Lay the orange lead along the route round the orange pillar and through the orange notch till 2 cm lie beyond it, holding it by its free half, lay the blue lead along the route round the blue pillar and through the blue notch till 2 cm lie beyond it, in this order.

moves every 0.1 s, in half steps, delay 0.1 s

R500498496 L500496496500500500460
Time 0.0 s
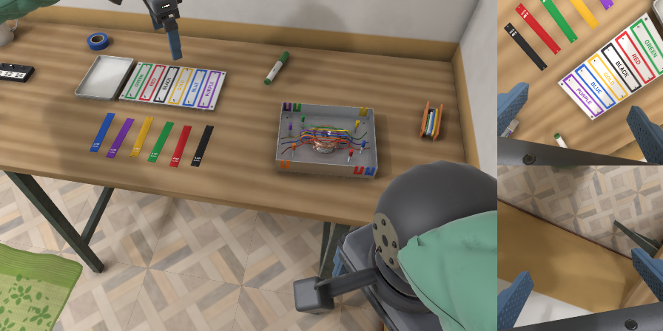C554 R528616279500600500456500590110e545509164 L450637433500600500456500590110e332612400

L513500493500502500460
L535506485500508500460
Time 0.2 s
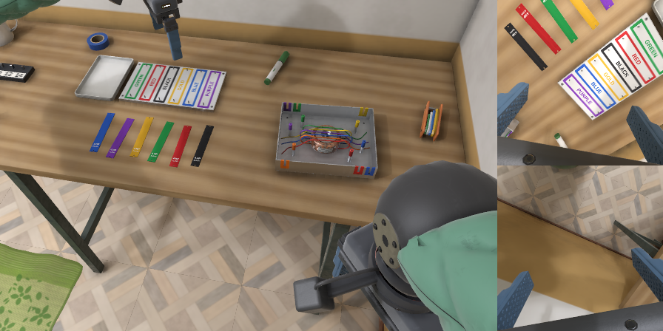C554 R528617279500600500456500590110e545509164 L451637433500600500456500590110e332612400

L560514474500514500460
L581520466500518500460
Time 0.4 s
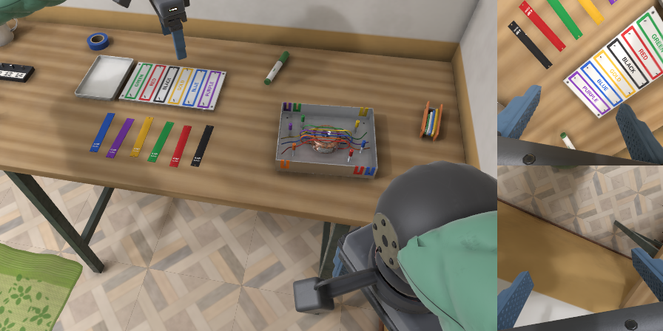C554 R528616279500600500456500590110e545509164 L456638431500600500460500591074e335610401

L595522461500520500460
Re505504512 L599524461500520500470e583430532
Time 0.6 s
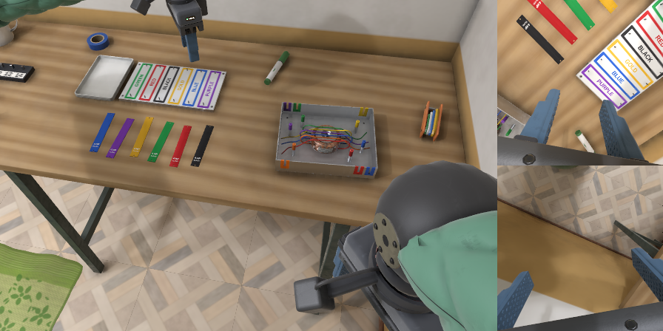C554 R528617279500600500456500590110e545509164 L466641427499600500466500594035e341606404

L595522461502520498500e585422526
L605524458502522498500e603416526
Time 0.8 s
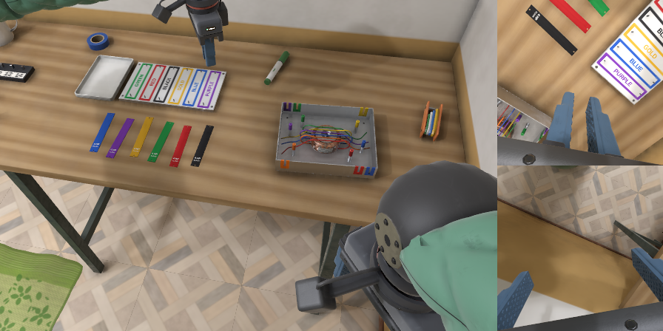C554 R528617279500600500456500590110e545509164 L475644424499600500473500596016e349600407

R498496496 L601524460500522498500e608414520
L597526461498520498500e610420514
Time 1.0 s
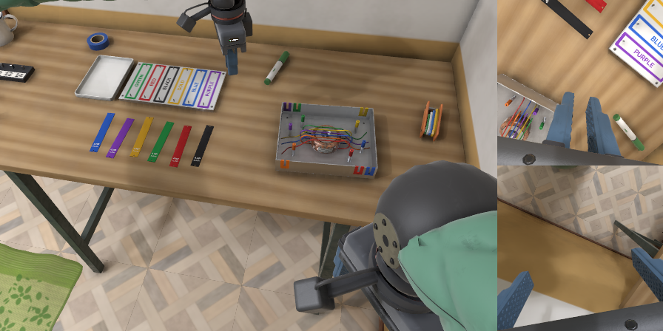C554 R528617279500600500456500590110e545509164 L488648419499600500481500598016e359590410

L597520463500520498500e617426509
L599524461500522498500e627422502
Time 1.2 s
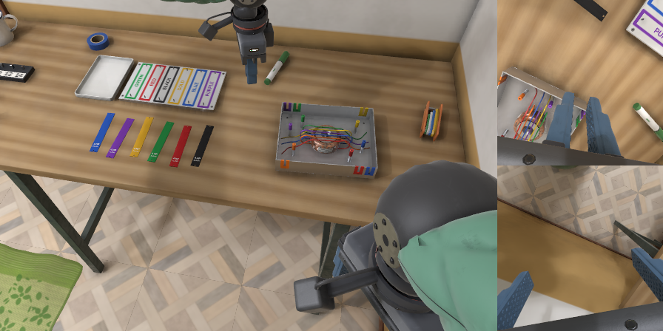C554 R528616279500600500456500590110e545509164 L498651415499600500489500599016e369582411

L599526459500522498500
L599522459502522498500e632438490
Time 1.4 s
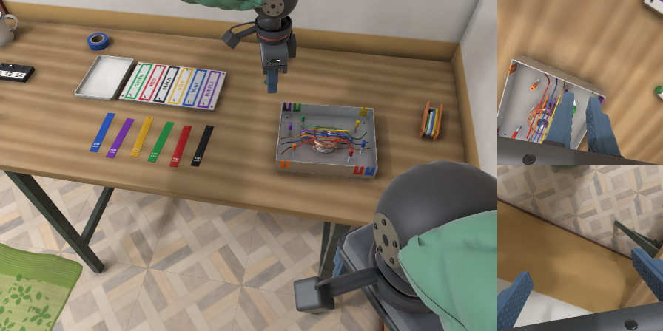C554 R528616279500600500456500590110e545509164 L509654411499600500497500600016e382573411

L597524461502520498500e633446483
L601524460500520498500e642448474
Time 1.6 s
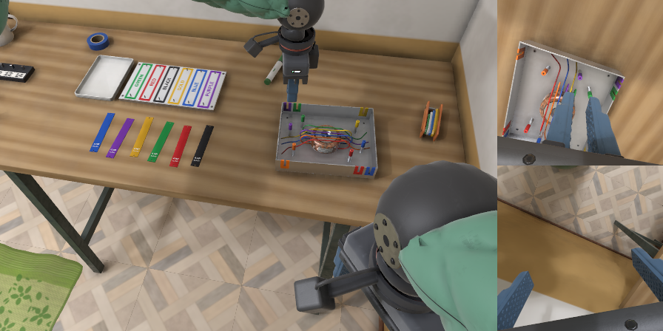C554 R528617279500600500456500590110e545508164 L520657407500600500505500600016e395567410

L597524461500520498500e638466473
L599524461500522500500e632486473
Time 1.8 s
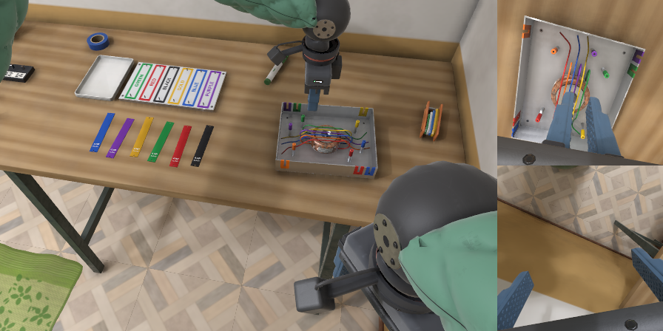C554 R528617279500600500456500590110e545509164 L531660403500600500513500599016e409560408

L595522463500522500500
L593522463500520498500
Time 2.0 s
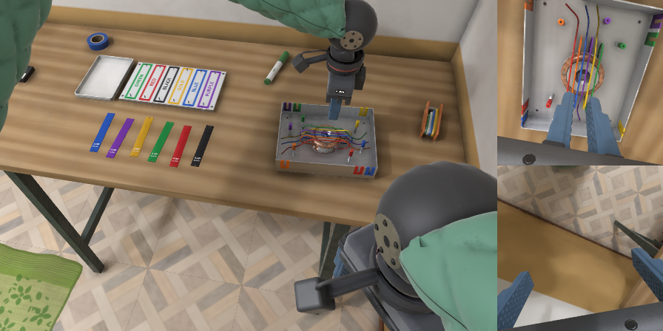C554 R528617279500600500456500590110e544508164 L542663399499600500521500598016e422558405

L577520469500516498500
L554512475500512498500
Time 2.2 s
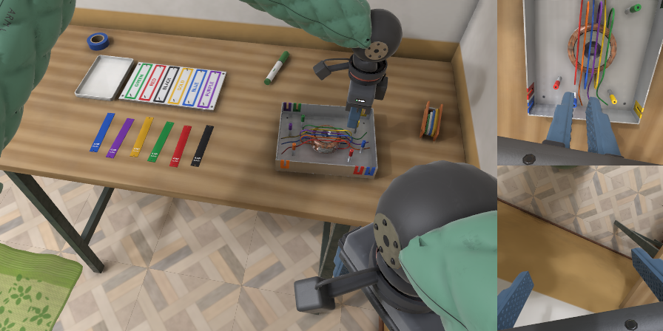C554 R528617279500600500456500590110e544508164 L552666395499600500528500596016e433558402

L527504485
hold
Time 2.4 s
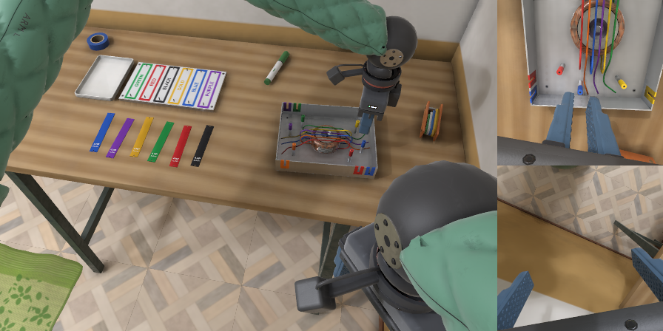C554 R528617279500600500456500590110e544508165 L557667393500600500532501595016e440560400

hold
L498496498
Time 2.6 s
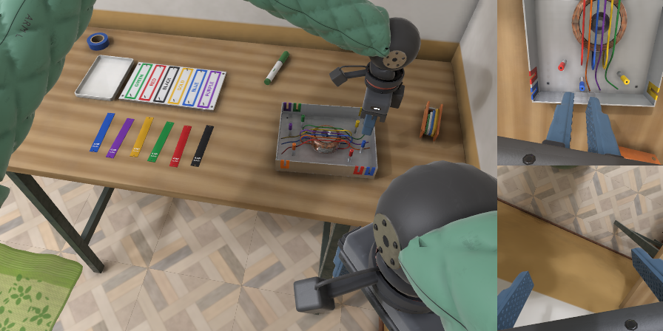C554 R528616279500600500456500590110e544508164 L557667393500600500532500595016e441560400

hold
hold
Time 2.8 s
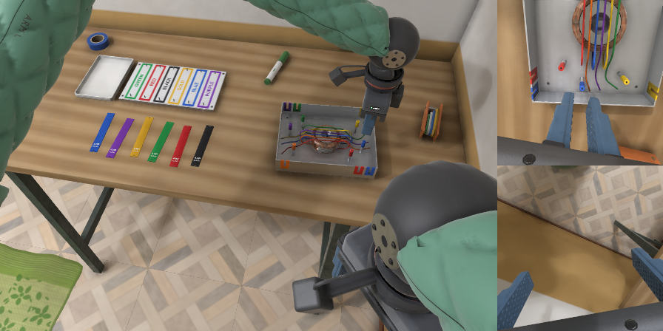C554 R528616279500600500456500590110e544508164 L557667393500600500532500595016e441560400

L500496498
L498494496
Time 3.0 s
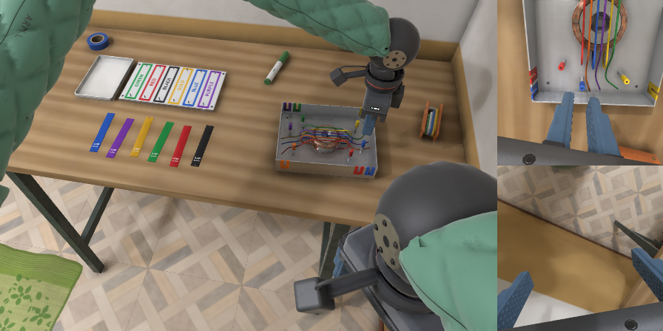C554 R528617279500600500456500590110e544508164 L558667393500600500532500595016e441560400

L496492496
hold
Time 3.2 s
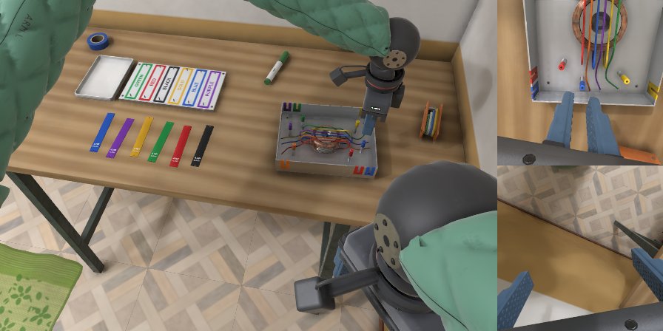C554 R528617279500600500456500590110e544508164 L557667393500600500532500595016e441560400

hold
hold
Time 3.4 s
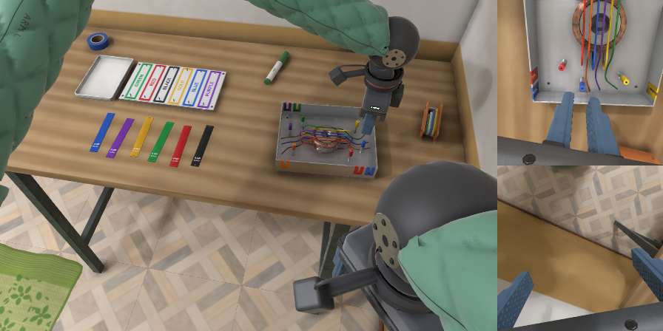C554 R528616279500600500456500590110e544508164 L557667393500600500532500595016e440560400

L494514503
L491532507500502500500
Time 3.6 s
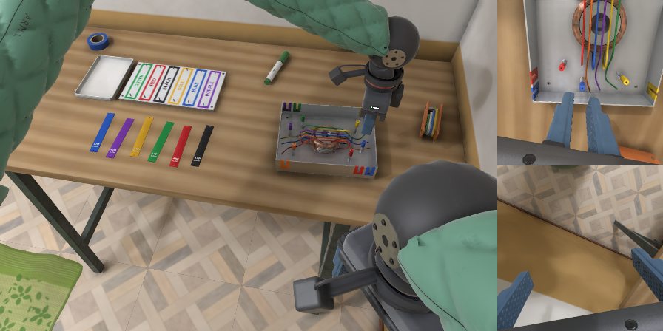C554 R528616279500600500456500590110e544508165 L557667393500600500532500595016e441560400

L491538507
L494534505
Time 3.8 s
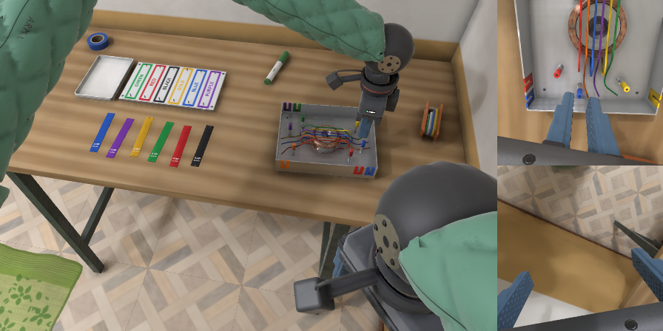C554 R528616279500600500456500590110e544508164 L556672394500600499532501595016e441561401

L496532500502500500500
L498532498
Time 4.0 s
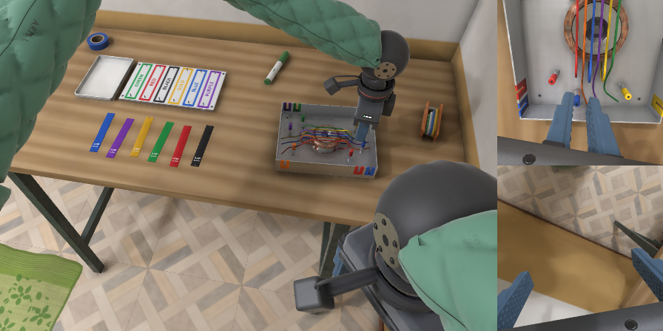C554 R528617279500600500456500590110e544508165 L556676395500600499532500595016e441563401

L498534496
L498536498
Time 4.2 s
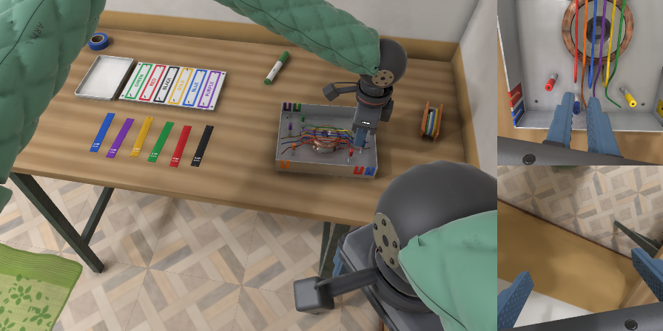C554 R528616279500600500456500590110e544508164 L556680395500600500533500595016e442565401

L498534498
L498530498500502500494e531518493
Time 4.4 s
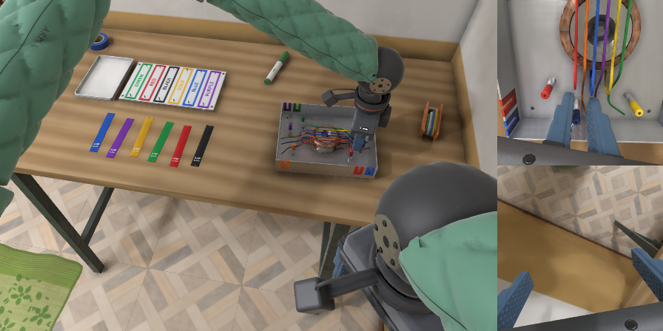C554 R528616279500600500456500590110e544508164 L555684395500600500533500595016e444567401

L498518500500510500500e526512494
L496504500500516500500e518512496
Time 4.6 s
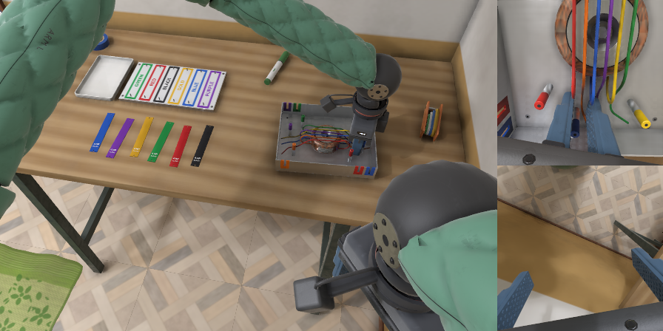C554 R528616279500600500456500590110e544508164 L555688395500600500534500594010e445568401

L496502500500512500500
hold
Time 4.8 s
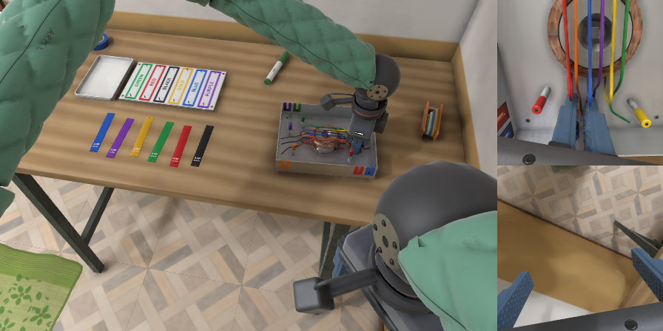C554 R528616279500600500456500590110e544508165 L555688395500600500540500592009e446567401

hold
L498500498500500500495
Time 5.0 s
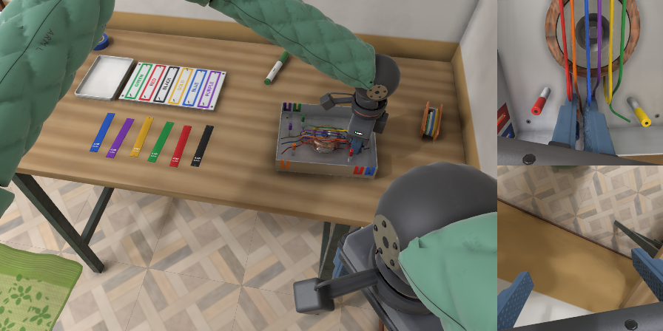C554 R528616279500600500456500590110e544508165 L555688395500600500540500591009e446567401

hold
hold
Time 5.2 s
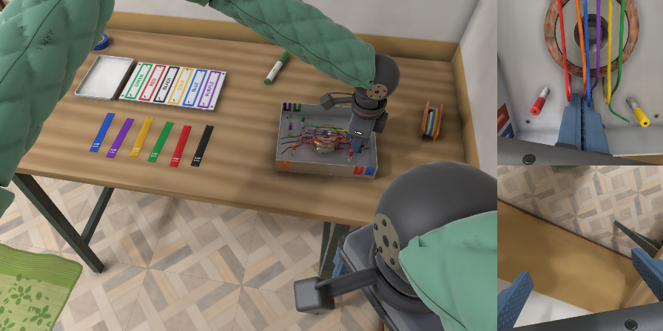C554 R528617279500600500456500590110e544508165 L555688396500600500540500591002e445567401

hold
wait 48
L498482496
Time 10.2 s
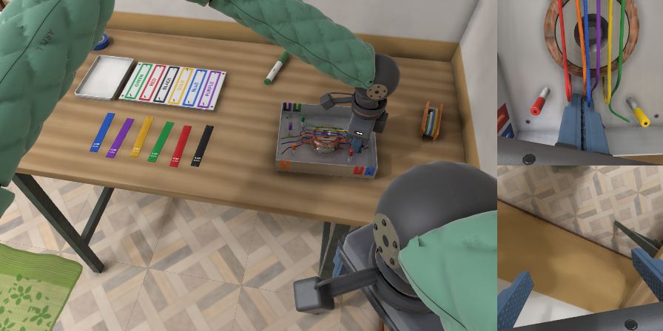C554 R528616279500600500456500590110e544508165 L555688395500600500540500591002e445567401

L498464496
L498450496
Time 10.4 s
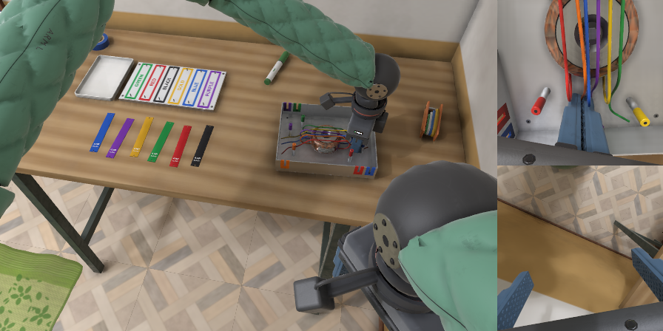C554 R528617279500600500456500590110e544508165 L555687395500600500540500591002e445567401

L496444496
L492440497500506500500
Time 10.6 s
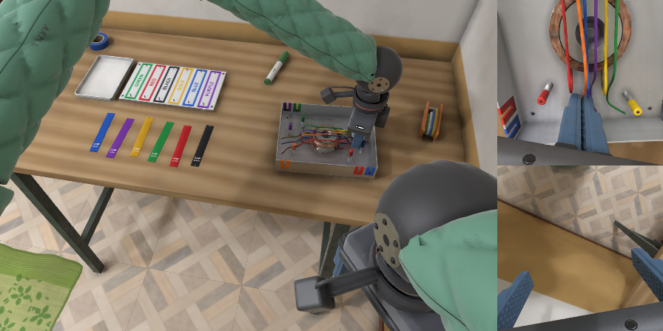C554 R528617279500600500456500590110e544508164 L555682395500600500540500591002e443565401

L484444496500510500500
L480454496500512500500
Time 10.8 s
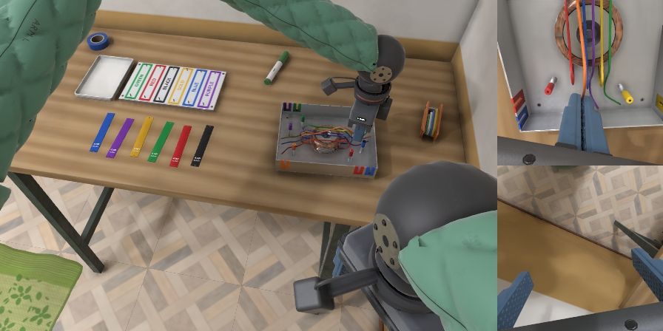C554 R528616279500600500456500590110e544508164 L554676395500600500542500591002e441562401

L482464498500512500500
L490480497
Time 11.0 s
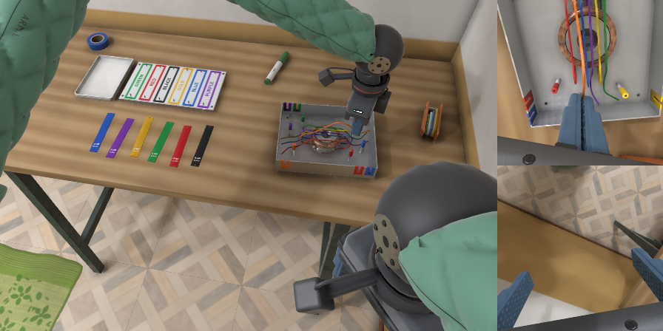C554 R528616279500600500456500590110e544508164 L552671395500600500546500589002e437560401

L496492496
hold
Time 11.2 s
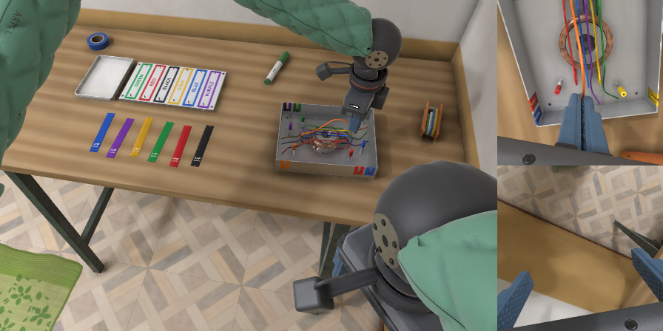C554 R528616279500600500456500590110e544508164 L551669395500600500549500587002e435559402

hold
hold
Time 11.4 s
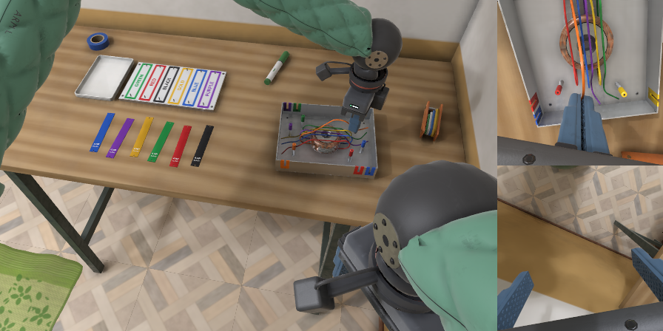C554 R528616279500600500456500590110e544508164 L551669395500600500549500587002e435559402

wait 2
L500496496
L500496496
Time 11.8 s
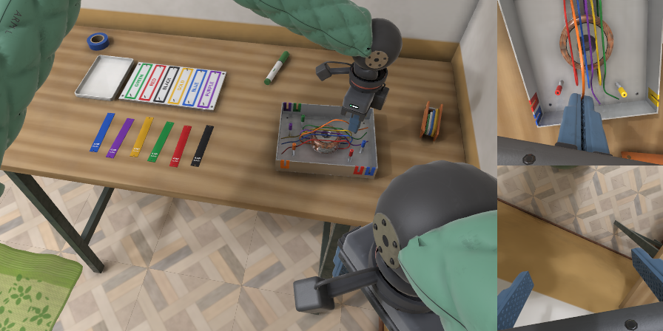C554 R528616279500600500456500590110e544508164 L551669395500600500549500587002e435559402

hold
hold
L490474497500510500500
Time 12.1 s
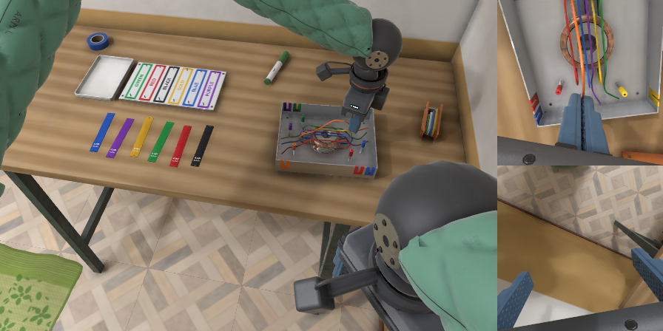C554 R528616279500600500456500590110e544508164 L551669395500600500549500587002e435559402

L480448498500520500500
L466428501502528500500
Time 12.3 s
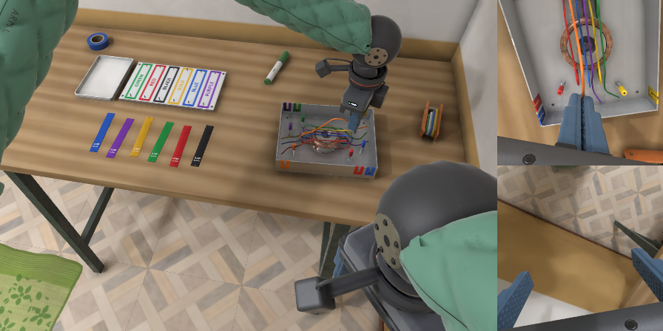C554 R528617279500600500456500590110e544508164 L549666395500600500553500585002e434558402

L452424501502532500500
L430436503500536500500
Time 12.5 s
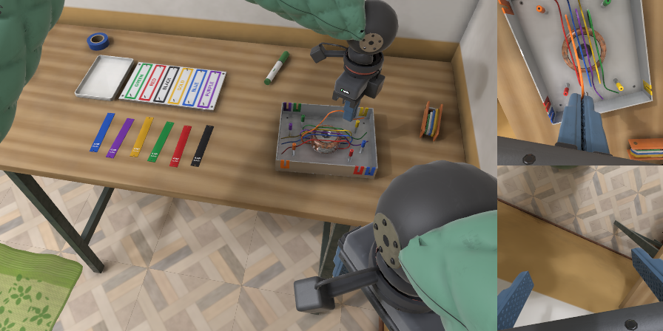C554 R528616279500600500456500590110e544508164 L545658395500600500562500578002e429556402

L412452502500536502500
L400474499500534502500
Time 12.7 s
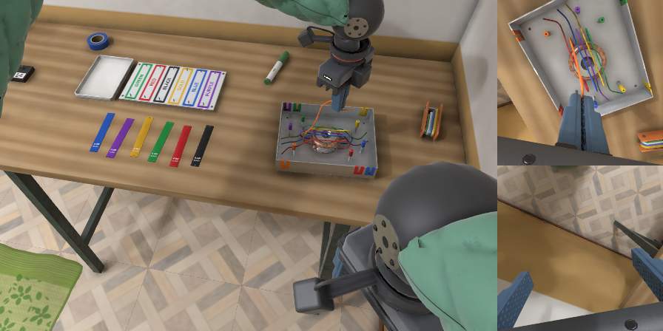C554 R528616279500600500456500590110e544508164 L537652396501600500572499569002e419555404

R500498498 L393492496500534502500
L393512492500530500500
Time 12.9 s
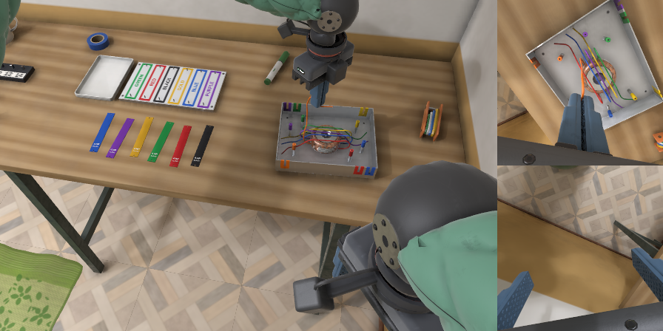C554 R528616279500600500456500590110e544508164 L526650396500600500581499559002e408556406

L399528490500526500500e413552518
L404544487500524502500e425558515
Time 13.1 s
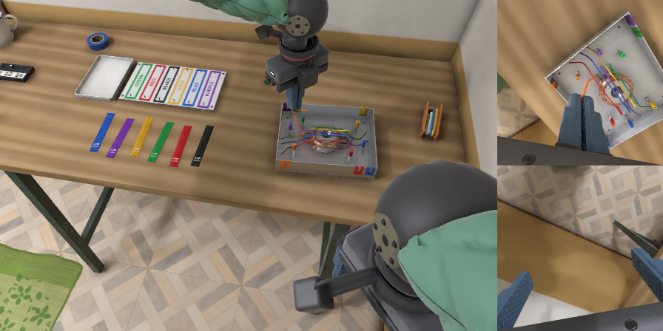C554 R528616279500600500456500590110e545508164 L514652395501600500587499550002e396560408

L414552488500520502500
L433552488500514502500
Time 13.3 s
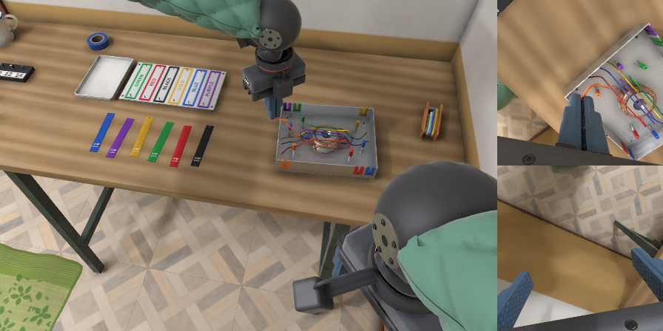C554 R528616279500600500456500590110e545509164 L504658394501600500591499542002e385566410

L447550487500510502500
L460548482500506502500
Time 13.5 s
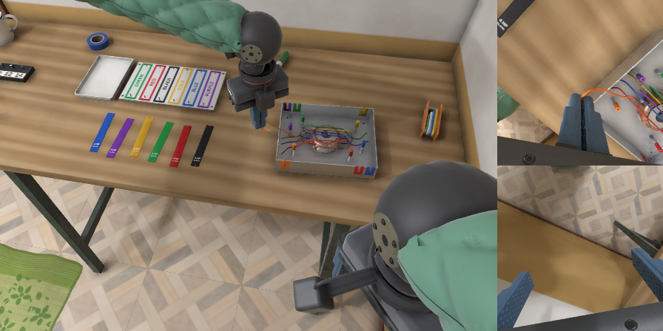C554 R528616279500600500456500590110e545509164 L498664393500600500593499537002e378572411

L467548475500504500500
L484536457500500500500
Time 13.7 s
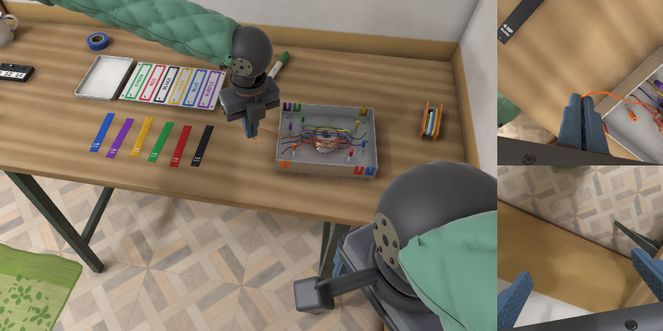C554 R528616279500600500456500590110e545509164 L494670391500600500594500535002e375575411

L499522446e537494505
L514512436500494500500
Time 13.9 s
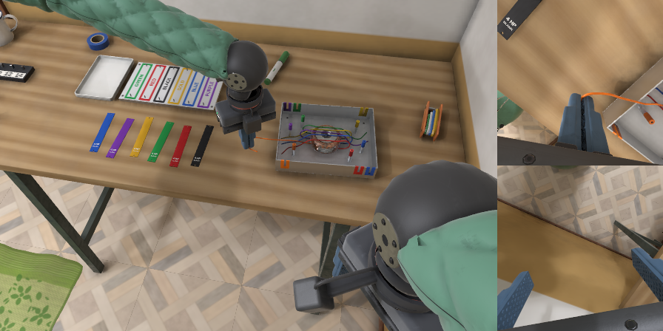C554 R528616279500600500456500590110e545509164 L493673386500600500593500536002e375576411

L524506437500492500500
L531502441500492500500
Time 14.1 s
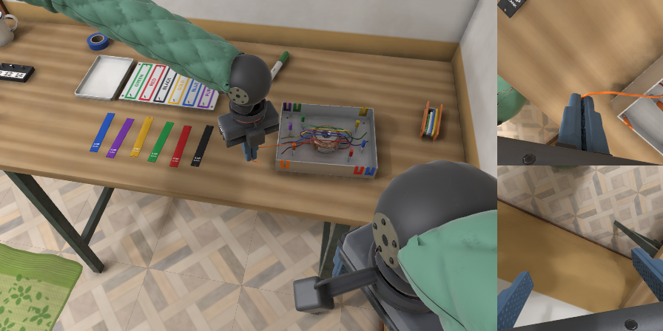C554 R528616279500600500456500590110e545509164 L495675380500600500592500538002e380575412

L537502446500492500500
L538504454498492500500
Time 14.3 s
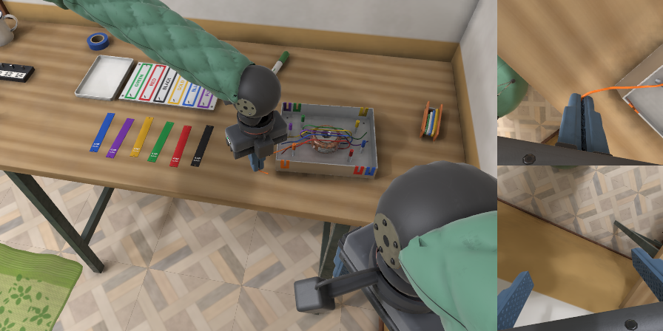C554 R528617279500600500456500590110e545509164 L498676374500600501591500541002e387571411

L538502460498494500500
L533502467500494500500e570476491
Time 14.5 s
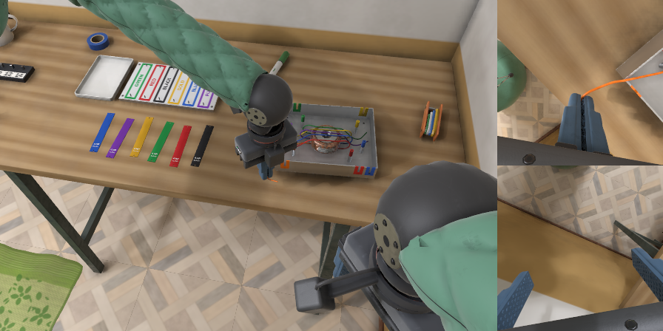C554 R528617279500600500456500590110e545508165 L503676369499600500590501543002e395567411

L530500473e567462486
L517498484500498498500e545472488
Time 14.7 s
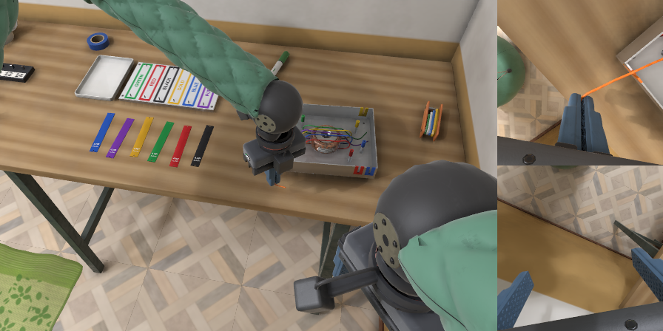C554 R528617279500600500456500590110e545508165 L506677366499600500589501545002e402564410

hold
hold
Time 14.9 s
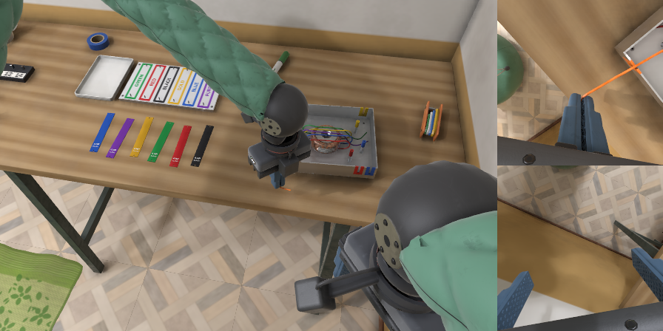C554 R528617279500600500456500590110e545509164 L508677365500600500589500546002e406560408

L498496498
hold
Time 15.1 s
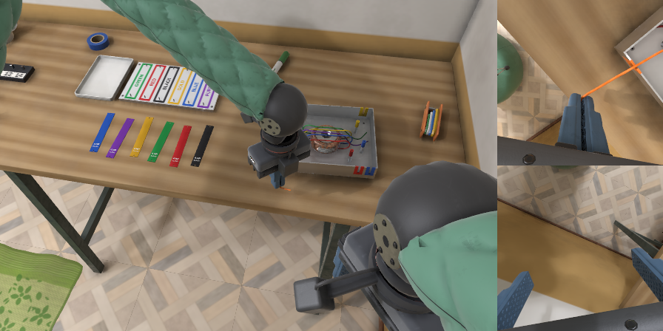C554 R528616279500600500456500590110e545508164 L508677365500600500589500546002e406560408

L501502494
L503508492
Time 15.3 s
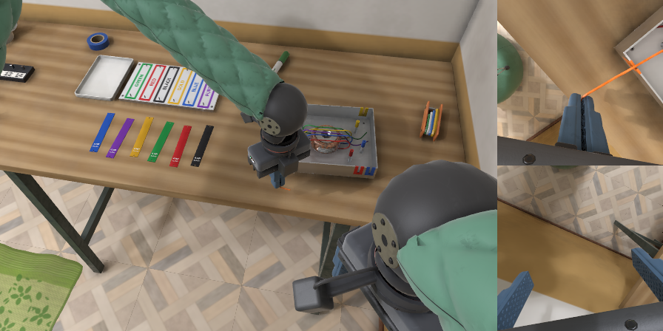C554 R528616279500600500456500590110e545508164 L508677365500600500589500546002e406560408

L503514492
L501518492
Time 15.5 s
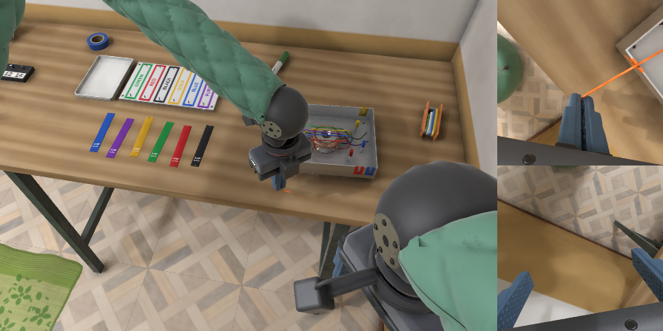C554 R528617279500600500456500590110e545509164 L509679365500600500589500546002e407561408

L499526492
L497530494e538498494
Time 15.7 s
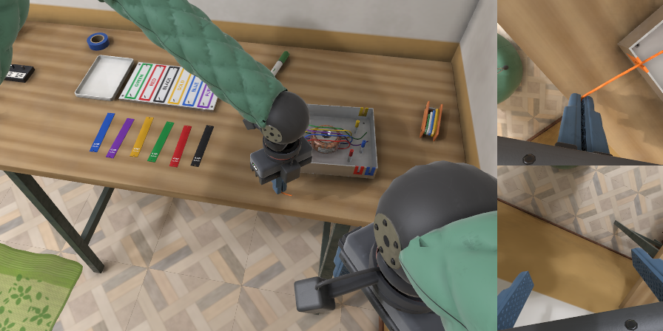C554 R528617279500600500456500590110e545509164 L509682364500600500589500546002e409561408

L498528496e545482488
L498524496e539488490
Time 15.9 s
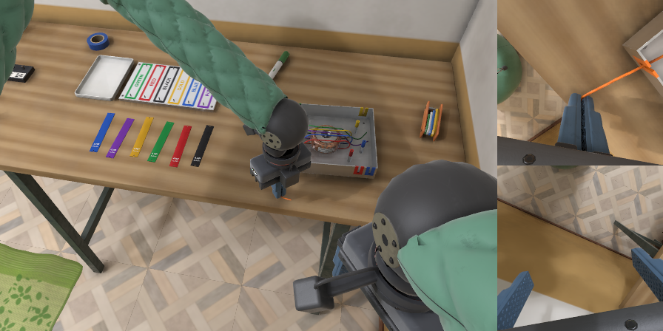C554 R528616279500600500456500590110e545509164 L509685364500600500589500546002e412561408

L498514496e524502498
hold
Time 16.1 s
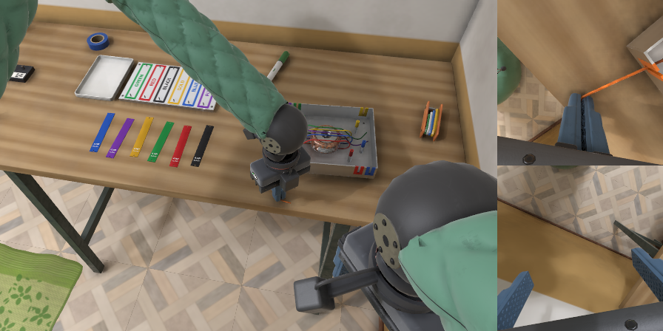C554 R528617279500600500456500590110e545508164 L509688364500600500589500546002e415558406

L498496498
hold
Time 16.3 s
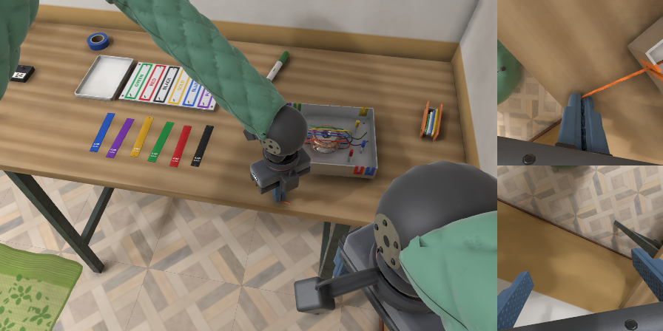C554 R528617279500600500456500590110e545508165 L509688364500600500589500546002e415559406

L498496496500500500514
hold
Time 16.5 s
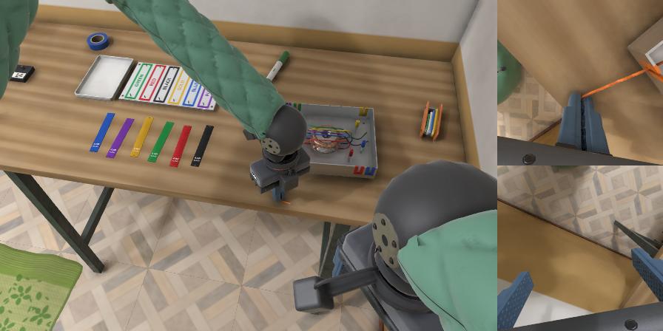C554 R528616279500600500456500590110e545508165 L509688364500600500589500546002e415559406

hold
hold
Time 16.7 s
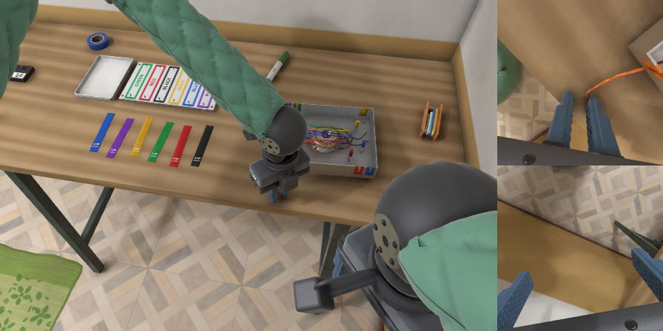C554 R528616279500600500456500590110e545508164 L509688364500600500589500546016e415559406

L500494498500498500500
L500474498500494500500
L500450500502488500500
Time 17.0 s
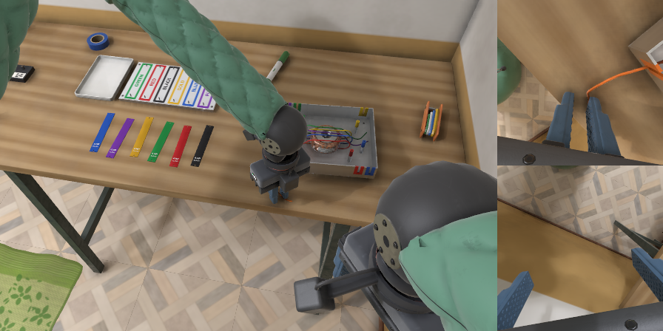C554 R528617279500600500456500590110e545508165 L509688364500600500589500546016e415559406

L500432504502478498500
L501426512502472498494
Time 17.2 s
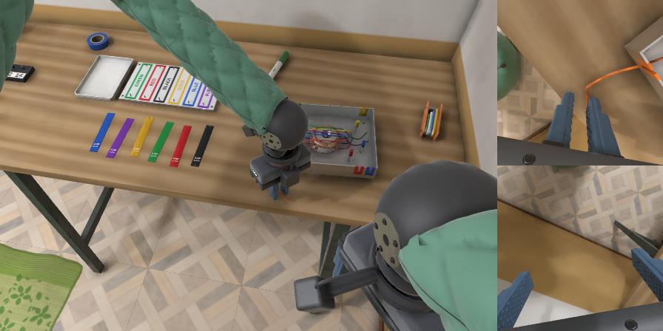C554 R528617279500600500456500590110e545508165 L509683364500600500587500550016e413556406

L506442526502468500500
L512464539504464500500
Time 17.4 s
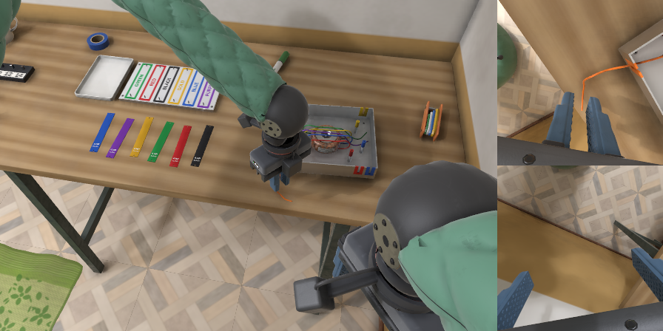C554 R528616279500600500456500590110e545508164 L509675365501600501581498559016e408553405

L514482547504464498500
L513490551504464498500
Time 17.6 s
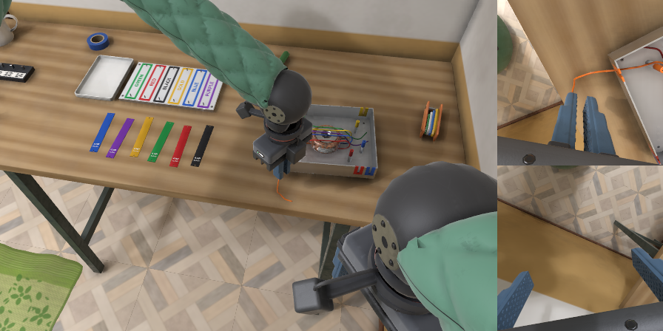C554 R528616279500600500456500590110e545508165 L510671369501600502572498569010e407552405

L513494551502464498500
L513492551502464498500
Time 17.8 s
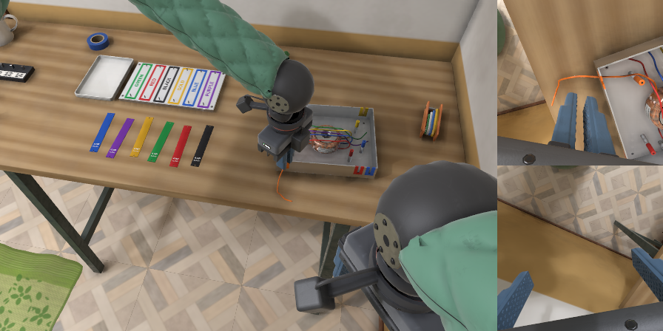C554 R528617279500600500456500590110e545509165 L512671375502600503562496578010e406552405

L513492549504464500500e514508503
L513492551504464500500e516510502
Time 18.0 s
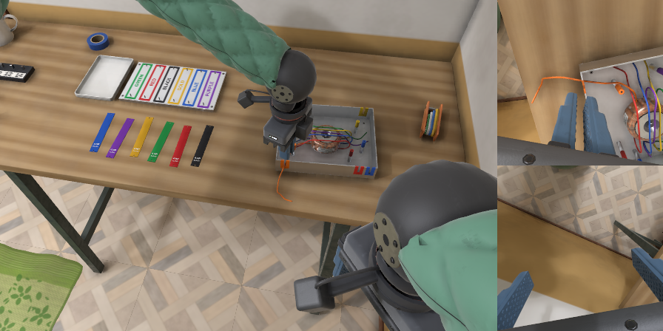C554 R528617279500600500456500590110e545508165 L514670381502600504551496586010e405552405

L515494553504464498500e518504500
L515494551504464498500
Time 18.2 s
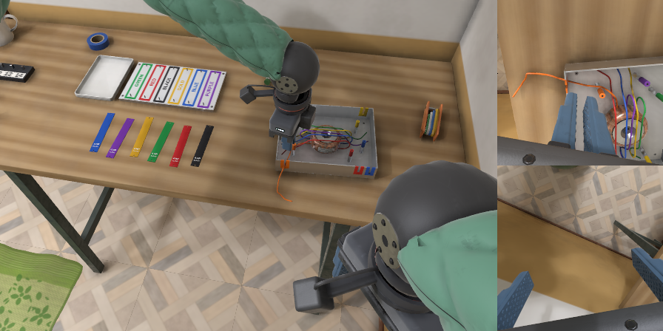C554 R528616279500600500456500590110e545508164 L515670387501600505538495592010e406552405

L512494547504466498500
L510494547504468498500
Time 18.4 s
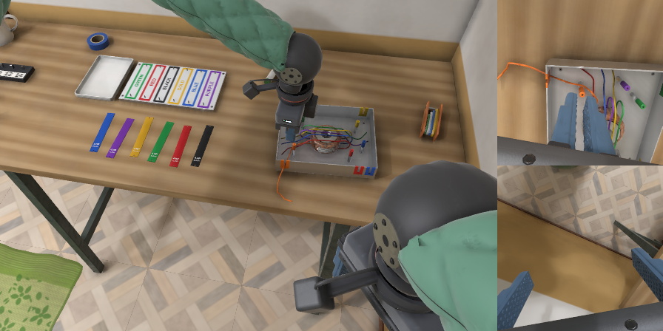C554 R528616279500600500456500590110e545508164 L517670393501600507526493596010e406552405

L508494537502474498500
L506494524502482498500
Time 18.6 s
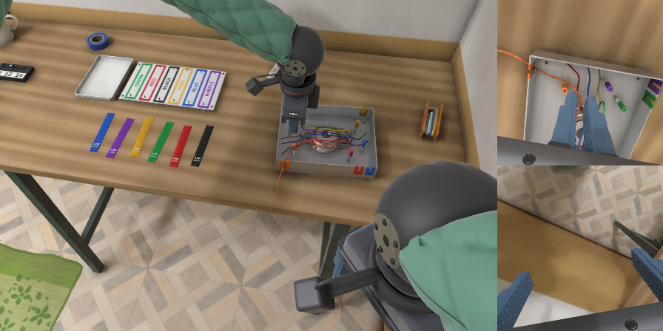C554 R528617279500600500456500590110e545508164 L518670399501600508513492599010e407552405

L503494510
hold
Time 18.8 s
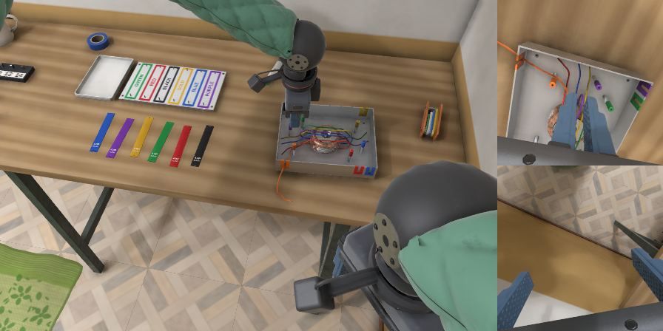C554 R528617279500600500456500590110e545508164 L519669402501600508506492599010e408552405

hold
hold
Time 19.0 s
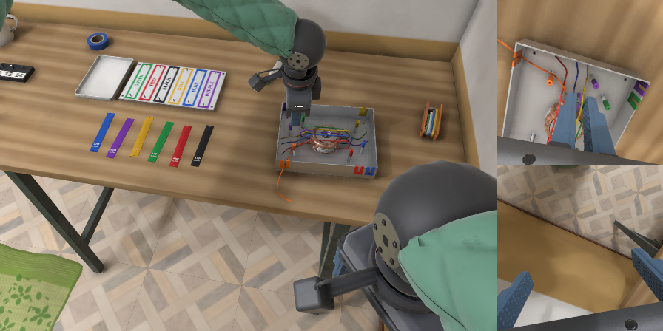C554 R528616279500600500456500590110e545508164 L519669402501600509505491599010e408552405

L500512498
L500528498500502500500
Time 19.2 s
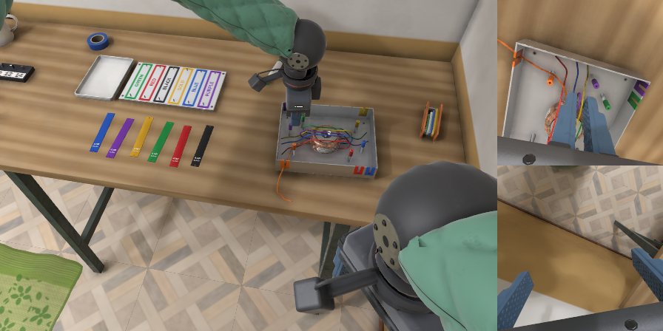C554 R528616279500600500456500590110e545508164 L519669402502600509505491599010e408552405

L498534498
L498528498
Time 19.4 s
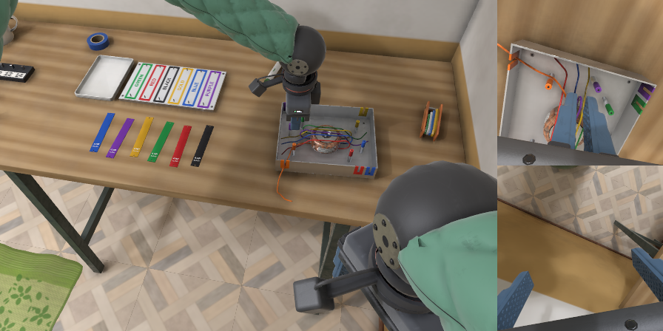C554 R528616279500600500456500590110e545508164 L519674402501600509506491599010e409553405

L500526496
L498528496
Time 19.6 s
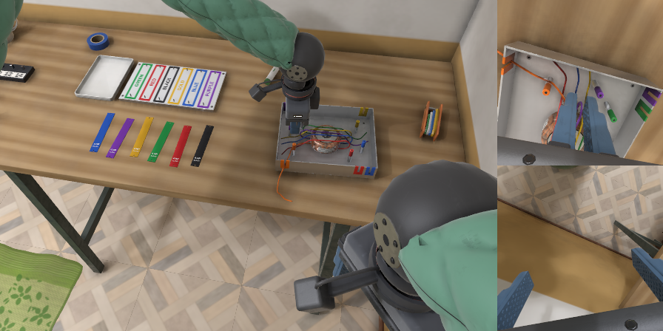C554 R528617279500600500456500590110e545508165 L519677402501600508506491599010e410554405

L498530498
L500532498
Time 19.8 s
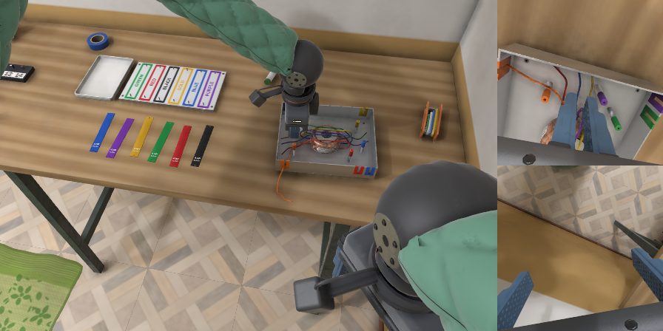C554 R528616279500600500456500590110e545508164 L519681402501600508506491599010e412555406

L500532498
L498528498
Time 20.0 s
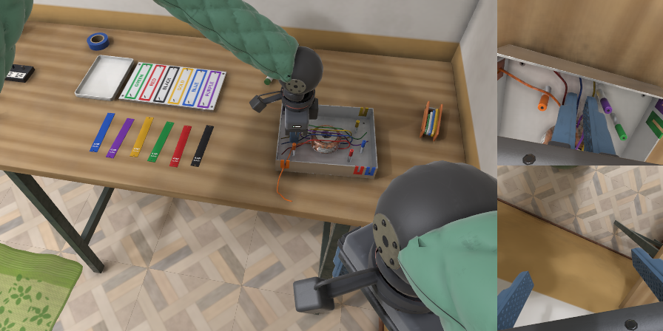C554 R528616279500600500456500590110e545508164 L519685402501600509506491599010e414557406

L498516498500500500500
hold
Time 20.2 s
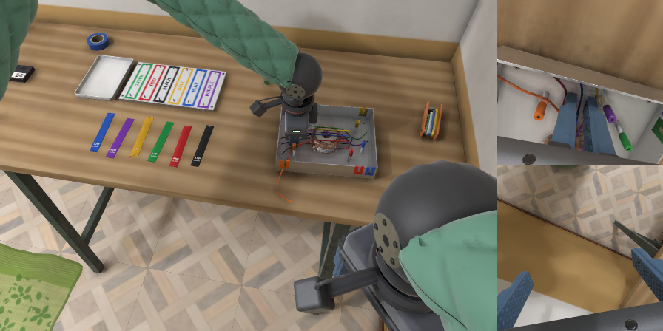C554 R528617279500600500456500590110e545508164 L519688402501600508506492599010e415558406

hold
L498496498500500500491
hold
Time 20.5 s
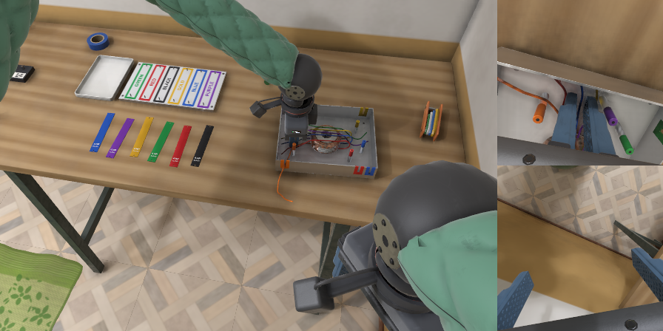C554 R528616279500600500456500590110e545508164 L519688402501600508506492599009e416558406

hold
hold
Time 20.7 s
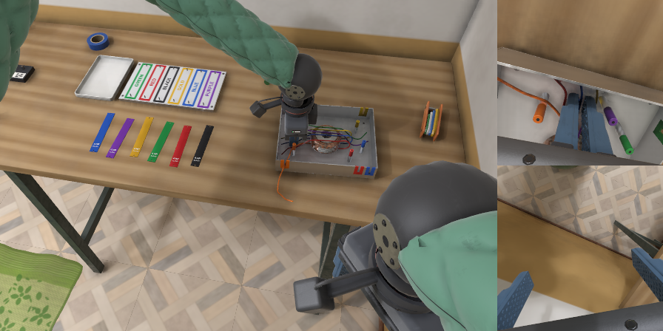C554 R528616279500600500456500590110e545508164 L519688402501600508506492599002e416559406

hold
L500498496
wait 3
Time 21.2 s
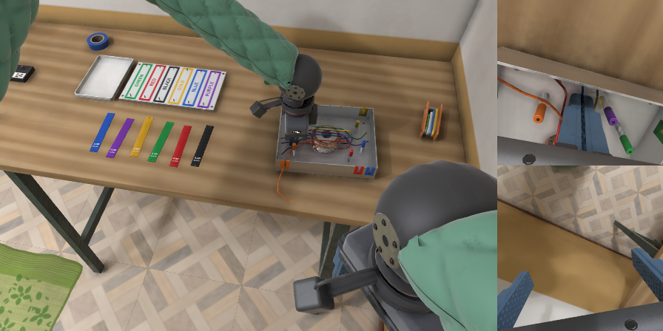C554 R528616279500600500456500590110e545508164 L519688402501600508506492599002e416558406

hold
L498480498
L498462498
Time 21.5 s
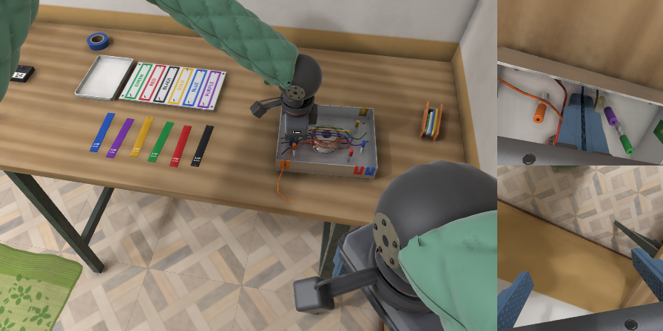C554 R528617279500600500456500590110e545508164 L519688402501600508506492599002e416558406

L500450498
L500448496
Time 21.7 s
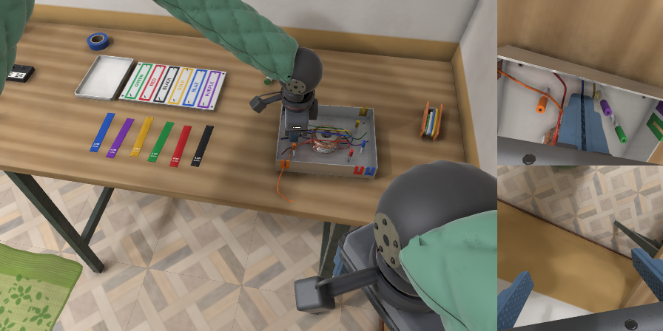C554 R528617279500600500456500590110e545508164 L519684402501600508506492599002e414557406

L504446496498494500500
L510450495496488500500
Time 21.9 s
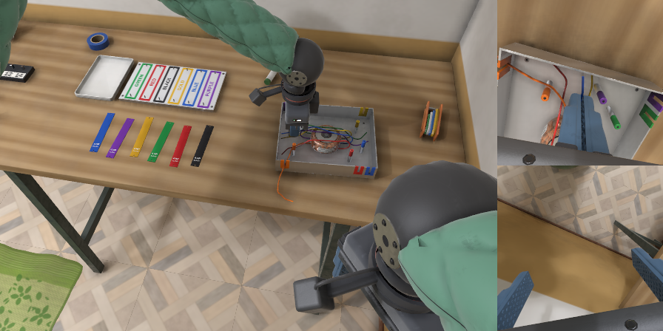C554 R528616279500600500456500590110e545508164 L519678402501600508506492600002e412555405

L516456495492482501500
L519462492490478501500
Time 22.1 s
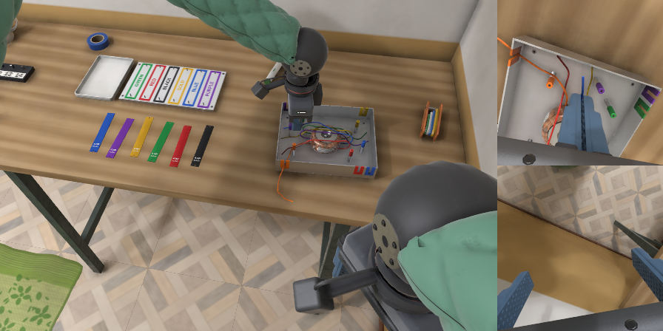C554 R528616279500600500456500590110e545508164 L521673402501600506500494600002e411553405

L515470493492482501500
L510480495494488501500
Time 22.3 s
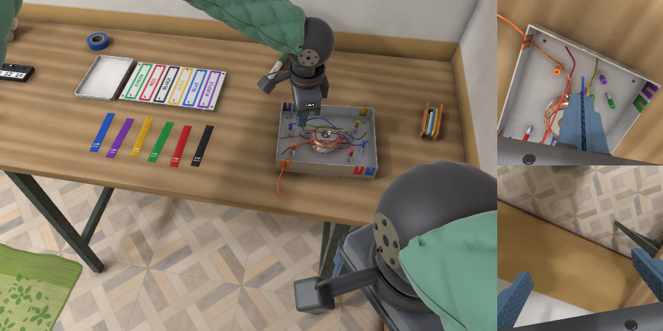C554 R528617279500600500456500590110e545509164 L523670401500600502492498600002e412553405

L504486496
L500494496500498500500
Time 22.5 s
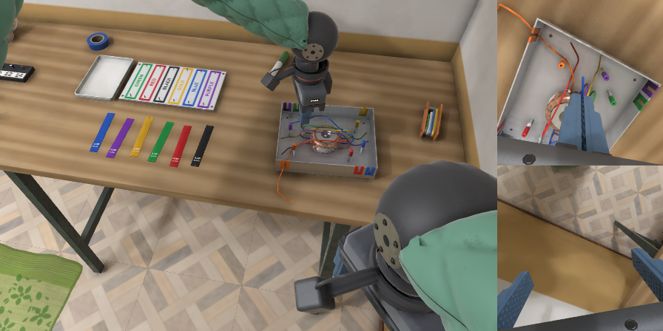C554 R528617279500600500456500590110e545508164 L524668401500600500488500599001e412552404

hold
hold
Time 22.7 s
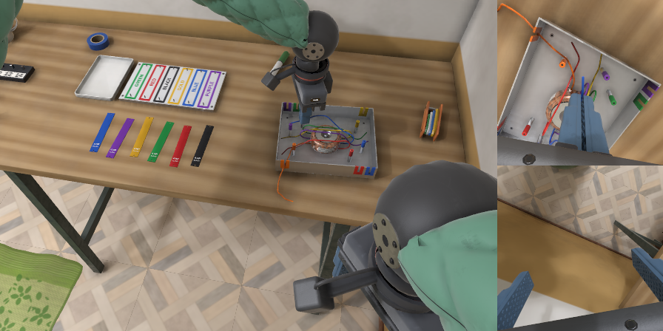C554 R528616279500600500456500590110e545508164 L524668401500600500488500599001e412552404

L506474495498492498500
L516450495498482496500
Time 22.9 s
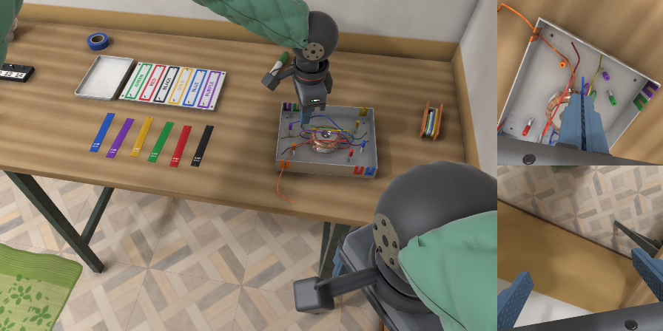C554 R528616279500600500456500590110e545508164 L524668401500600500487500599001e412552404

L525430492498472496500
L535424491497466494500
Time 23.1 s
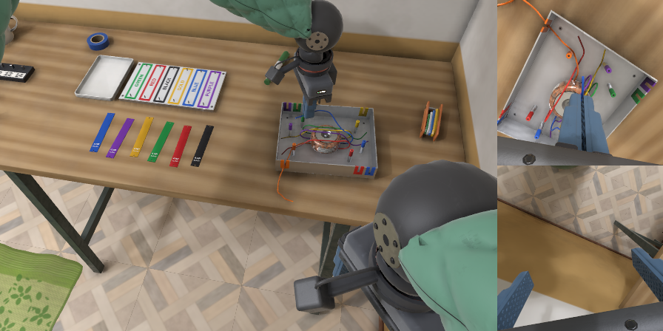C554 R528617279500600500456500590110e545508164 L526661400501600499479501598001e411550404

L557430489495464492500
L573448485493466491500
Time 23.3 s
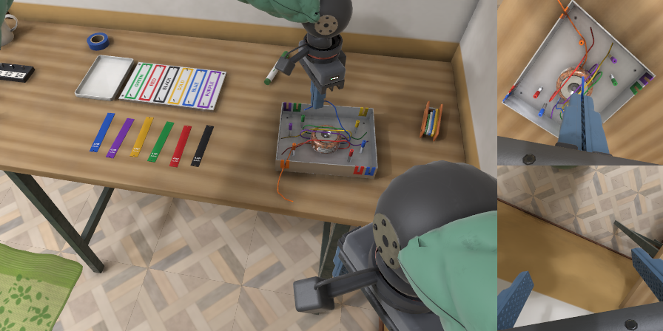C554 R528616279500600500456500590110e545508164 L531653400504600498465503594001e412547402

L589468484493466489500
L599484485493468489500
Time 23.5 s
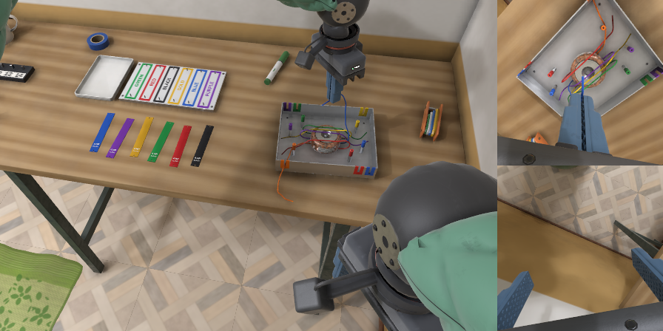C554 R528616279500600500456500590110e545508164 L540649398508600496454507588001e416545400

L601500484491470487500
L601516484489470485500
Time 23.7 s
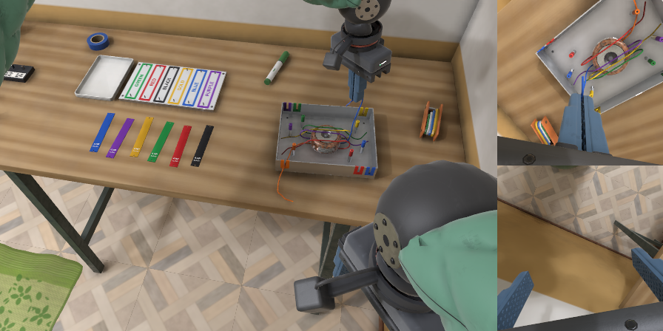C554 R528617279500600500456500590110e545509165 L551648397512599494444512582001e425544398

L599532485489472485500
L591544487491478487500
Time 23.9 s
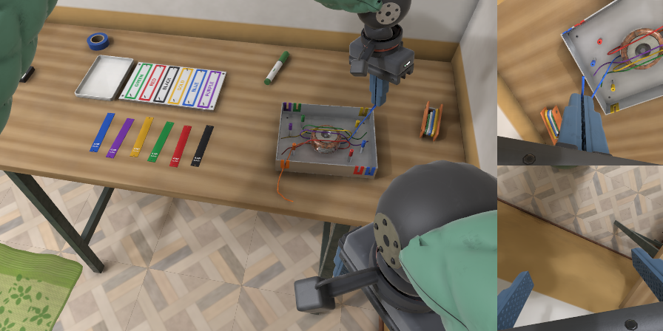C554 R528617279500600500456500590110e545508165 L563651395518598491436519574001e433546397

L577550489493482487500
L563550488493486489500
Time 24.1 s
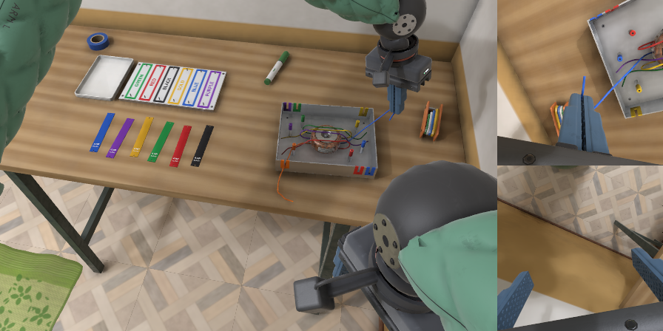C554 R528616279500600500456500590110e545508165 L573657394523597489431524568001e441550396

L549548485495490492500
L536546480
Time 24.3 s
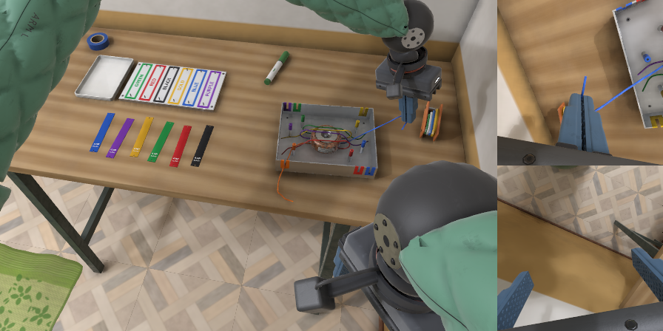C554 R528617279500600500456500590110e545508165 L579662393527596488428528564001e447554395

L523538464502502496500
L505528449502508496500
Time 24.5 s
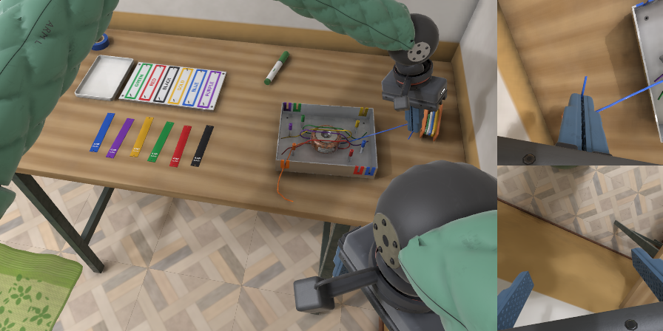C554 R528617279500600500456500590110e544508164 L583668391528595488428529563001e452557394

L490516441504514498500
L478510438508518499500
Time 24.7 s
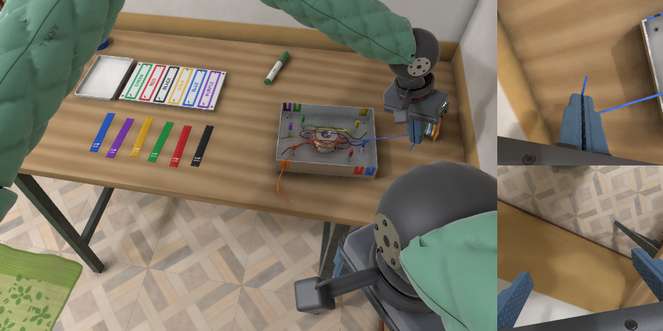C554 R528617279500600500456500590110e544508164 L583671385528595487431529566001e454558394

L468506443510524501500
L461506445511528505500
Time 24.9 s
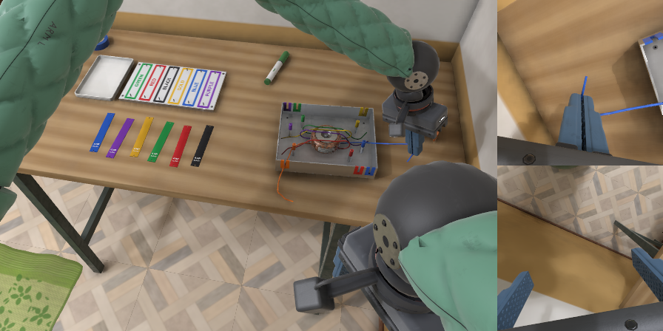C554 R528616279500600500456500590110e544508164 L580672378528595489436527572001e454556393

L453508452511530509500
L450510457511532509500
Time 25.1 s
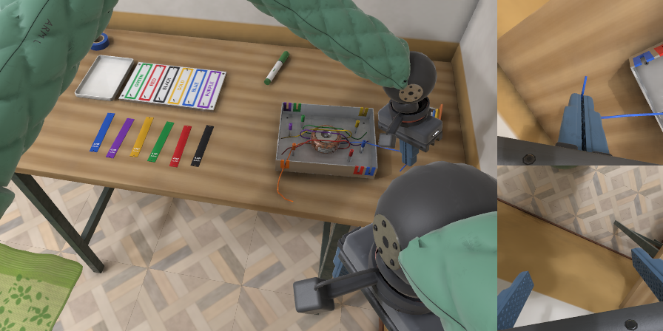C554 R528616279500600500456500590110e544508165 L576673373524596490444523580001e454554392

L444510465511532511500
L443510471511530513500e502508502
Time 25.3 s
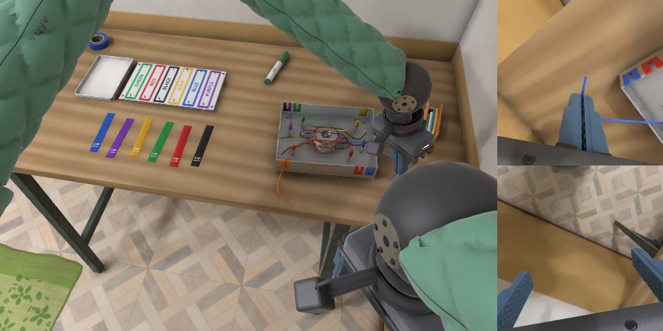C554 R528617279500600500456500590110e545508165 L570675369520598491454517587001e453552391

L443510475511528511500e495522513
L448510483509524511500e495524513
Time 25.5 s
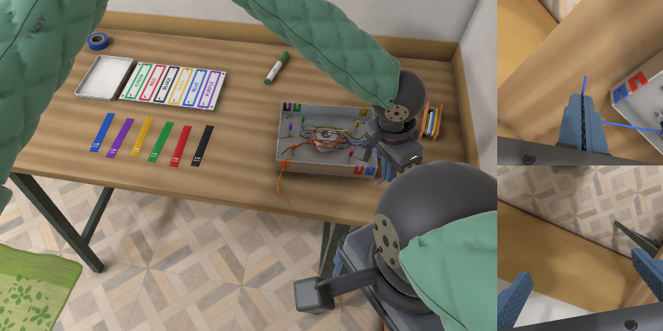C554 R528617279500600500456500590110e545508165 L564676366514599494463511592001e452551392

L457508488507520509500
L467504491505514508500
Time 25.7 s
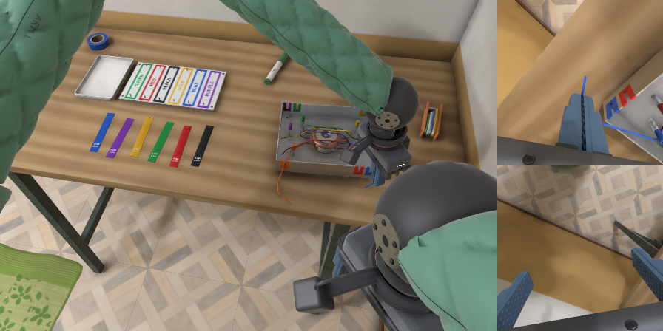C554 R528617279500600500456500590110e544508165 L558678365510599496471507595001e450553393

L483498494502506504500
L493498495500502502500
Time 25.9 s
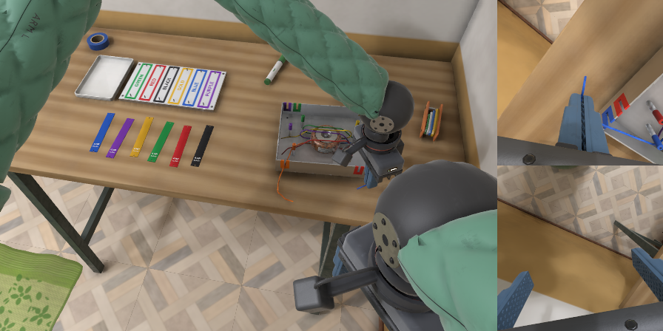C554 R528616279500600500456500590110e544509165 L556678364508600497475505597001e449552393

hold
hold
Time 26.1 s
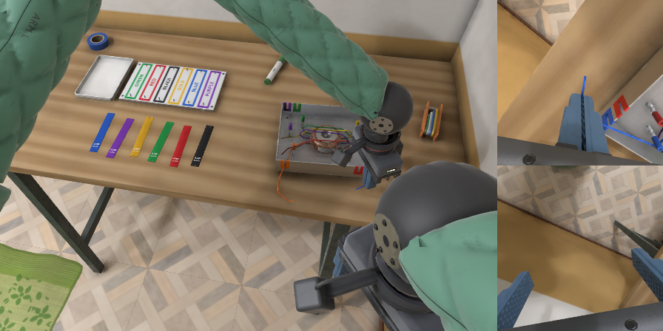C554 R528616279500600500456500590110e544509164 L555678364507600497475505597001e449552393

hold
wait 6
L498504496
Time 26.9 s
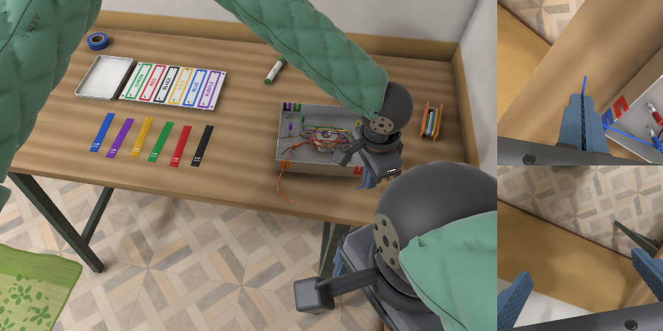C554 R528616279500600500456500590110e544509164 L555678364507600497475505597001e449552393

L497514494
L497522492
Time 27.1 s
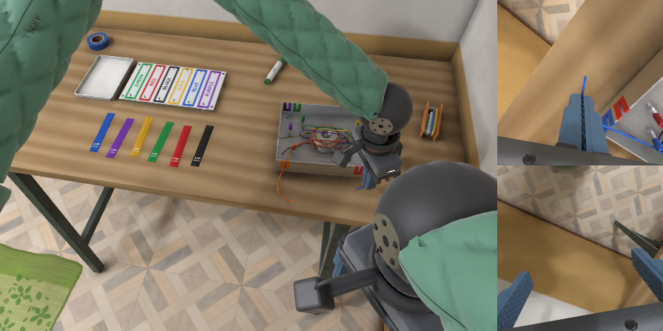C554 R528616279500600500456500590110e544509164 L555680364507600497475505597001e449553393

L497526494
L497528494
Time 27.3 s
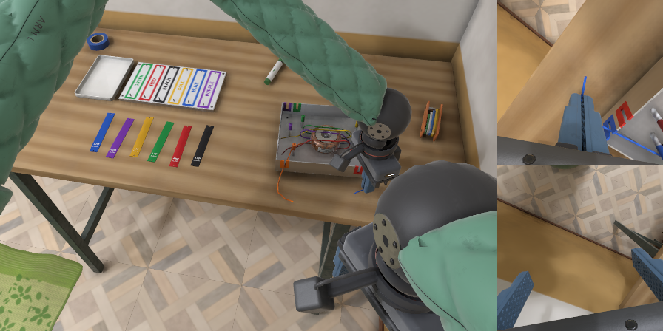C554 R528616279500600500456500590110e544509164 L555682364507600497475505597001e450554393

L497528494
L500516496
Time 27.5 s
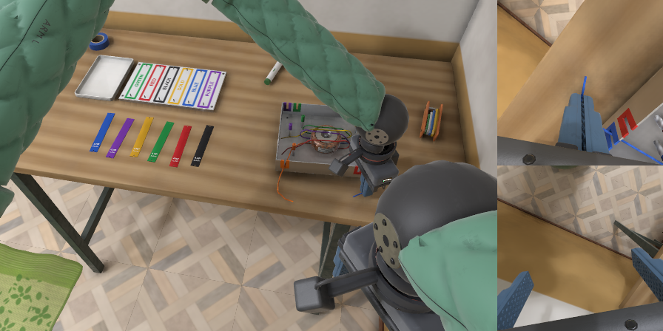C554 R528617279500600500456500590110e544509165 L555686364507600497475505597001e452555393

hold
hold
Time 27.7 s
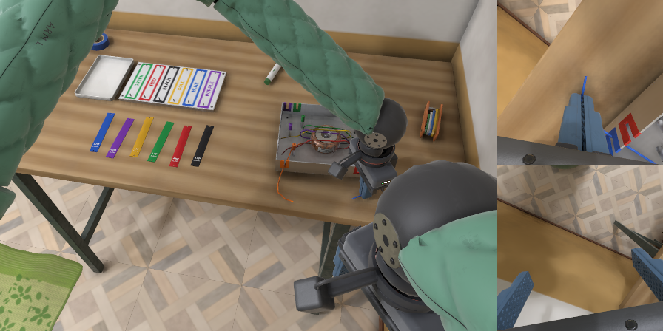C554 R528617279500600500456500590110e544509164 L555687364507600497475505597001e452556393

hold
hold
L498498496500500500515
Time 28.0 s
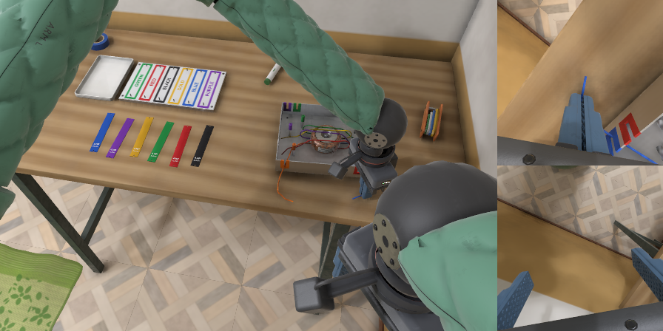C554 R528616279500600500456500590110e544509164 L555687364507600497475505597001e453556393

hold
hold
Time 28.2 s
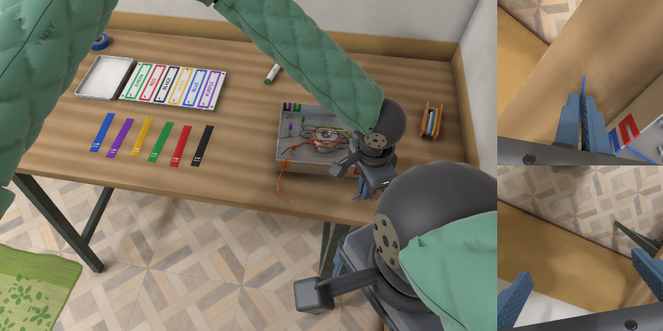C554 R528617279500600500456500590110e544509164 L555687364507600497475505597015e453556393

L500496496
L500484496
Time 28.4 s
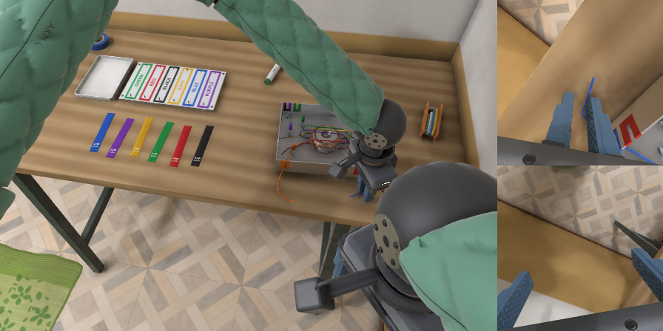C554 R528617279500600500456500590110e544509164 L555687364507600497475505597016e453556393

L500462498
L498434498500500500540
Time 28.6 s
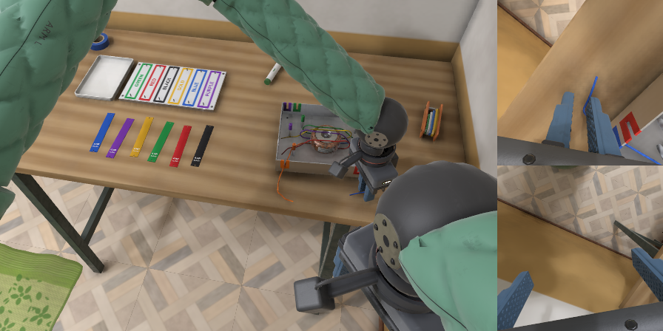C554 R528617279500600500456500590110e544509165 L555686364507600497475505597016e452556393

L498408498500500500540
L498394498500500500540
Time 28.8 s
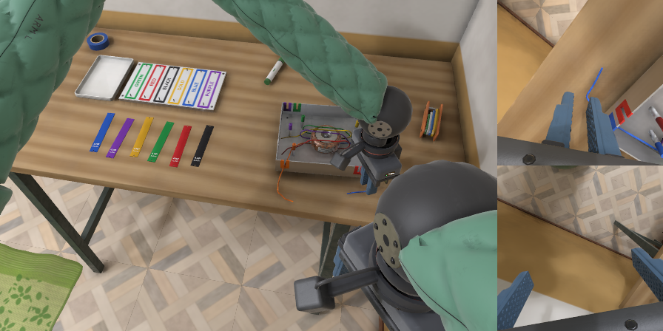C554 R528617279500600500456500590110e544509165 L555678364507600496475505597022e449553393

L498396498500500500527
L500412498
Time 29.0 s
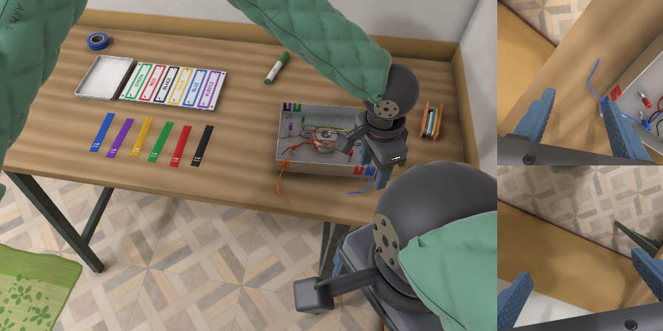C554 R528616279500600500456500590110e544509164 L555666364508600496475505597056e445548393

L500438498
L500464498
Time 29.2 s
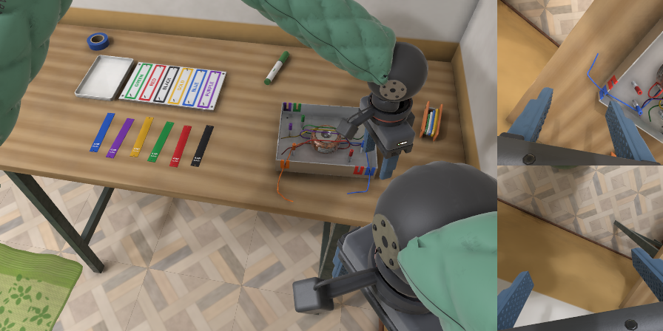C554 R528616279500600500456500590110e544509164 L555657364508600496475505597060e441544393

hold
hold
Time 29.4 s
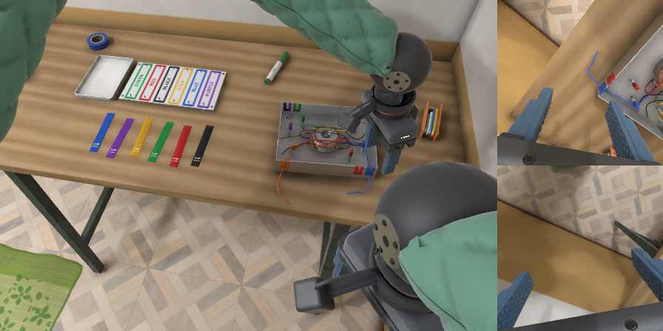C554 R528617279500600500456500590110e545509165 L555655364508600496475505597060e440543392

hold
hold
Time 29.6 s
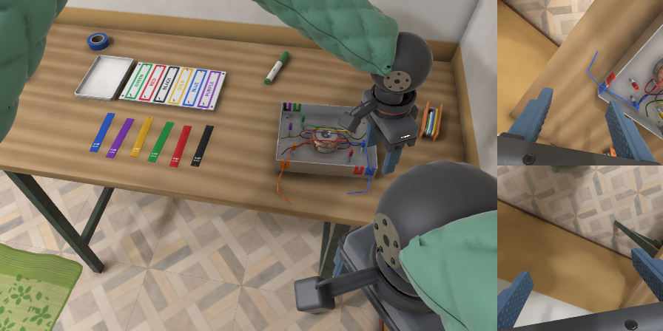C554 R528617279500600500456500590110e545509165 L555655364508600496475505597060e440543392

hold
hold
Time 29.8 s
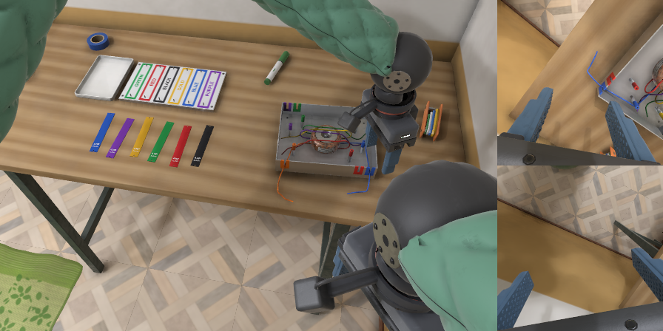C554 R528616279500600500456500590110e545509165 L555655364508600496475505597060e440543392

hold
hold
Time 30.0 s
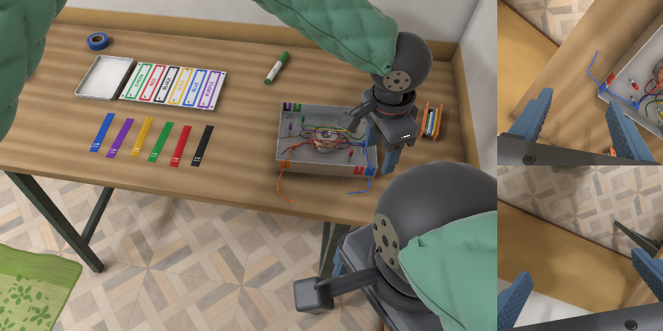C554 R528616279500600500456500590110e545509165 L555655364508600496475505597060e440543392

hold
hold
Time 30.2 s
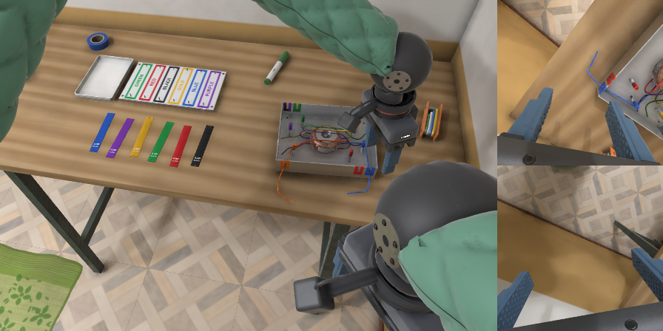C554 R528616279500600500456500590110e545509165 L555655364508600496475505597060e440543392

done
